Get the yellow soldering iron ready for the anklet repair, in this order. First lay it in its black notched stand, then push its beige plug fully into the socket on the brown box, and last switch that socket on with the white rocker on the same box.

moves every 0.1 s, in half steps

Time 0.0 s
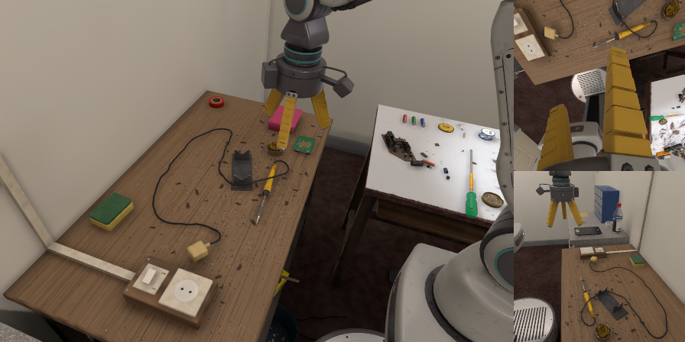C542 R524592384500600500534500594101e566506339

R500500500500500500460
R500506504500504500460
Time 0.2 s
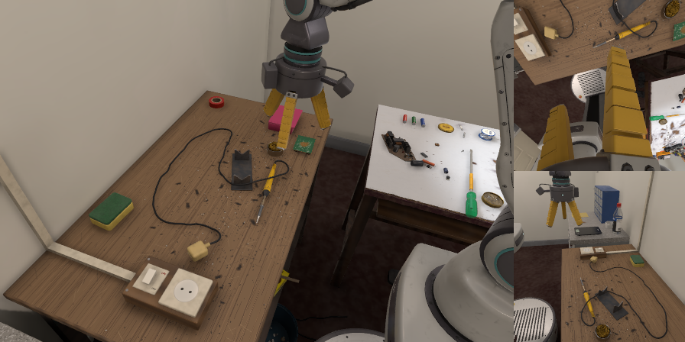C542 R524592384500600500534500594101e566506339

R499514510500510500460
R497524518499518498500
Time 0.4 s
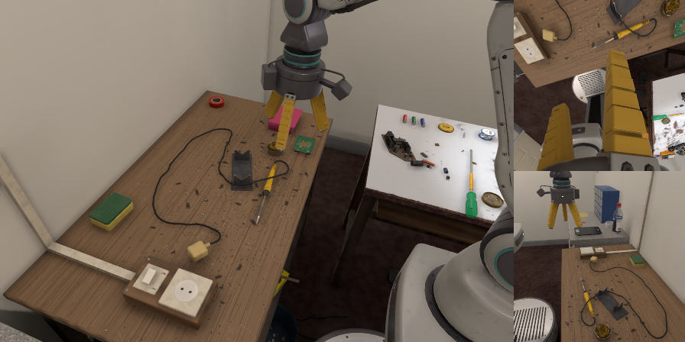C542 R524594385500600500539500592094e565506340

R497532523499526498460
R497540527499532498500
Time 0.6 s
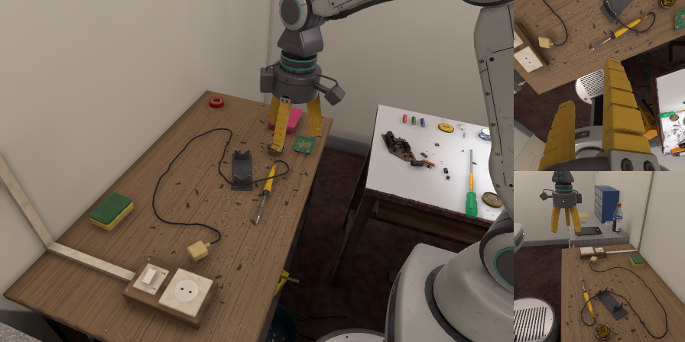C542 R524598387501600499549500587078e564508342

R497544530499534498500
R496544533499534498500
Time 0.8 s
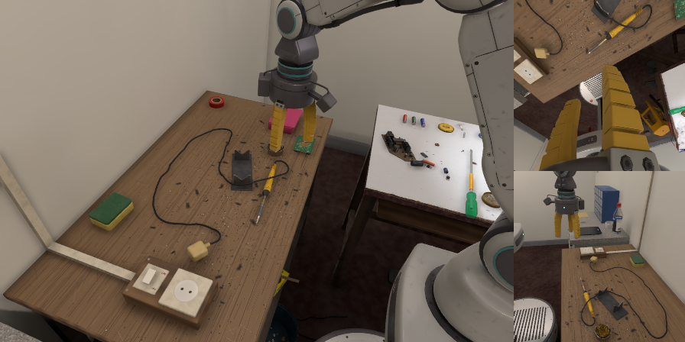C542 R523603391502600498560501580061e561511346

R498544532499536498500
R498544532499536498500
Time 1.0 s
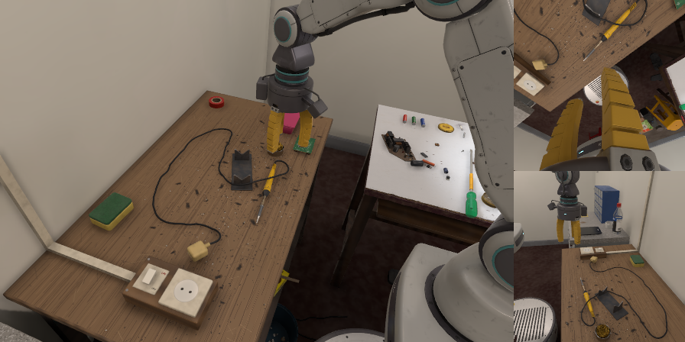C542 R523608394502600497570500571058e559514350

R497544530499534498500
R497544530499534498500
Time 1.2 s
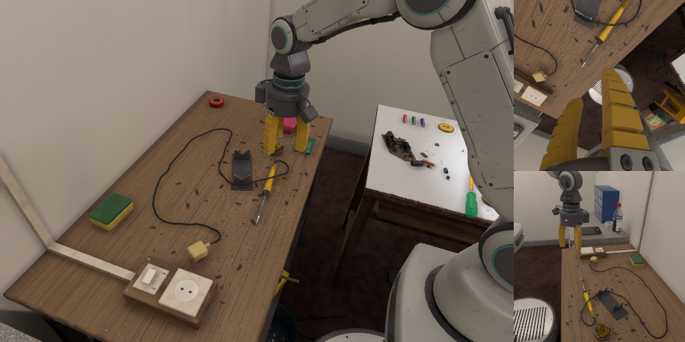C542 R523613398503600497579500561058e558518354

R497544530499536498500
R497544530499536498500
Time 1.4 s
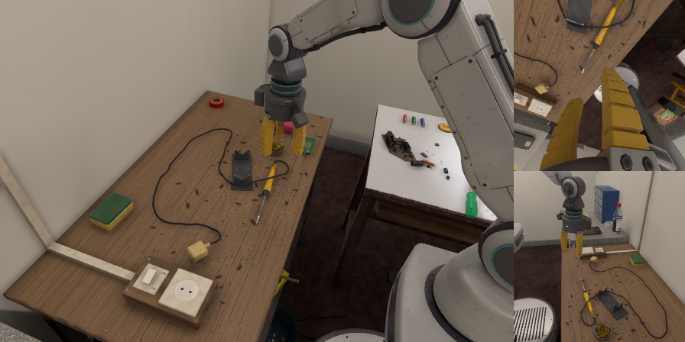C542 R522617401503600496587499550058e556522357

R497544530499534498500
R497544530499534498500
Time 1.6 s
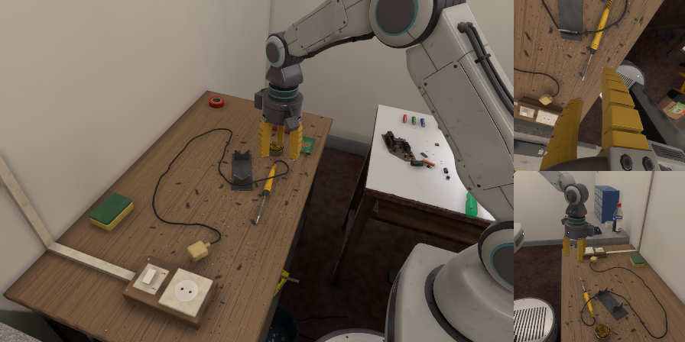C542 R522622404504600495592498538058e554527361

R497546530501534497500
R497546530501534497500
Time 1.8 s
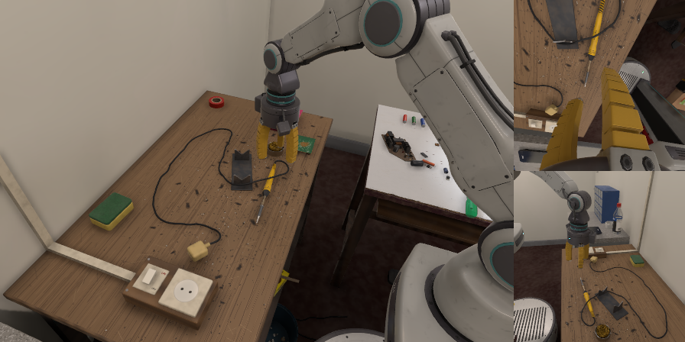C542 R522628408504600494597497525058e553531364

R498548532501534497500
R498552532500536496500
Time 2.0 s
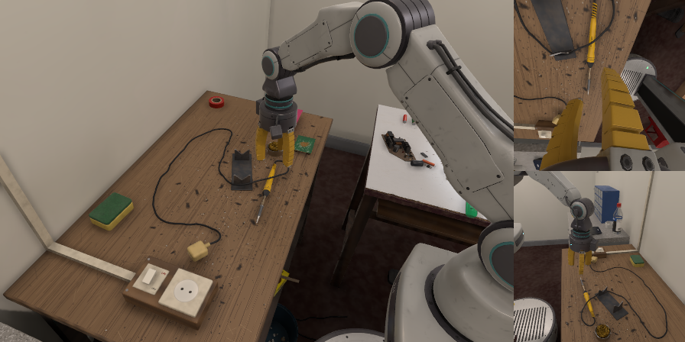C542 R521633411505600493599496512058e552537368

R497556530500536496500
R496560528501532497500
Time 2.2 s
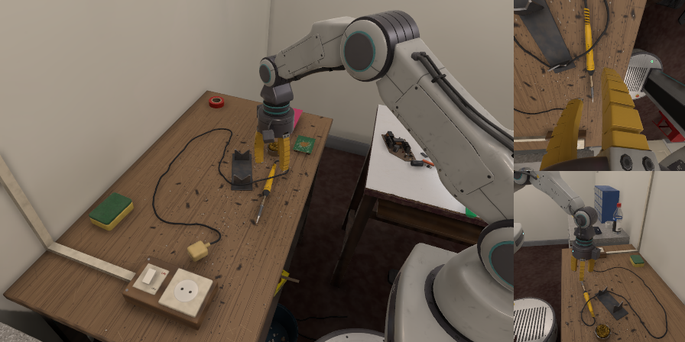C542 R521639415506600492600494499058e550544371

R496564525501530497500
R498556520501524497500
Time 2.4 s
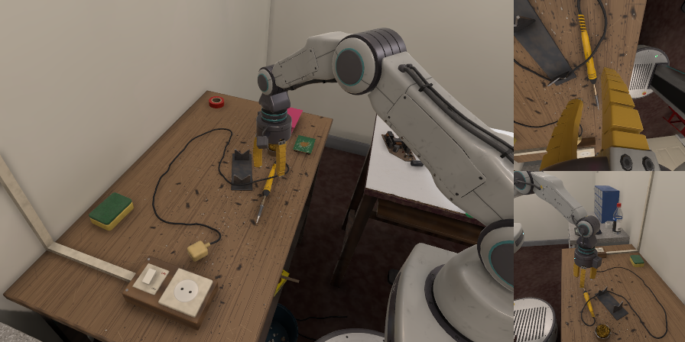C542 R521646417506599491599493488058e549551374

R499544514502516499500
R500526507502508499500
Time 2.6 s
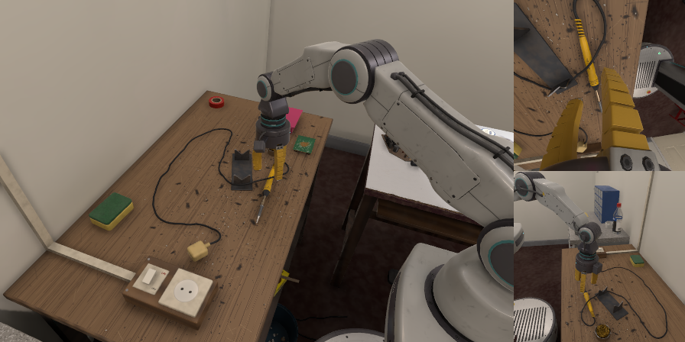C542 R521651419506599491598492483058e549556376

R499510503
hold
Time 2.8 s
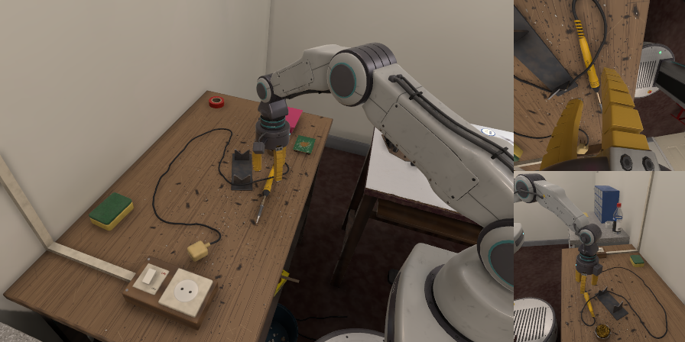C542 R520651419506599491598492482058e549558376

hold
R499504498500500500491
R499520498
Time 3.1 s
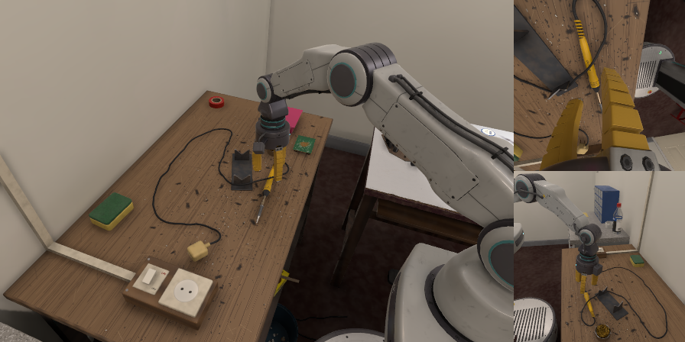C542 R520651419506599491598493482058e549558376

R500542500
R500562500
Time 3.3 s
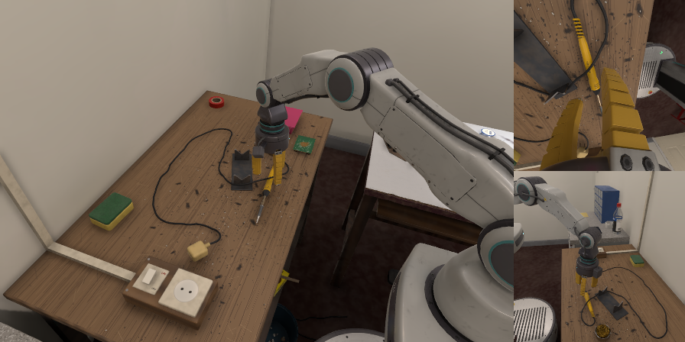C542 R520656419506599491598492482058e548561377

R499570503
R498560501
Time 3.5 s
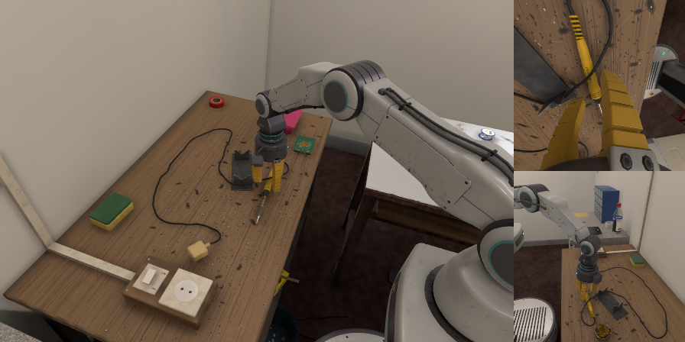C542 R520664419506599491598492482050e548567378

R500544500
R500522500
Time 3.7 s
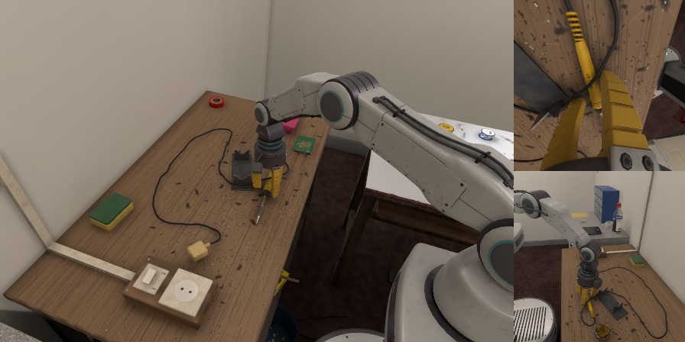C542 R520669419506599491598492482050e547572378

hold
hold
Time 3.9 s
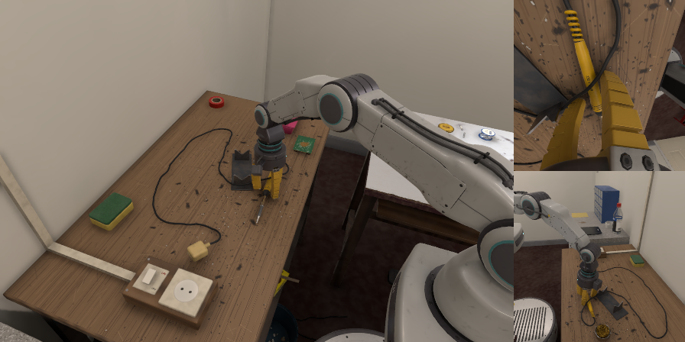C542 R520669419506599491598492483050e547572378

R500500500500500500460
R500500500500500500460
R500500500500500500460
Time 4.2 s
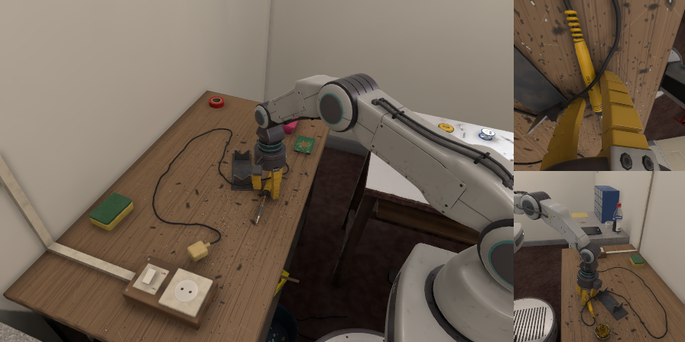C542 R520669419506599491598493483050e547572378

hold
hold
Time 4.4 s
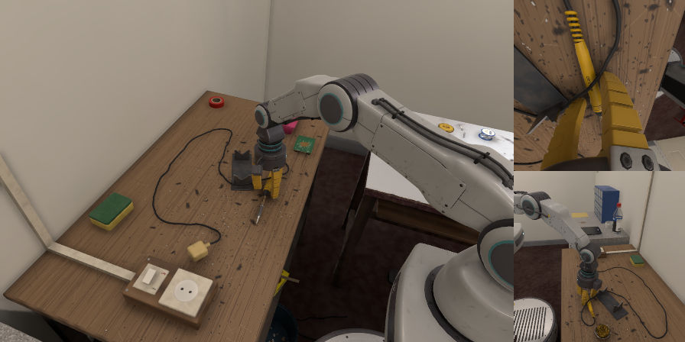C542 R520669419506599491598493483043e547572378

R499500498500500500460
R499500498500500500461
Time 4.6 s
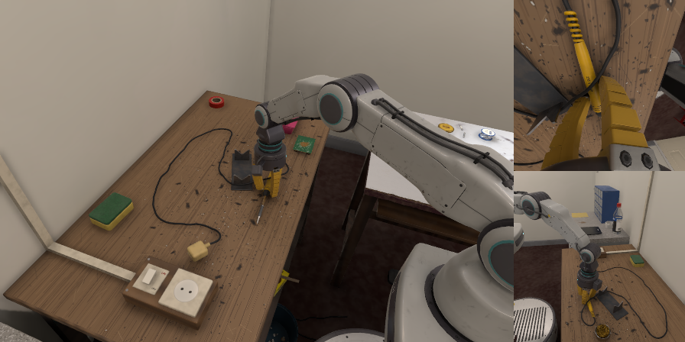C542 R520669419506599491598493483032e547572378

hold
hold
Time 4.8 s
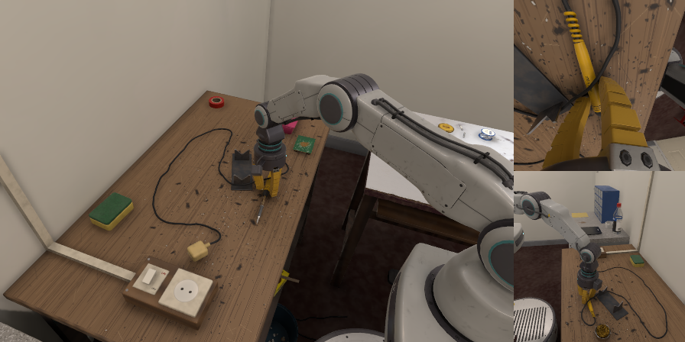C542 R520669419506599491598493483029e547572378

R502500499
hold
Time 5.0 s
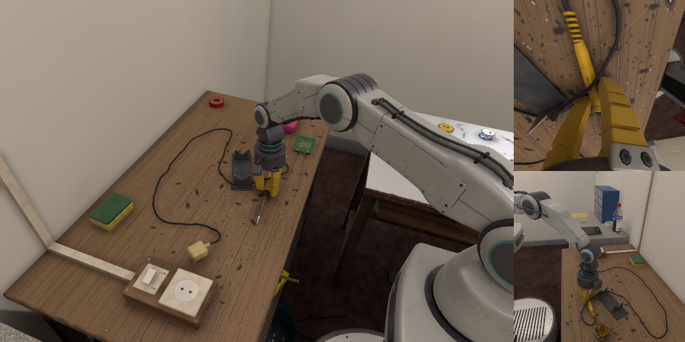C542 R520669419506599491598493483028e547572378

hold
hold
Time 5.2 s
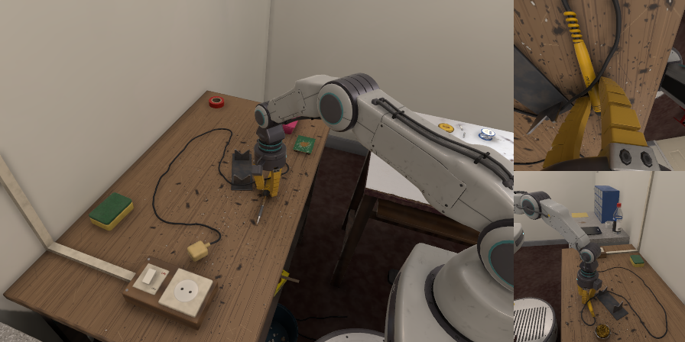C542 R520669419506599491598493483028e547572378

R500480500500498500500
R498456501501494502500
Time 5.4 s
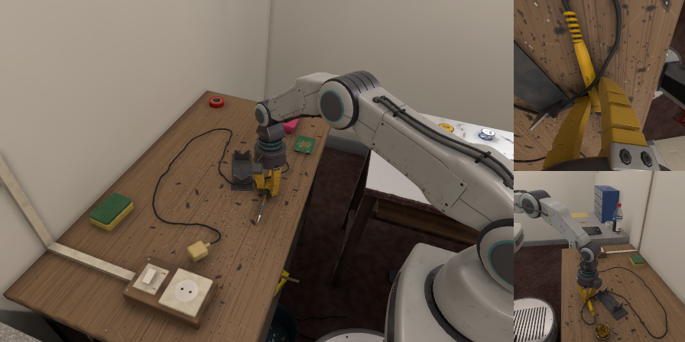C542 R520666419506599491598493484028e547571378

R497430502501490502500
R496416500501486502500
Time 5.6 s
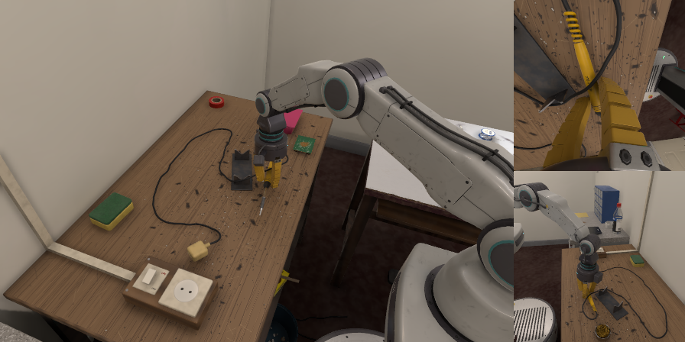C542 R520661419505600492599494487028e548565378

R495420503499476503500
R491436505500464504500
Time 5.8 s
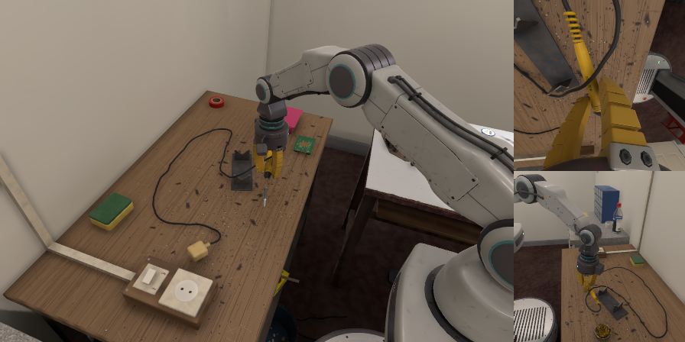C542 R519650420505600493600495499028e549558376

R489464509501452506500
R487484510504442507500
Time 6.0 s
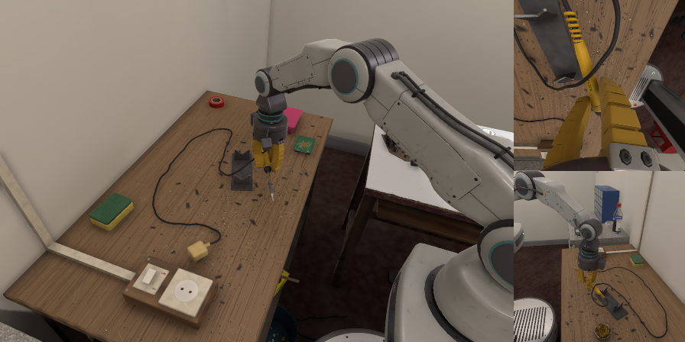C542 R518647421504600495598497519028e549556375

R487498510504438507500
R484500509503438505500
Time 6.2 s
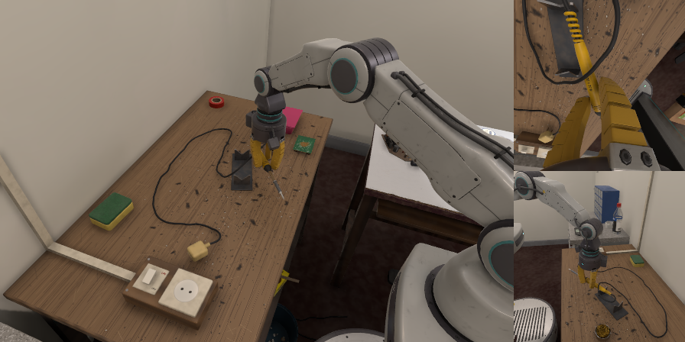C542 R516647422502600497591499541028e548555375

R484502509503438505500
R485500511506438506500
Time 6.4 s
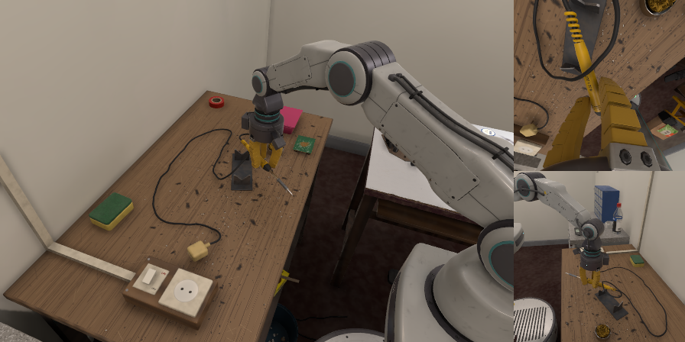C542 R514647423501600498579500561028e548557375

R486500513506438506500
R485500511506438503500
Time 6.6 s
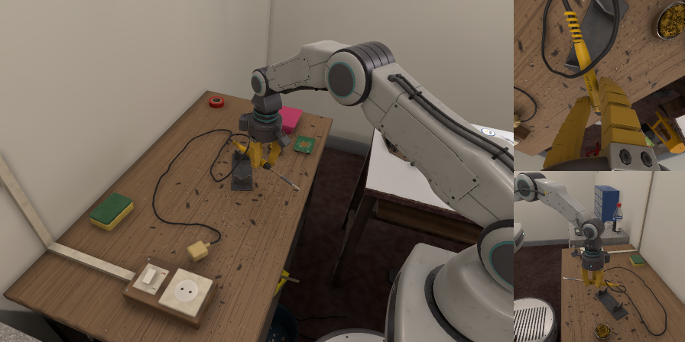C542 R513647424500600501562500578028e548557375

R485500511506436503500
R485500511506436503500
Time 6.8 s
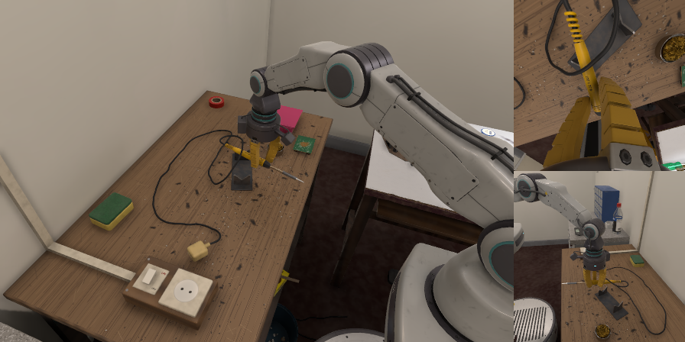C542 R511647426498600503542498591028e547557375

R487500510508438502500
R486502508508438502500
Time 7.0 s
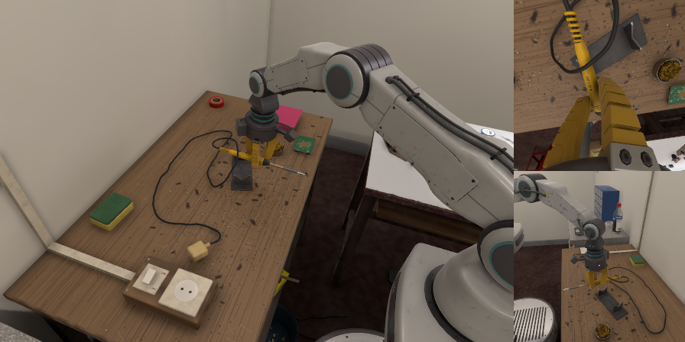C542 R510648427496600505519496598028e547558375

R484500509507438500500
R485500511509436499500
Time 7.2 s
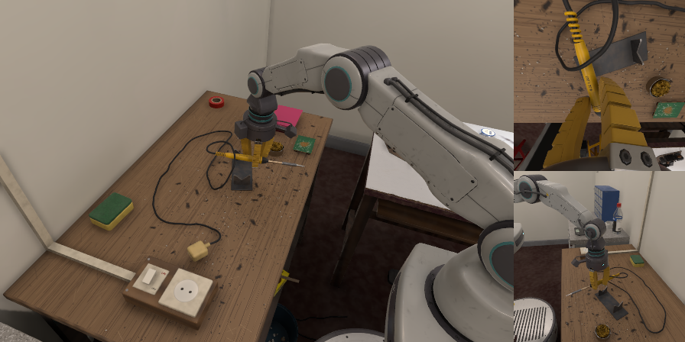C542 R508648428495600507496493600028e546558375

R485500511509436499500
R487500510509438499500
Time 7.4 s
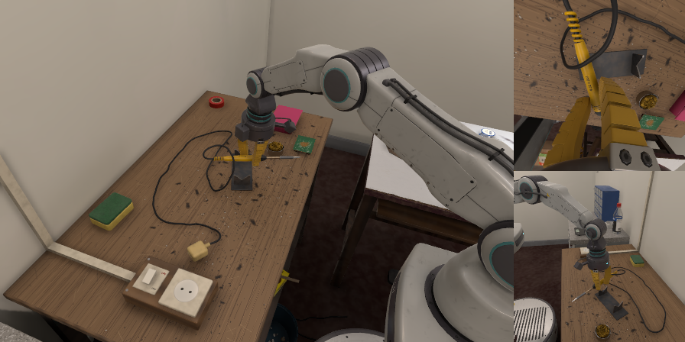C542 R507648429494599509472490595028e546559375

R485500511511438498500
R485500511511438498500
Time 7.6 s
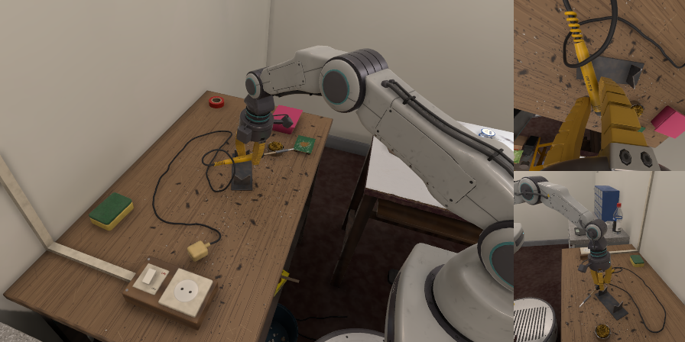C542 R505648430492599511450486586028e546560375

R484500509510438497500
R487500510511438496500
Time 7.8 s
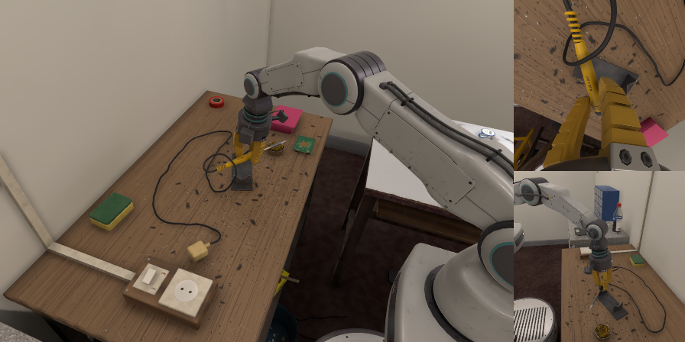C542 R503648431491599513431484571028e545561375

R487502510511438496500
R485500511513438495500
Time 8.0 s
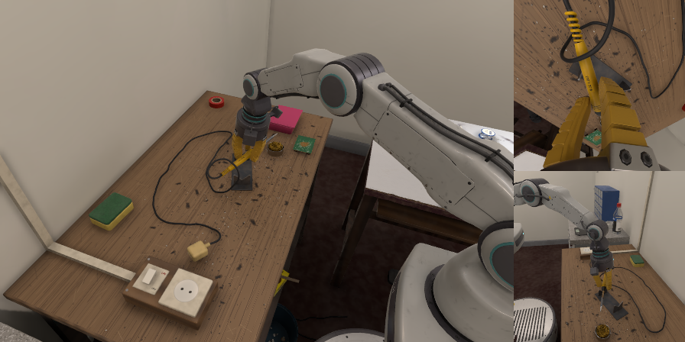C542 R502648433489598515416483552028e545562375

R484502509513438495500
R487504510513440495500
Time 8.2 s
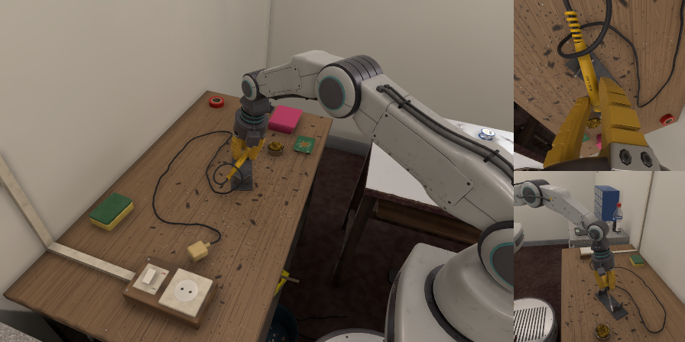C542 R500649434487598517406483531028e545562375

R487510510513442495500
R489512509512446493500
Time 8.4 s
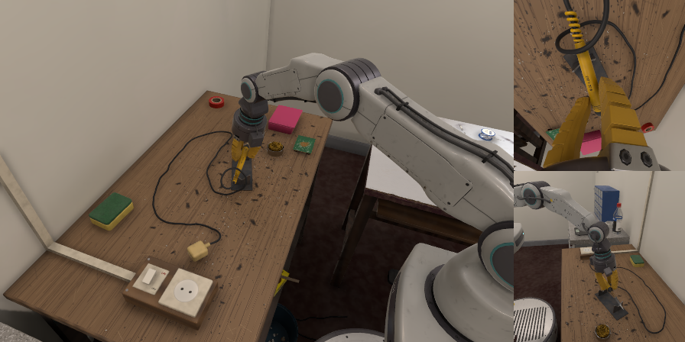C542 R499650435486597518402484509028e544564375

R490514506509458495500
R493510504507472496500
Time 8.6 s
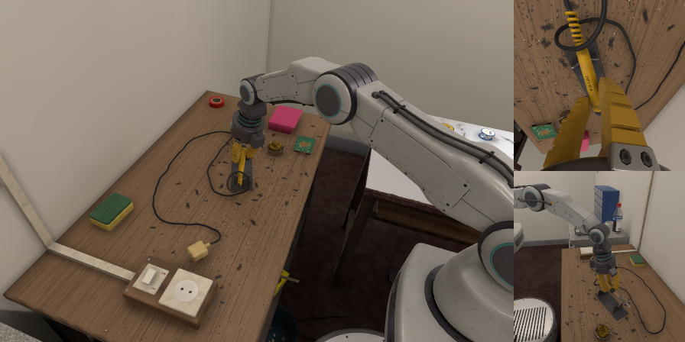C542 R498652436485597519401486494028e544566375

R497506502504486500500
hold
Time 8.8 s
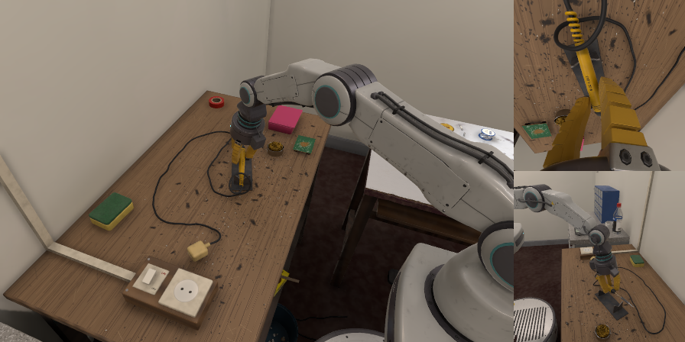C542 R498652436485597520401486491028e544567375

R500498500500500500500
hold
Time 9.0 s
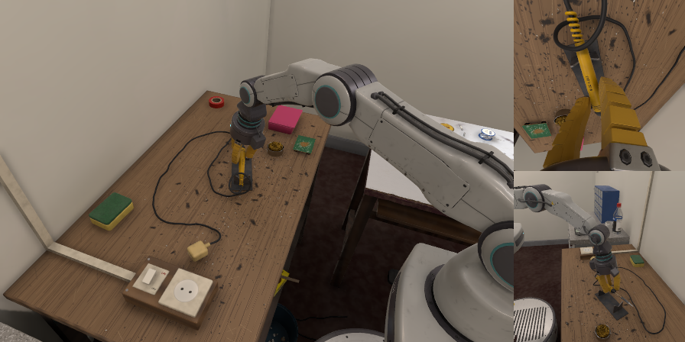C542 R497652436485597520401486491028e544567375

hold
R501516506
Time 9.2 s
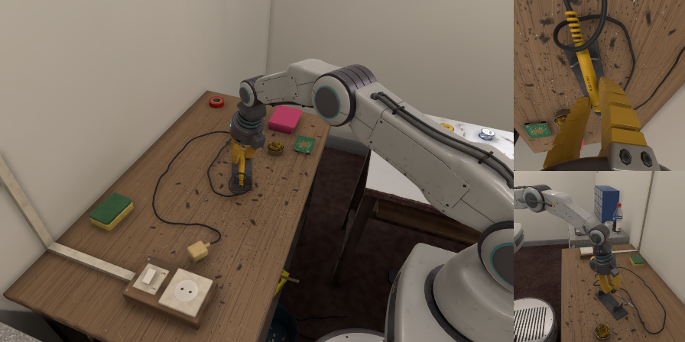C542 R497652436485597520401486491028e544567375

R502534515502498499500
R502542515
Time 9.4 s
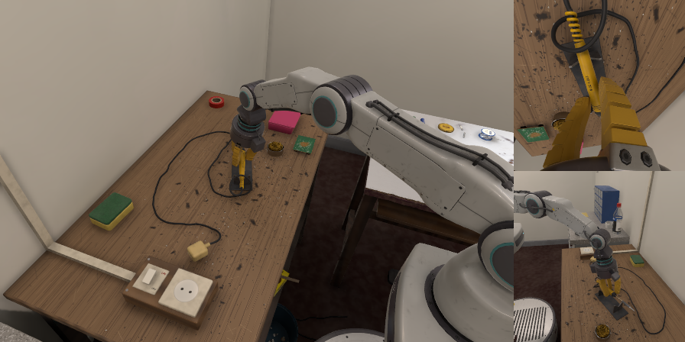C542 R498657438485597520401487490028e544572376

R502536511
R500528504
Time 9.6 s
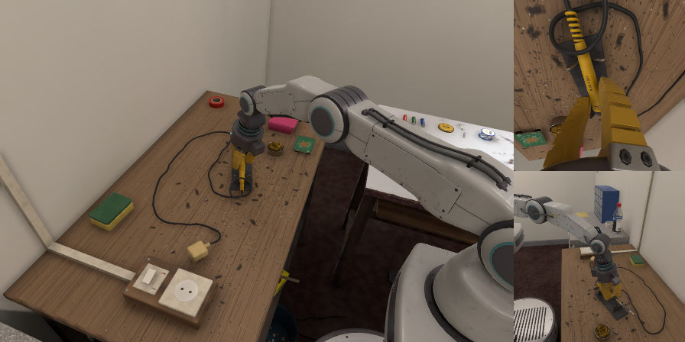C542 R498661439485597520401487490028e544577376

R501522502
R500520500
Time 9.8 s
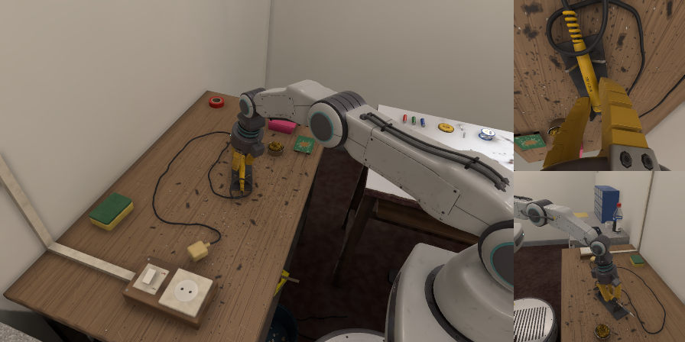C542 R497662439485597520401487490028e544580376

R502524499
R502520499
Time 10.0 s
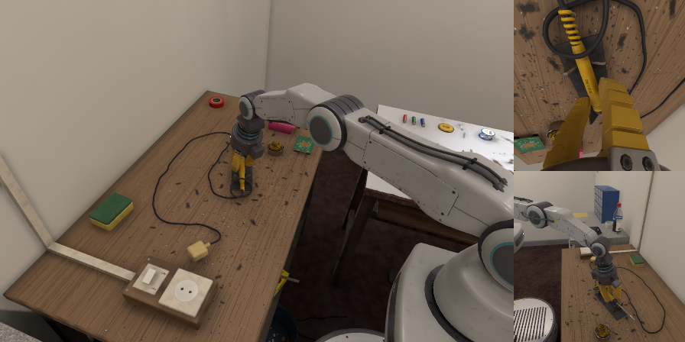C542 R497663439485597520401487490029e544582376

hold
hold
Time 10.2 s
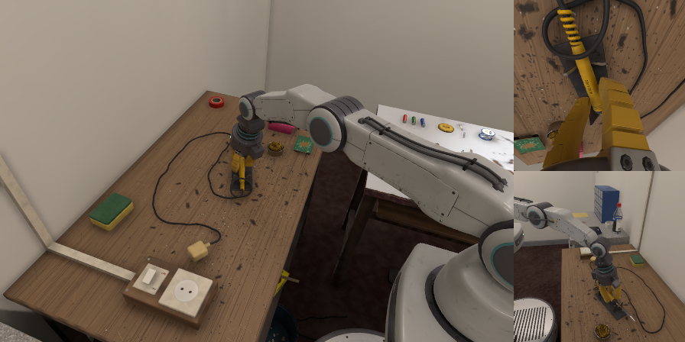C542 R497663439485597521401487490029e544583376

R504512500500500500518
hold
hold
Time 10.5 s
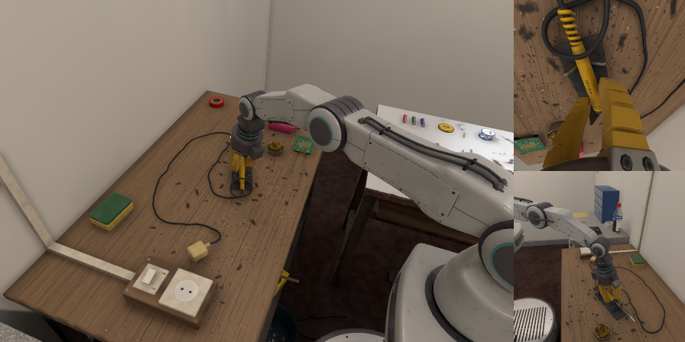C542 R497663439485597521401487490029e544582376

hold
hold
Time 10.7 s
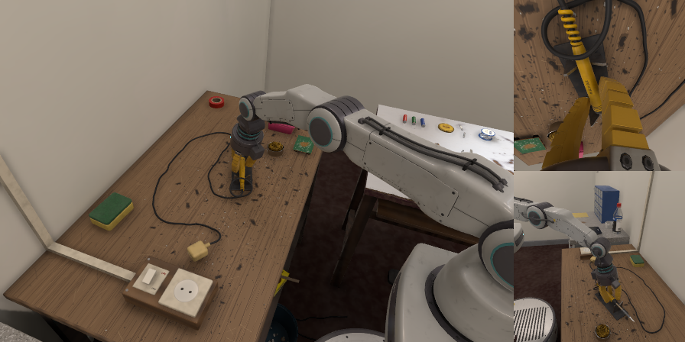C542 R498664439485597520401487490034e544583376

R501504502
hold
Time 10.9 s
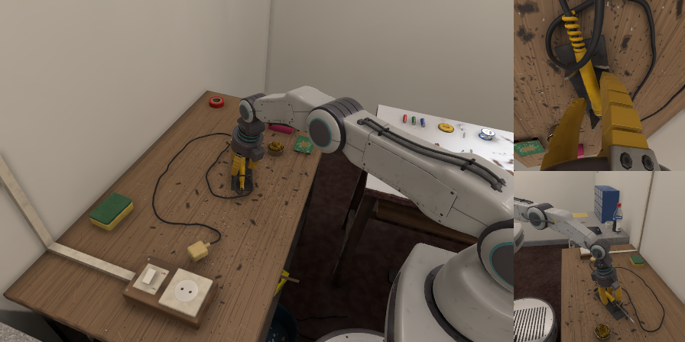C542 R498665439485597520401487490046e544583376

hold
hold
hold
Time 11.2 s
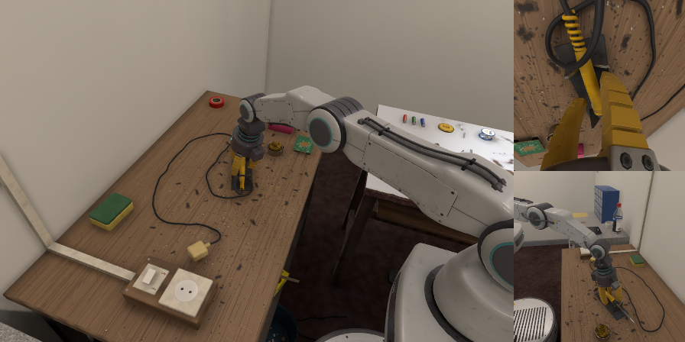C542 R498665439485597520401487490046e544583376

R502478496
R505454493
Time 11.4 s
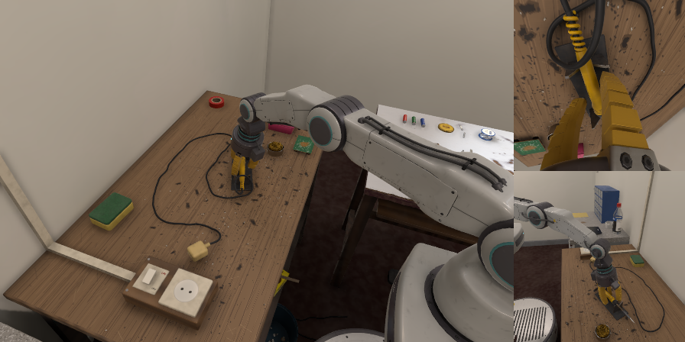C542 R498664439485597521401487490046e544580376

R505432485
R503426477498504501500
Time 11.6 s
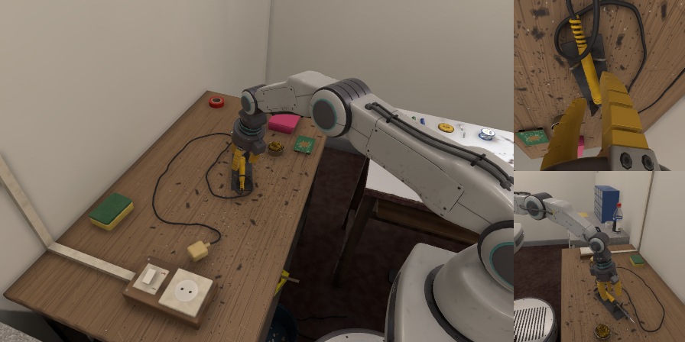C542 R498657438485597521401487490046e544571376

R494436457494512501500
R485458435489520502500
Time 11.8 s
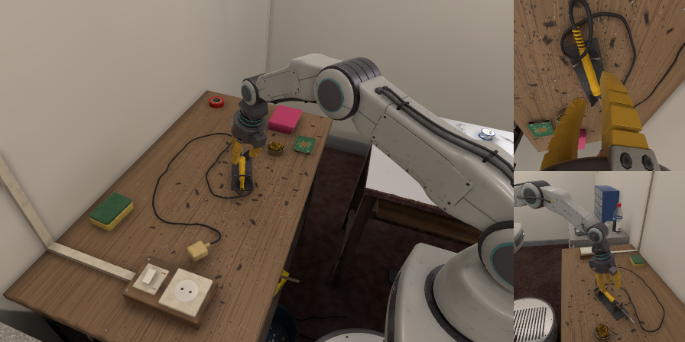C542 R498649434485597520401486494046e544561374

R475474417488528503500
R471480406485532502500
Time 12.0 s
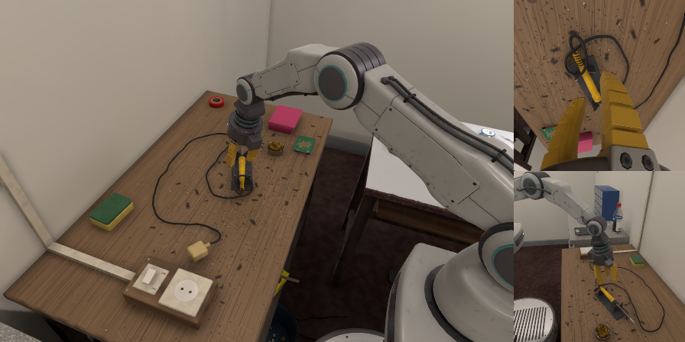C542 R495646425485597517401484505046e542555370

R468486401484534500500
R468490401486534499500
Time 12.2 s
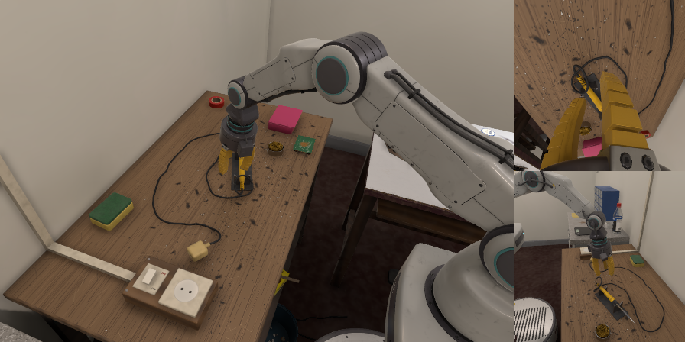C542 R492644414487598513403485519046e539550365

R467496399486536499500
R467500399487536498500
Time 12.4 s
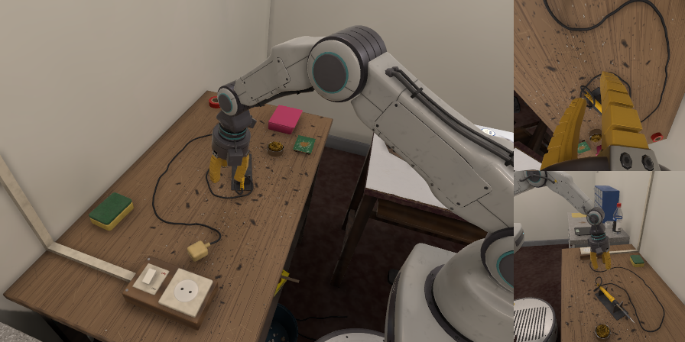C542 R488644403489599510406486532046e536546360

R468504401488536495500
R468506401488536495500
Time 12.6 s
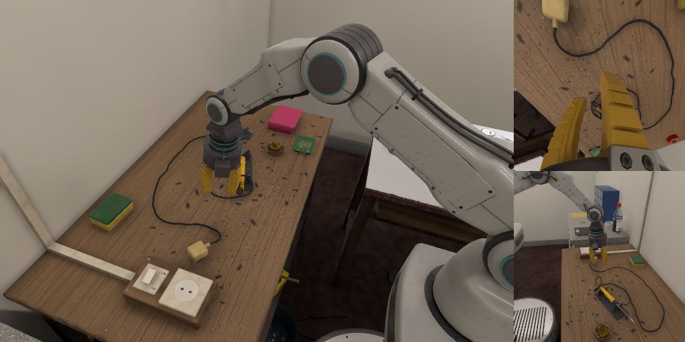C542 R485644392491599507412489545046e533545355

R465506400490536494500
R468506401492534493500
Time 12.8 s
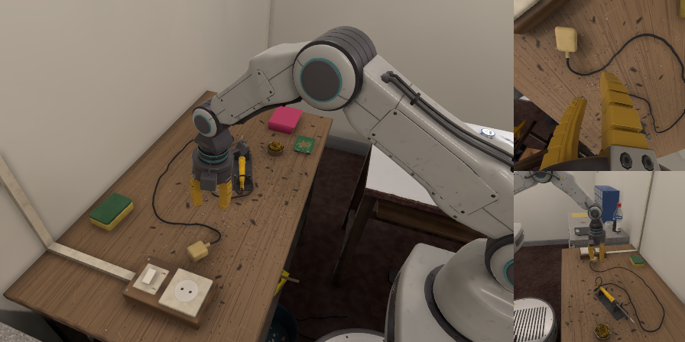C542 R481645382494600504419492558046e530544350

R471504406493534492500
R472504417493530492500
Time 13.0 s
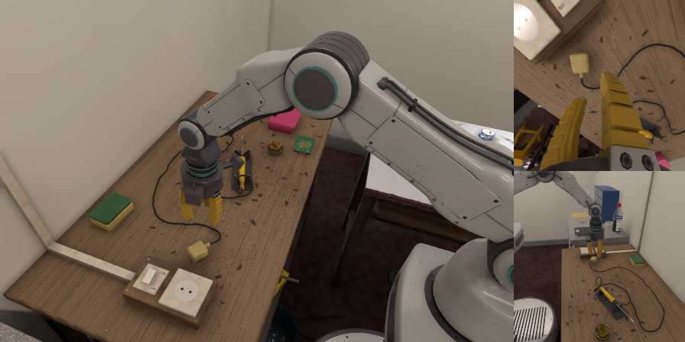C542 R478646371497600502426496568046e526544345

R481504439497522495500
R489502462498514497500
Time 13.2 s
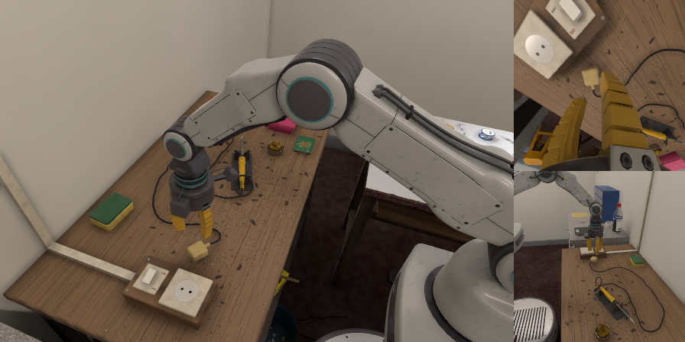C542 R475646364499600501433499574046e524545341

R495500480499508498500
R498500492499504498500
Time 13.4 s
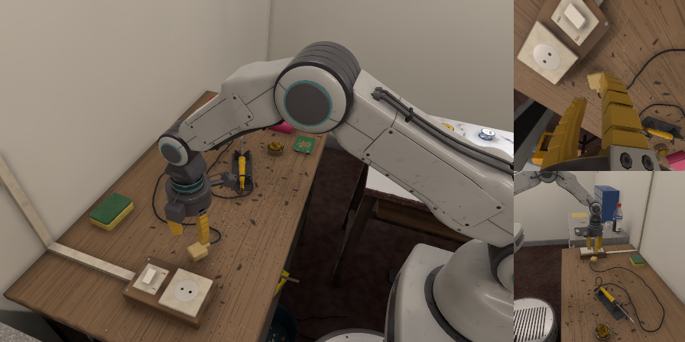C542 R474646361500600500435500576046e523545340

R499500498
R500500500
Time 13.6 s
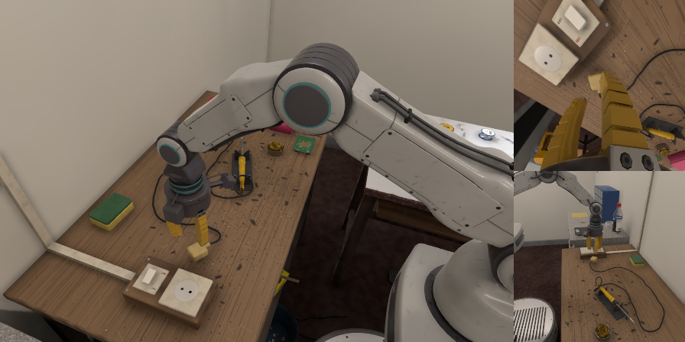C542 R474646361500600500436500577046e523546339

hold
hold
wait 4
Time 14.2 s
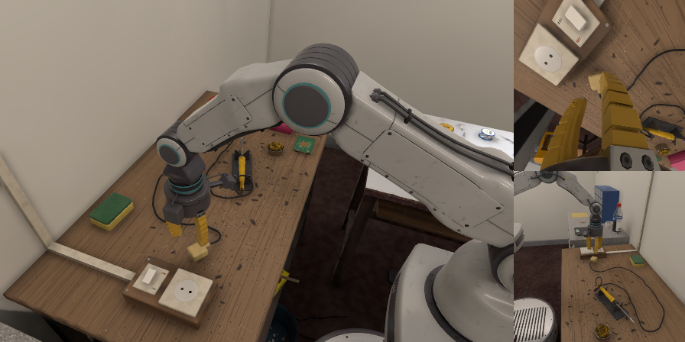C542 R474646361500600500436500577046e523546339

R504514502500502500523
R504528502
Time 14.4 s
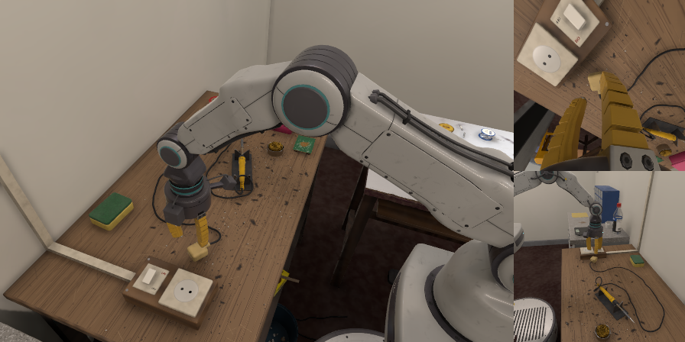C542 R475648361501600500436501577046e523546340

R504540502500502500500
R501546502501502502500
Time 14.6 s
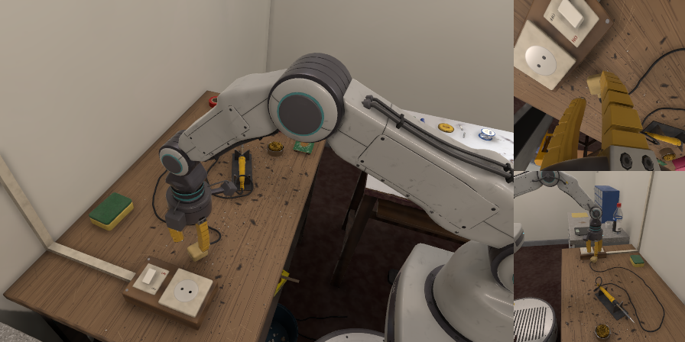C542 R475653361501600500437501578052e522549340

R503546501
R503542501500502500500
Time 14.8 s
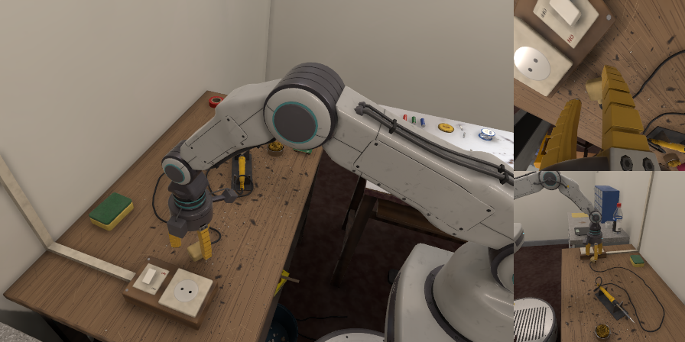C542 R475658361500600500437500578068e521553341

R500532500
R500524500
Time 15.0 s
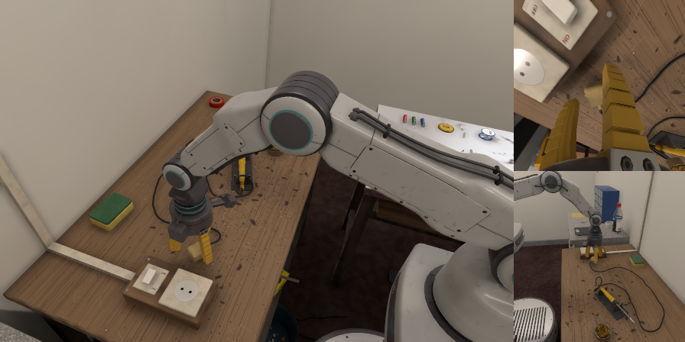C542 R475661361500600500438500578070e520556341

R500514500
R501506502
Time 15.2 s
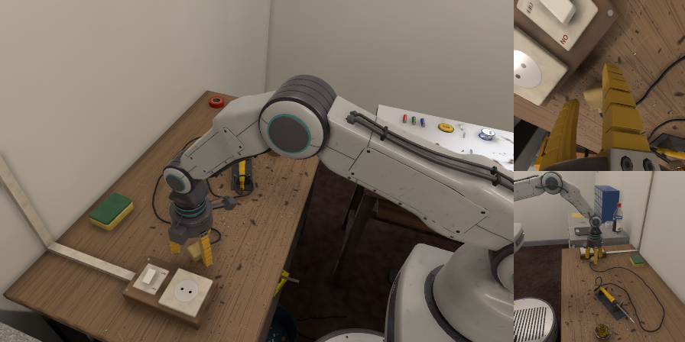C542 R475663361500600500438500578070e520557341

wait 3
R502500499500500500460
R502500499500500500460
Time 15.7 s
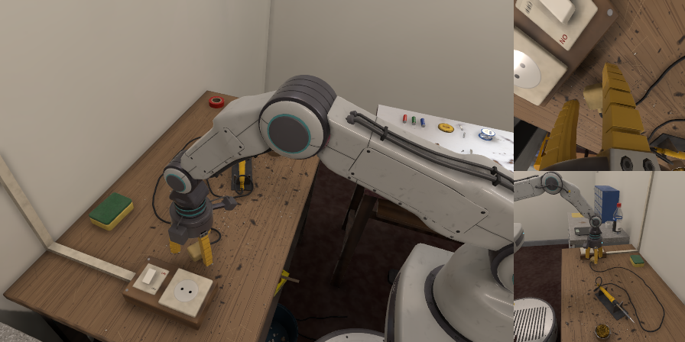C542 R475663361500600500438500578070e520557341

R500498500500500500460
hold
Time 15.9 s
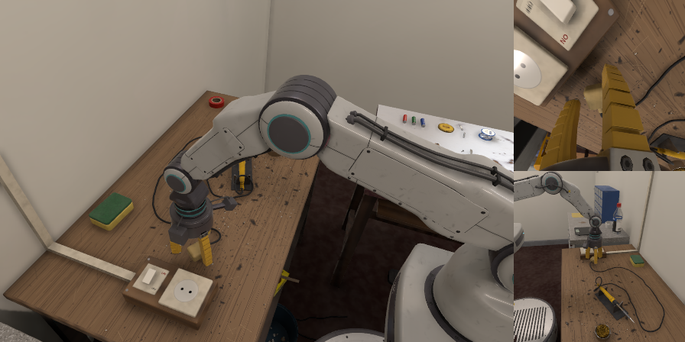C542 R475663361500600500438500578063e520557341

R501500502500500500460
R501500502500500500460
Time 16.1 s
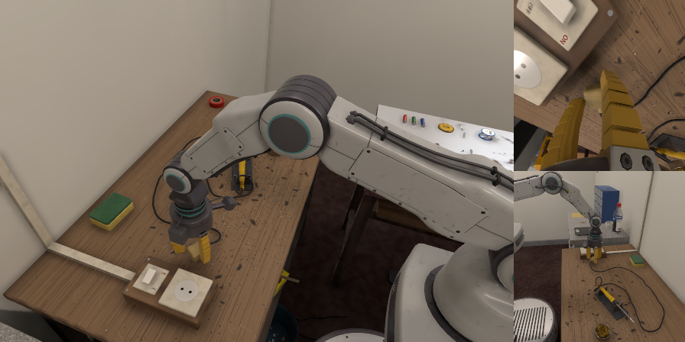C542 R475663361500600500438500578047e520557341

R501500502500500500460
R501500502500500500490
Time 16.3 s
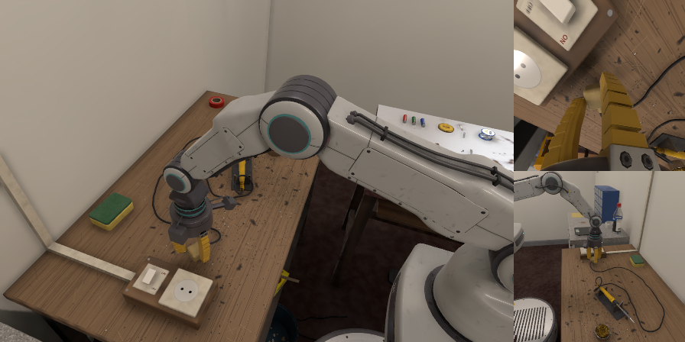C542 R475663361500600500438500578045e520557341

R502500499500500500490
R502502499500500500490
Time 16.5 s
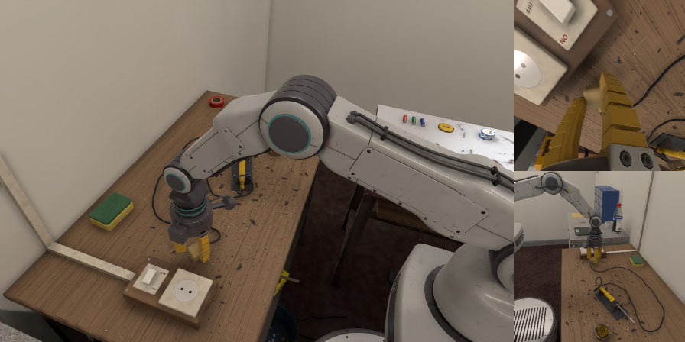C542 R475663361500600500438500578044e520557341

R502502499500500500490
R501502502500500500490
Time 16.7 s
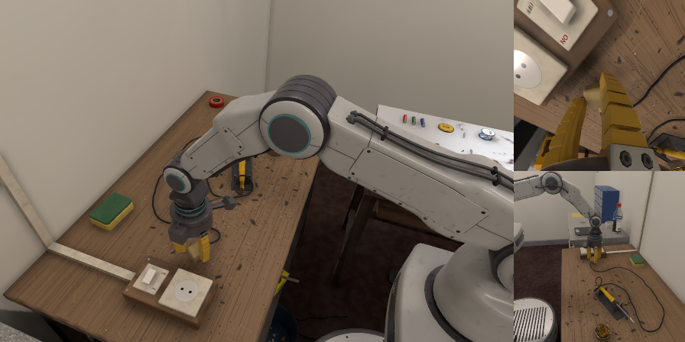C542 R475663361500600500438500578044e520557341

hold
hold
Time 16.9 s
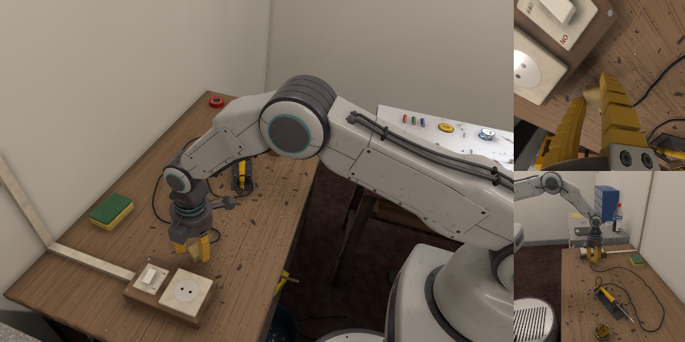C542 R475663361501600500438500578044e520557341

hold
hold
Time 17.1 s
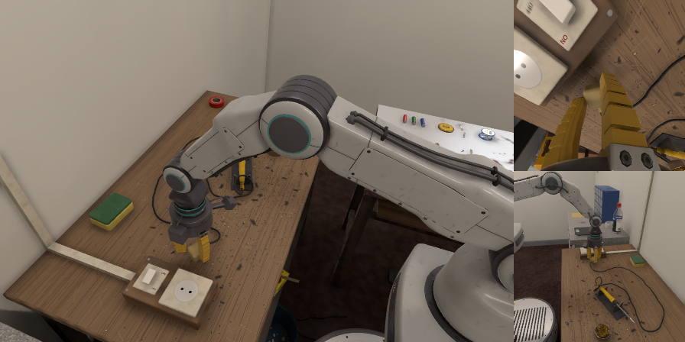C542 R475663361501600500438500578044e520557341

hold
R502480499
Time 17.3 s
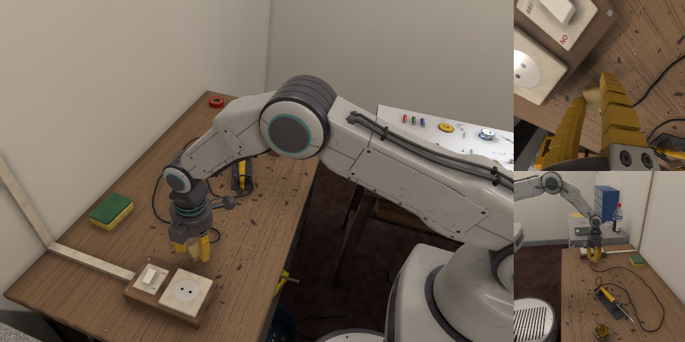C542 R475663361501600500438500578044e520557341

R501458495501498502500
R499432487501492502500
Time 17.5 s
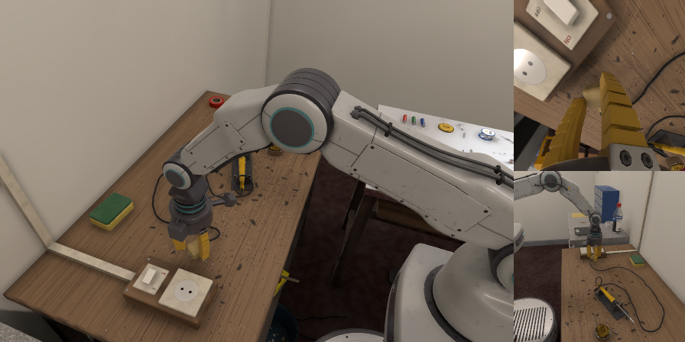C542 R475658361500600500437500578044e521553341

R498420476501486502500
R497430460501478502500
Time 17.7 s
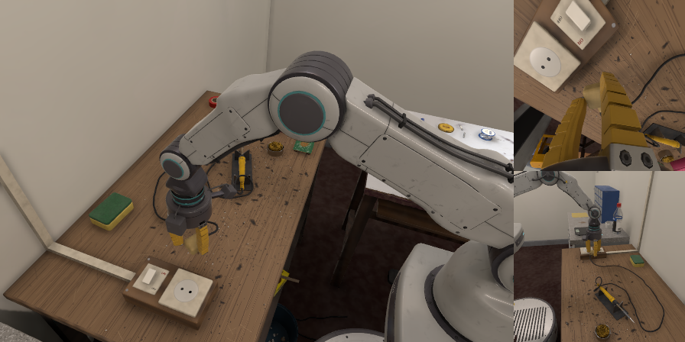C542 R474650358499600501433499575044e522546338

R496452445501472502500
R494478434502468503500
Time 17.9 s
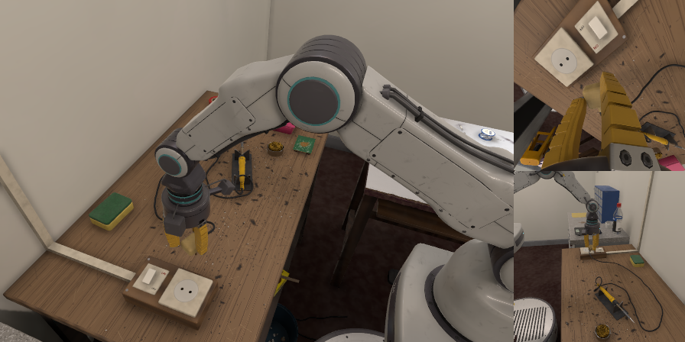C542 R474644352498600501426498567044e523541334

R495494431502464503500
R494502434502466503500
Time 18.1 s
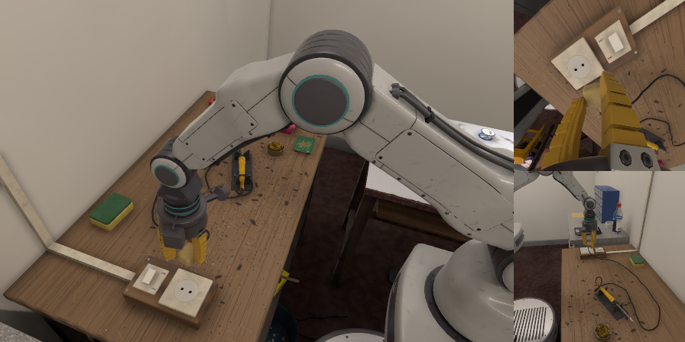C542 R473644344496600501418496557045e523539330

R494502441502470503500
R497502455502478503500
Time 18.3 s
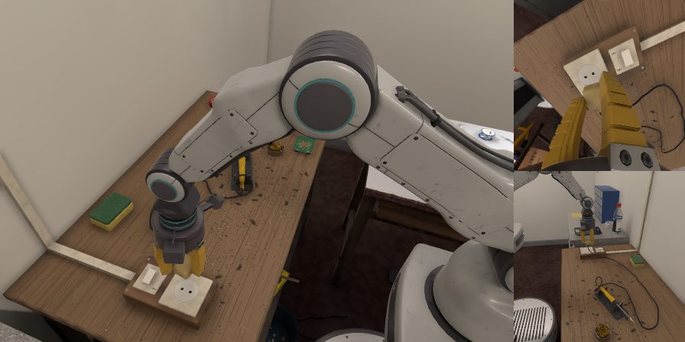C542 R472644338495600501412495547045e523538326

R497500471502486503500
R498500485501492502500
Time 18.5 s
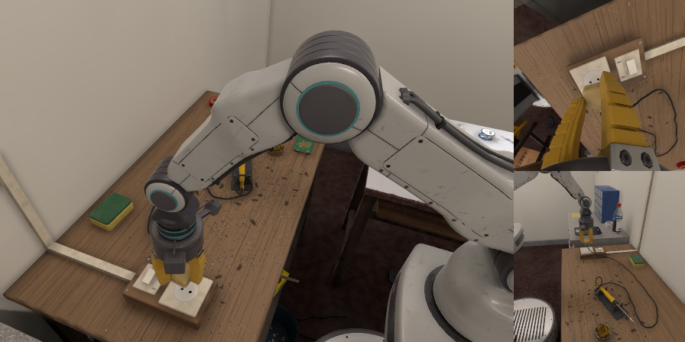C542 R472644334493600502409493541045e523537324

R499500494500496500500
hold
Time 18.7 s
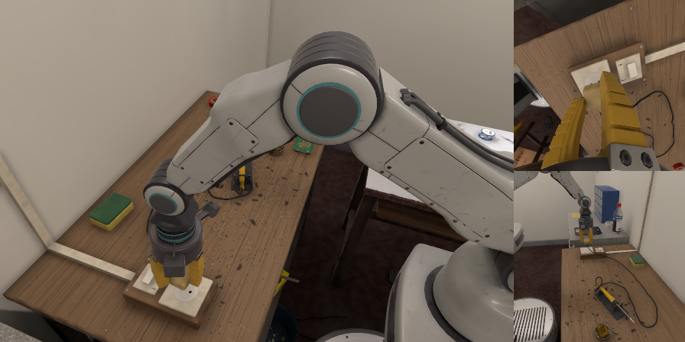C542 R472644333493600502409493540045e523537323

hold
hold
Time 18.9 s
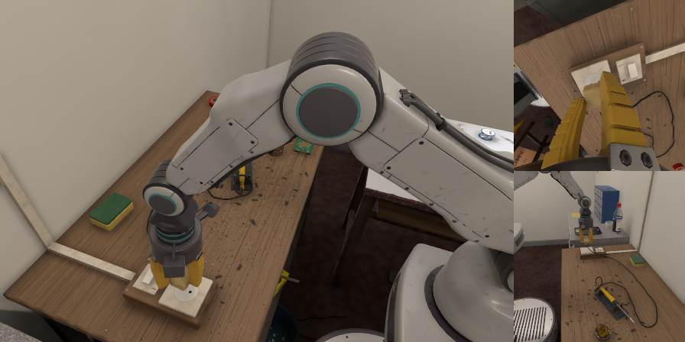C542 R472644333493600501408493540045e522537323

R502510503500498496500
R504520507498496489500
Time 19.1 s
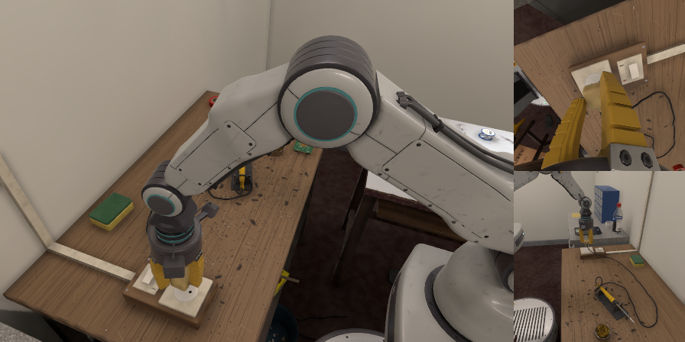C542 R472646334496600501408496539045e522538323

R504526507498496489500
R501526506499496494500
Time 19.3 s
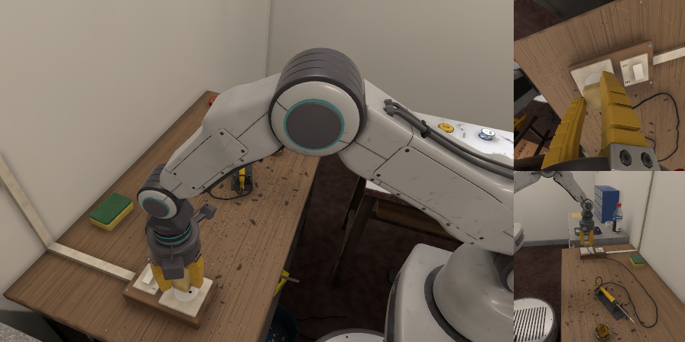C542 R472649334500600500407500537045e520541324

R501522502
R501516502
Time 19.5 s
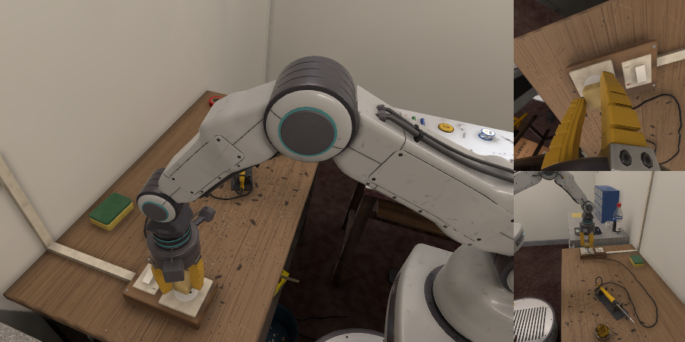C542 R472651334500600500407500537045e519544324

R501514502500500500500
R501516502
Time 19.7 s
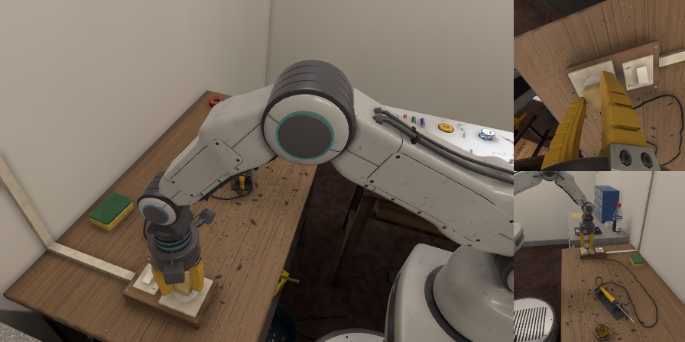C542 R472652334500600500407500537045e519545324

R500518500
R503524501
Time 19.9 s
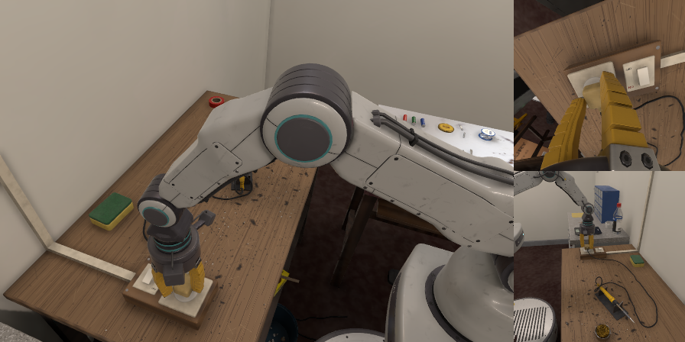C542 R472654334500600500407500537045e518546324

R503528501
R501528502
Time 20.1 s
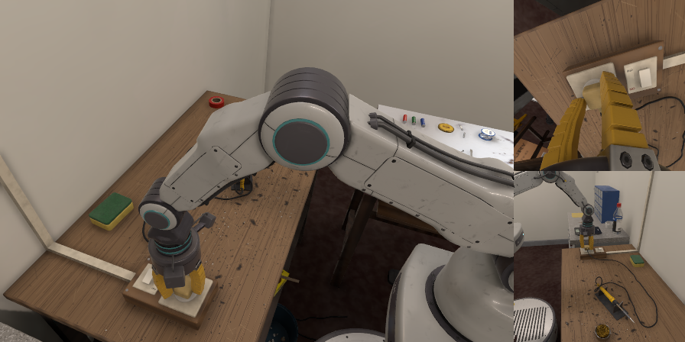C542 R472655334500600500407500537046e518547325

R501534502
R501538502500500500490
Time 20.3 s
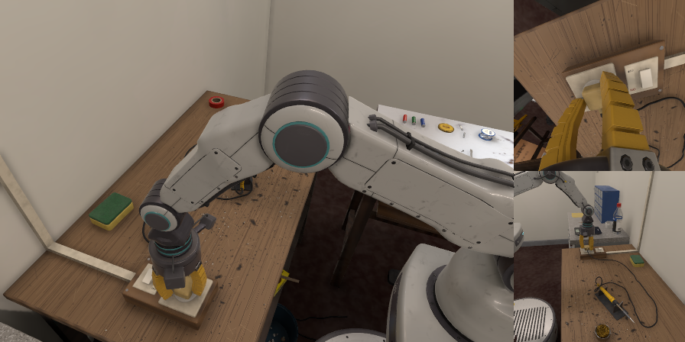C542 R472656334500600500407500537047e517548325

R501538502500500500490
R503528501500498500490
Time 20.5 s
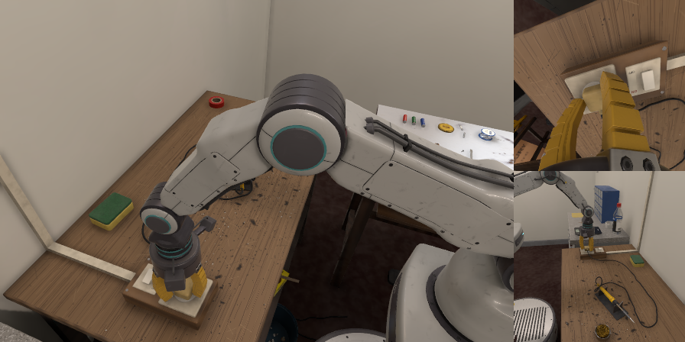C542 R472657334500600500407500537047e517549325

R502524503500498500490
R502522503499500498490
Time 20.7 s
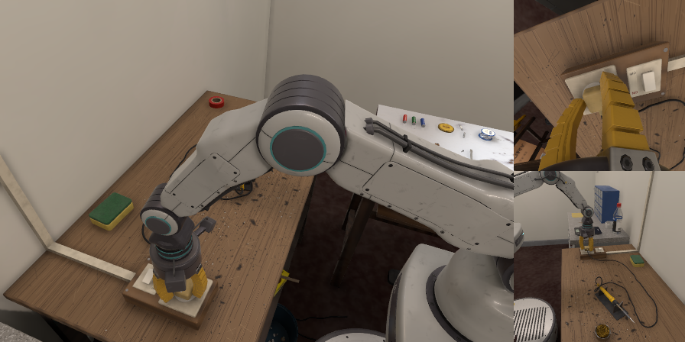C542 R472658334500600500407500536046e517549324

R502522503499502498490
hold
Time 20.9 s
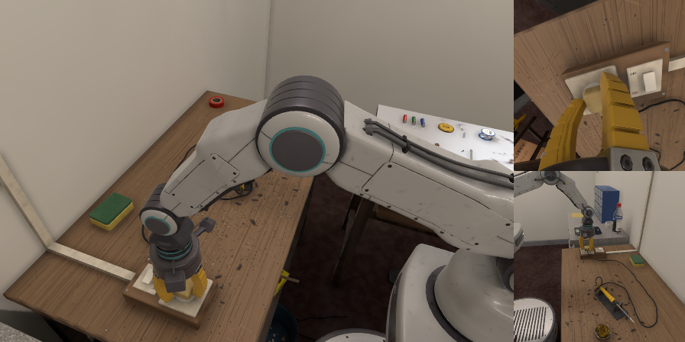C542 R472658334500600500407500537046e517549324

hold
R500510504500500500512
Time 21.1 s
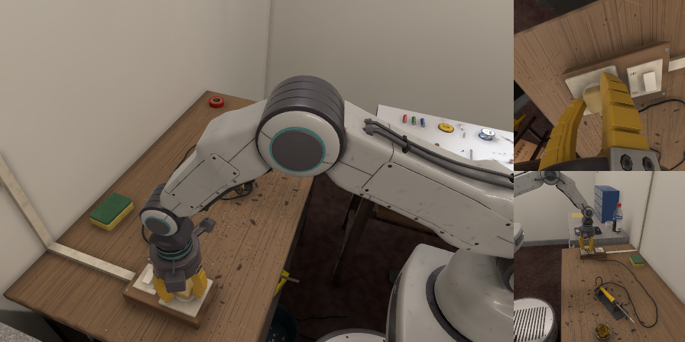C542 R472658334500600500407500537046e517549324

R500500504
R500498504
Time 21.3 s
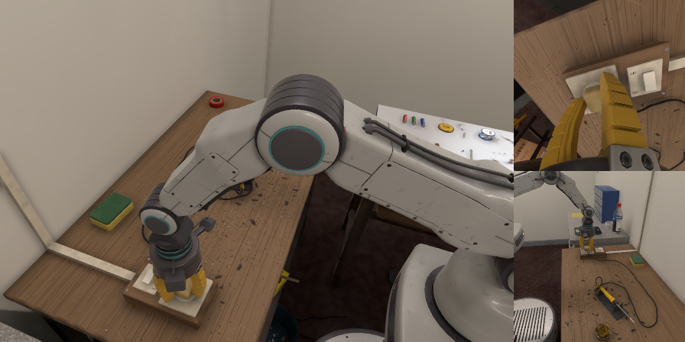C542 R472657334501600500407501537046e517549324

hold
hold
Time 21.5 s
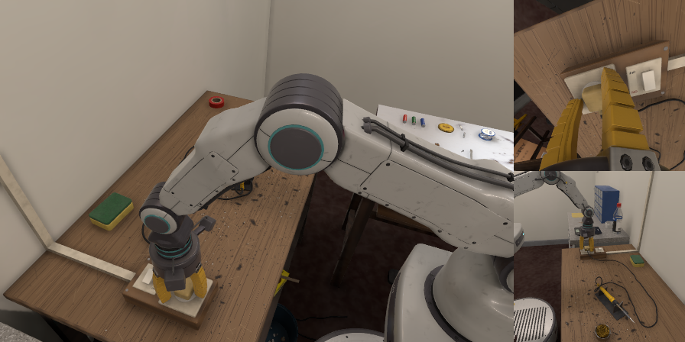C542 R472658334501600500407501537057e517549325

hold
R501500502
R501496502
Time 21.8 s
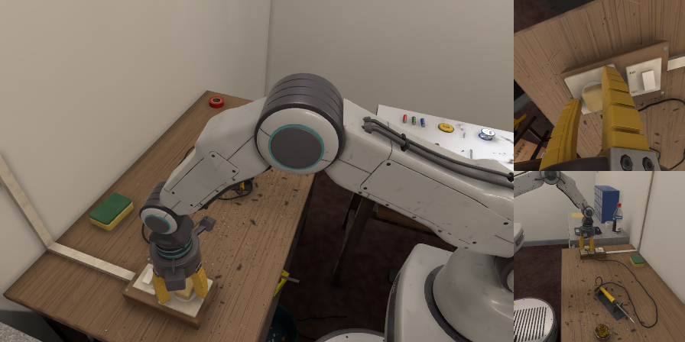C542 R472657334500600500407500537062e517549325

R501482502
R501466502
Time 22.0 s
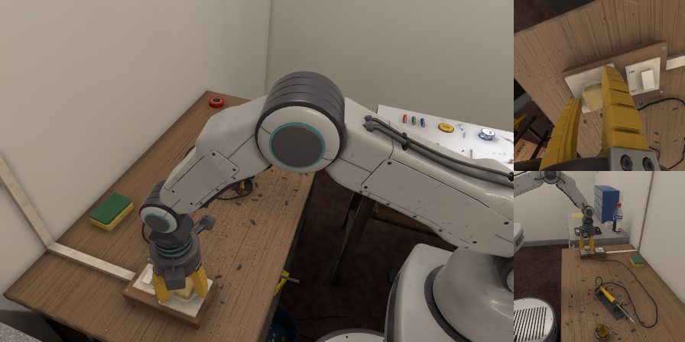C542 R472656334500600500407500537062e517548325

R503464501
R503468501
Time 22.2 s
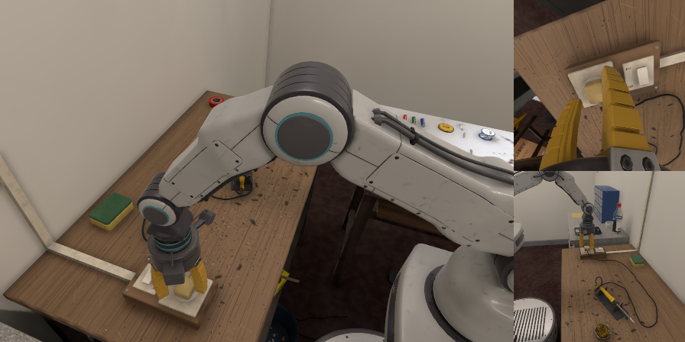C542 R472652334500600500407500537062e519545324

R500482500
R500492500
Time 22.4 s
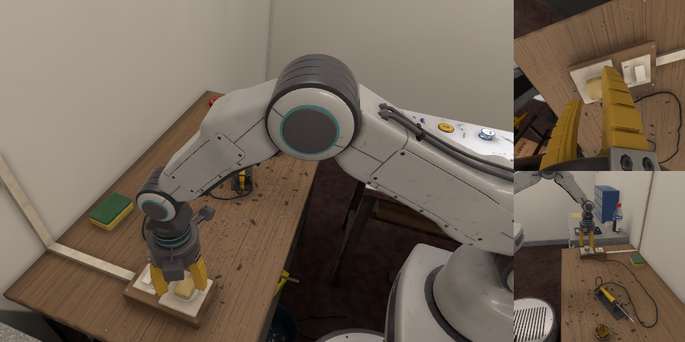C542 R472649334500600500407500537062e519543324

hold
R501500502
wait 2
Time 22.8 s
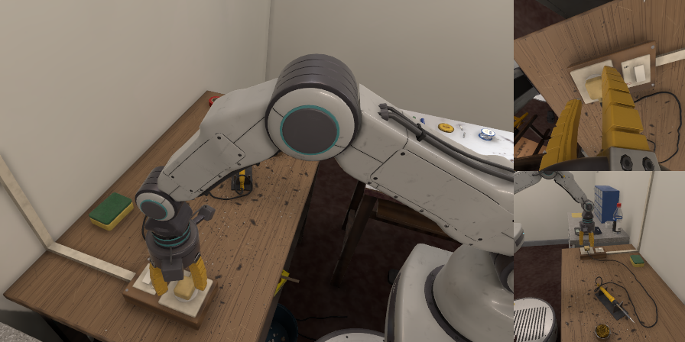C542 R472649334500600500407500537062e519543324

R488500507500500500460
R474502515500500500460
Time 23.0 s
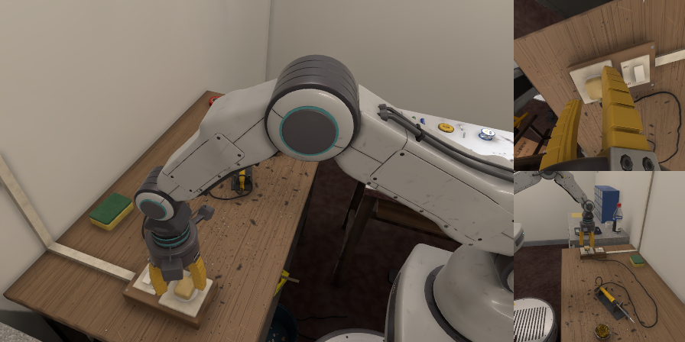C542 R471649335500600500407500537062e519544324

R469502518501500502460
R466502517501498502500
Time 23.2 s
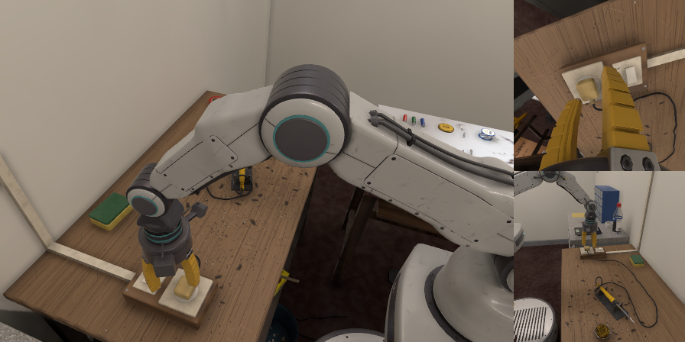C542 R467650337500600500407500537062e518547325

R466500517
R466502517501498502460
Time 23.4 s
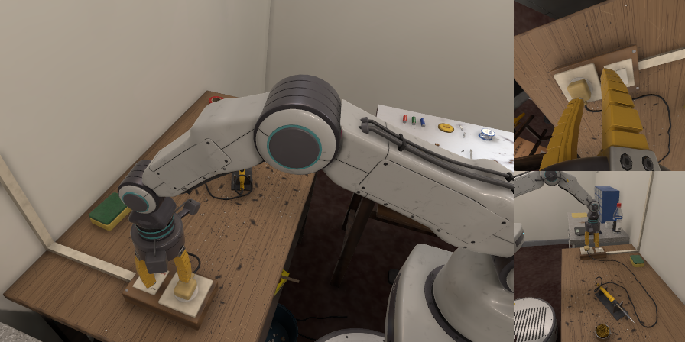C542 R463650338500600500407500536051e517551326

R466502517500498504460
R468502516501498502460
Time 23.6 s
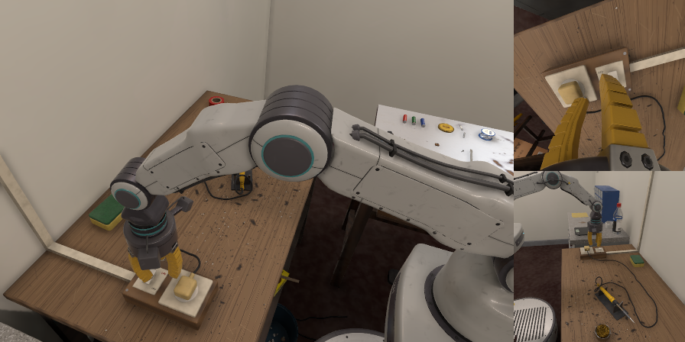C542 R460650340499600500406499535034e516554327

R468502516501500502466
R468506516501500502500
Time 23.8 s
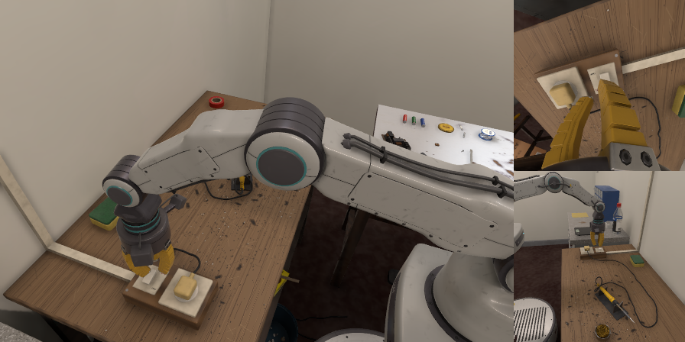C542 R456650342499600500406499535017e514559328

R472510516
R478516513501498502500
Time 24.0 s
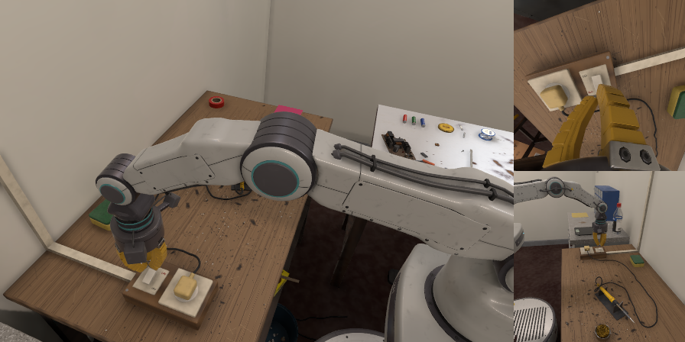C542 R453651343499600500406498535002e513565328

R483522510
R490524506
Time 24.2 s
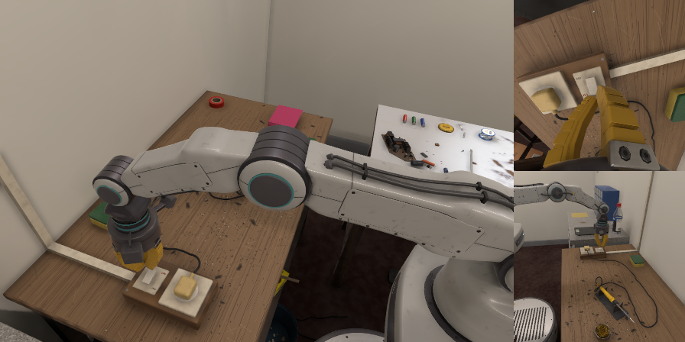C542 R451654344498600501406498534001e513570329

R495522503
R497518502
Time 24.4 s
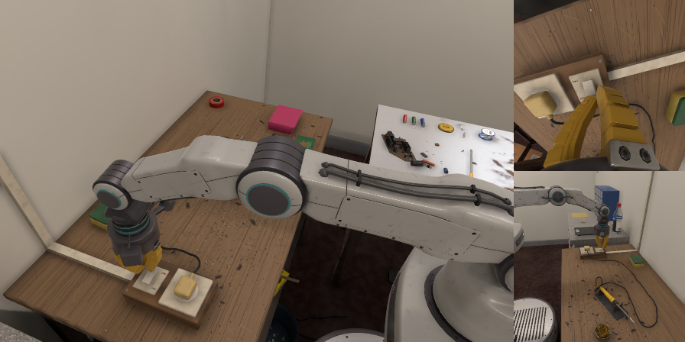C542 R450656345498600501406498534001e512574329

R499514503
R501510502
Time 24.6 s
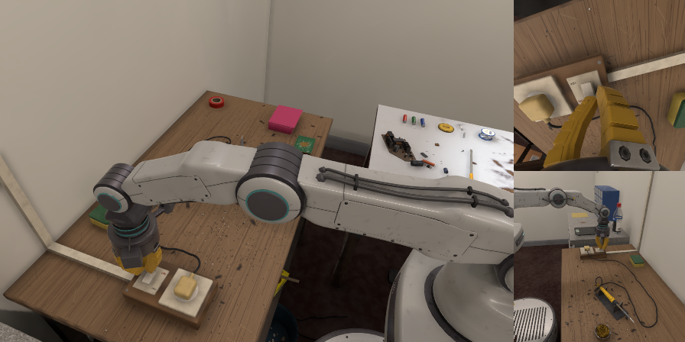C542 R450658345498600501406498534001e512576329

R501500502
R502490499
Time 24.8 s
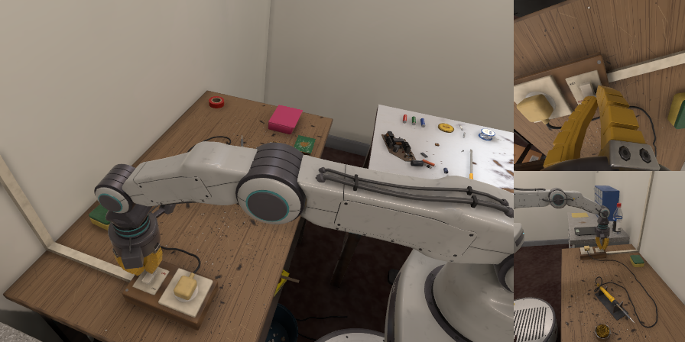C542 R450658345498600501406498534001e512576329

R502484499
R500484500
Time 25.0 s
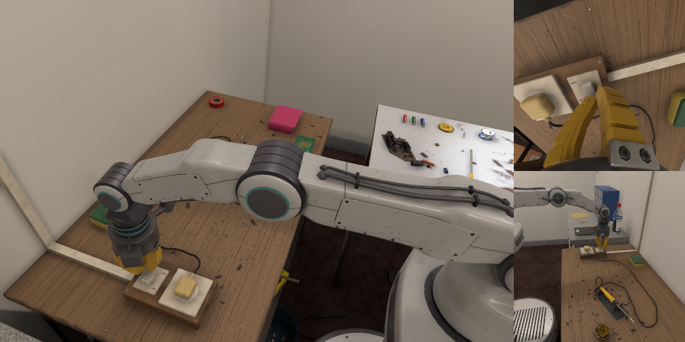C542 R450657345498600501406498534001e512574329

R501490502
hold
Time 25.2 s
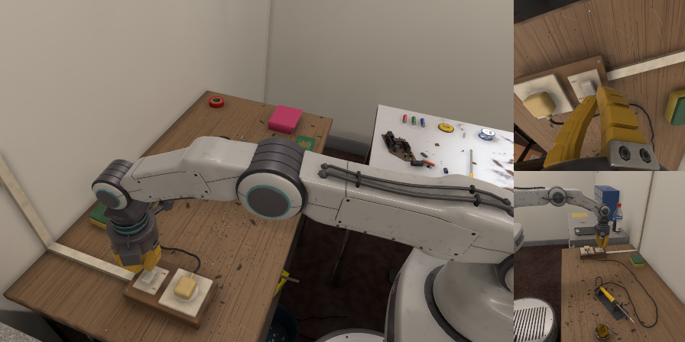C542 R450655345498600501406498534001e512574329

hold
hold
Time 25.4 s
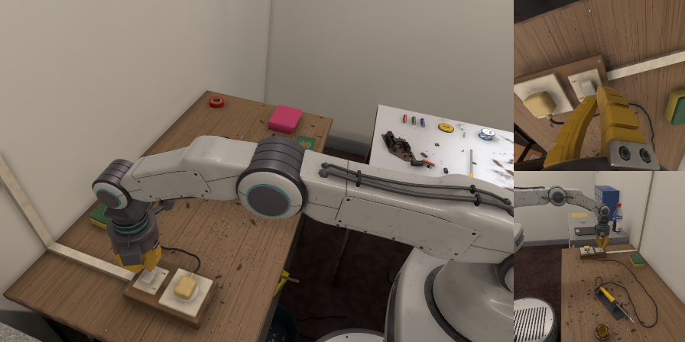C542 R450655345498600501406498534001e512573329

R501482502500500500540
R501464502500500500540
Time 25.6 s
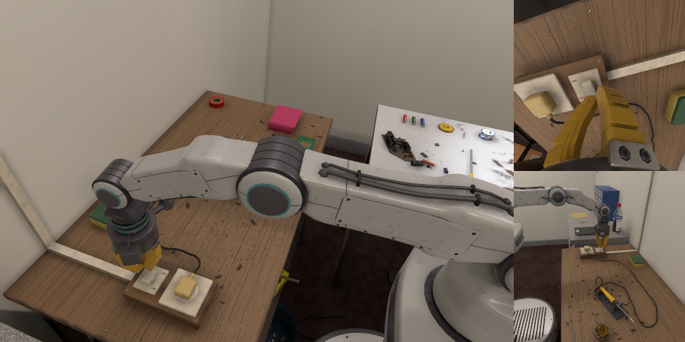C542 R450654345498600501406498534001e512573329

R501448502500500500540
R502442499500500500540
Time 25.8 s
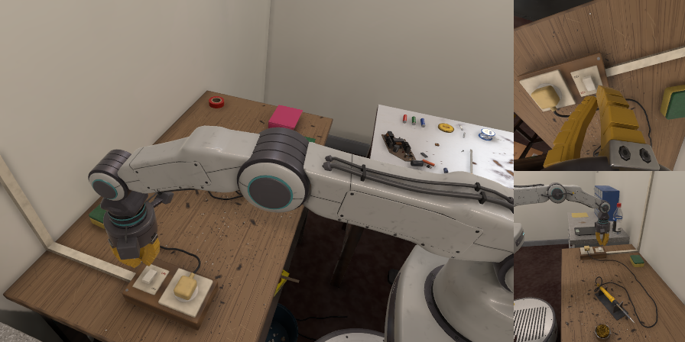C542 R450649345498600501406498534001e513569329

R502436499500500500540
R503440501500500500540
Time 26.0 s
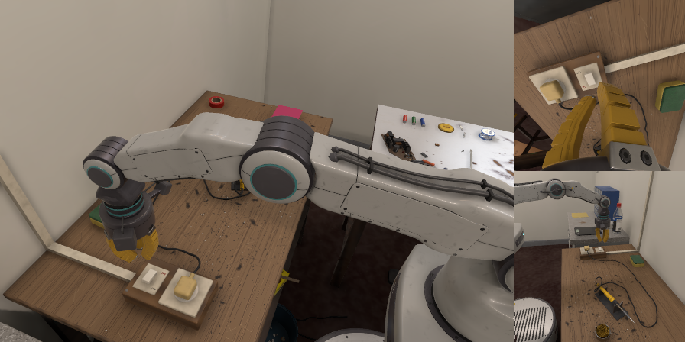C542 R449642345498600501406497534016e513564329

R501450502500500500540
R501464502500500500540
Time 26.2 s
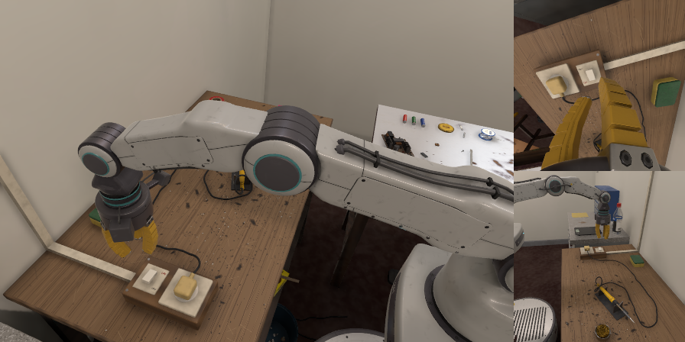C542 R450636345497600501406497534033e514561329

R503480501500500500540
R503494501500500500540
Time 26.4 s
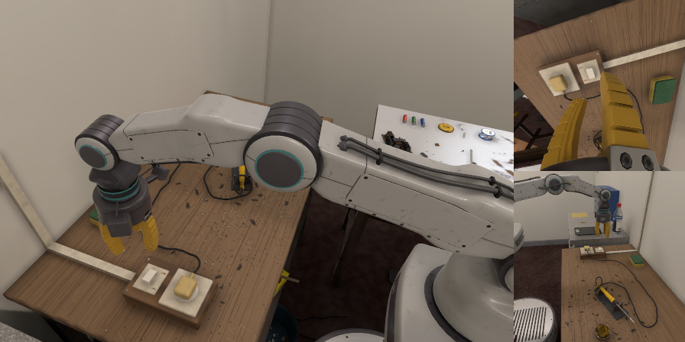C542 R450634345497600501406497534050e514559328

R501500502500500500540
R501500502500500500540
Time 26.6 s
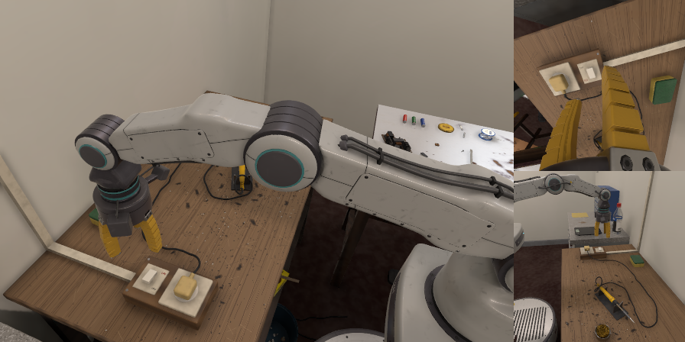C542 R450634345497600501406497534063e514560328

R501500502500500500534
hold
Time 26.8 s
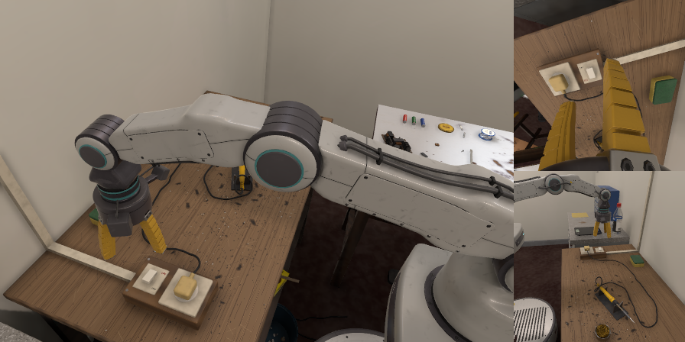C542 R450634345497600501406497534084e514560328

hold
hold
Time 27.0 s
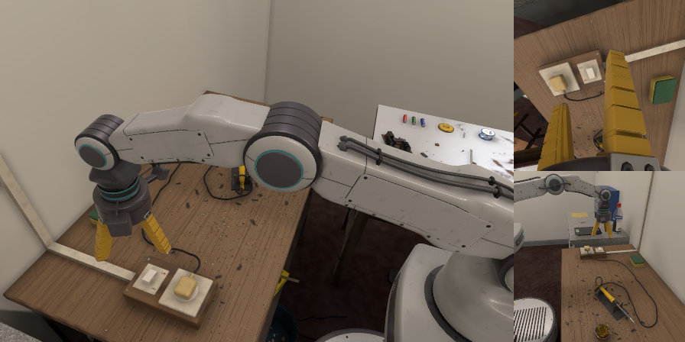C542 R449634345497600501406497534100e514560329

hold
hold
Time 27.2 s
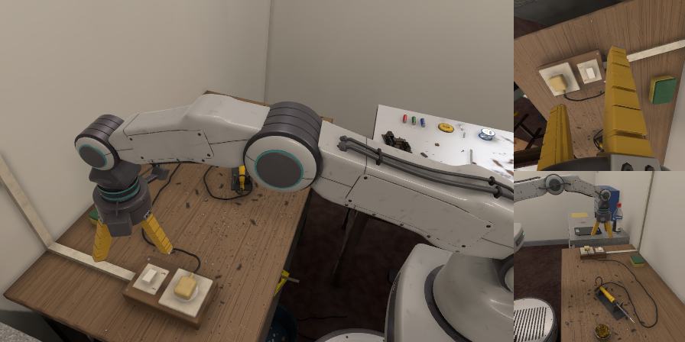C542 R449634345497600501406497534101e514560329

hold
hold
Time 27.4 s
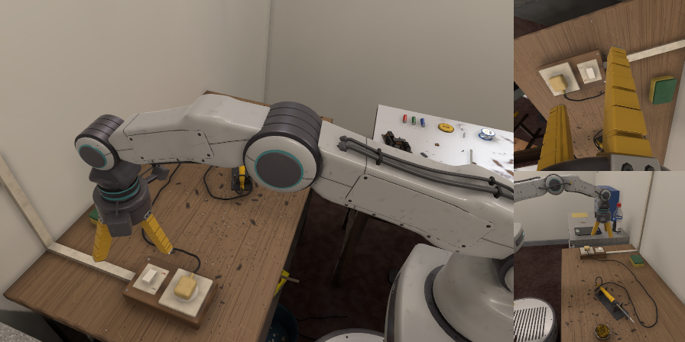C542 R450634345497600501406497534101e514560329

hold
hold
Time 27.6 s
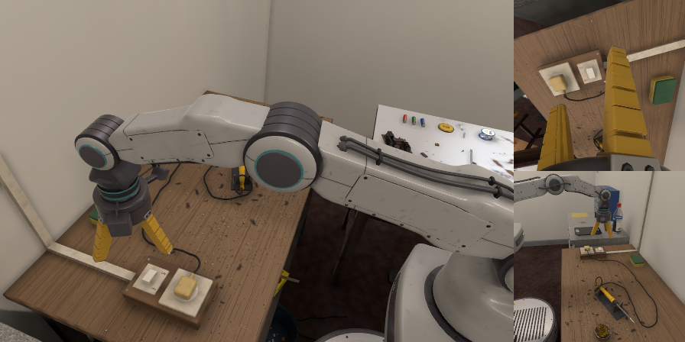C542 R450634345497600501406497534101e514560329

hold
hold
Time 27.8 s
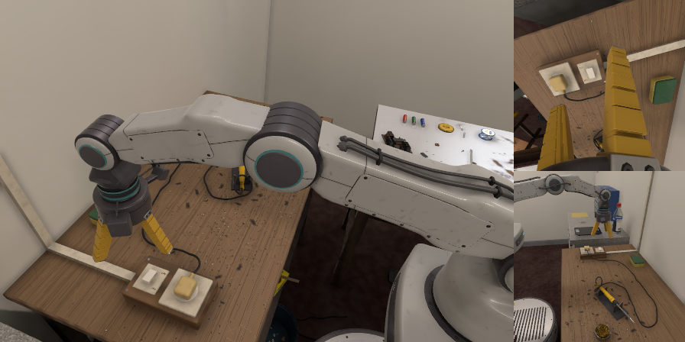C542 R450634345497600501406497534101e514560329

hold
hold
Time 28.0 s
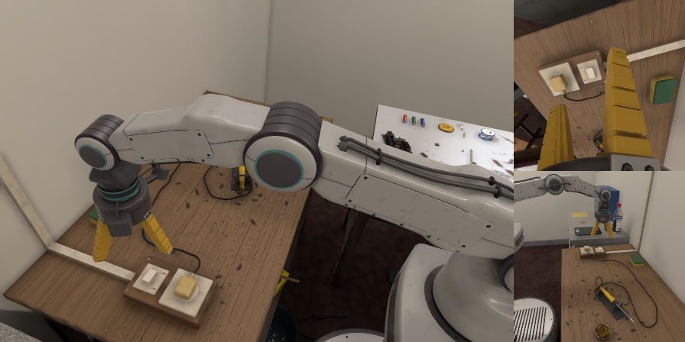C542 R450634345497600501406497534101e514560329

hold
hold
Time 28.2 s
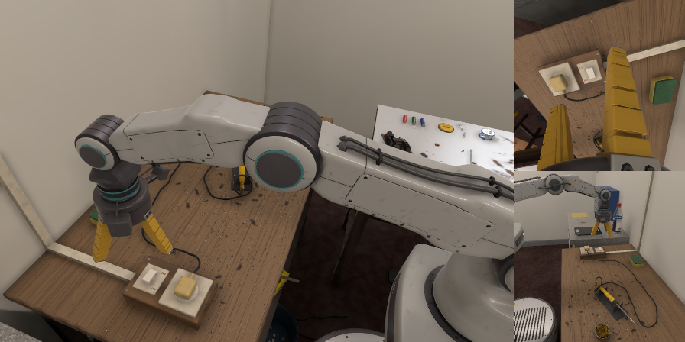C542 R450634345497600501406497534101e514560329

done
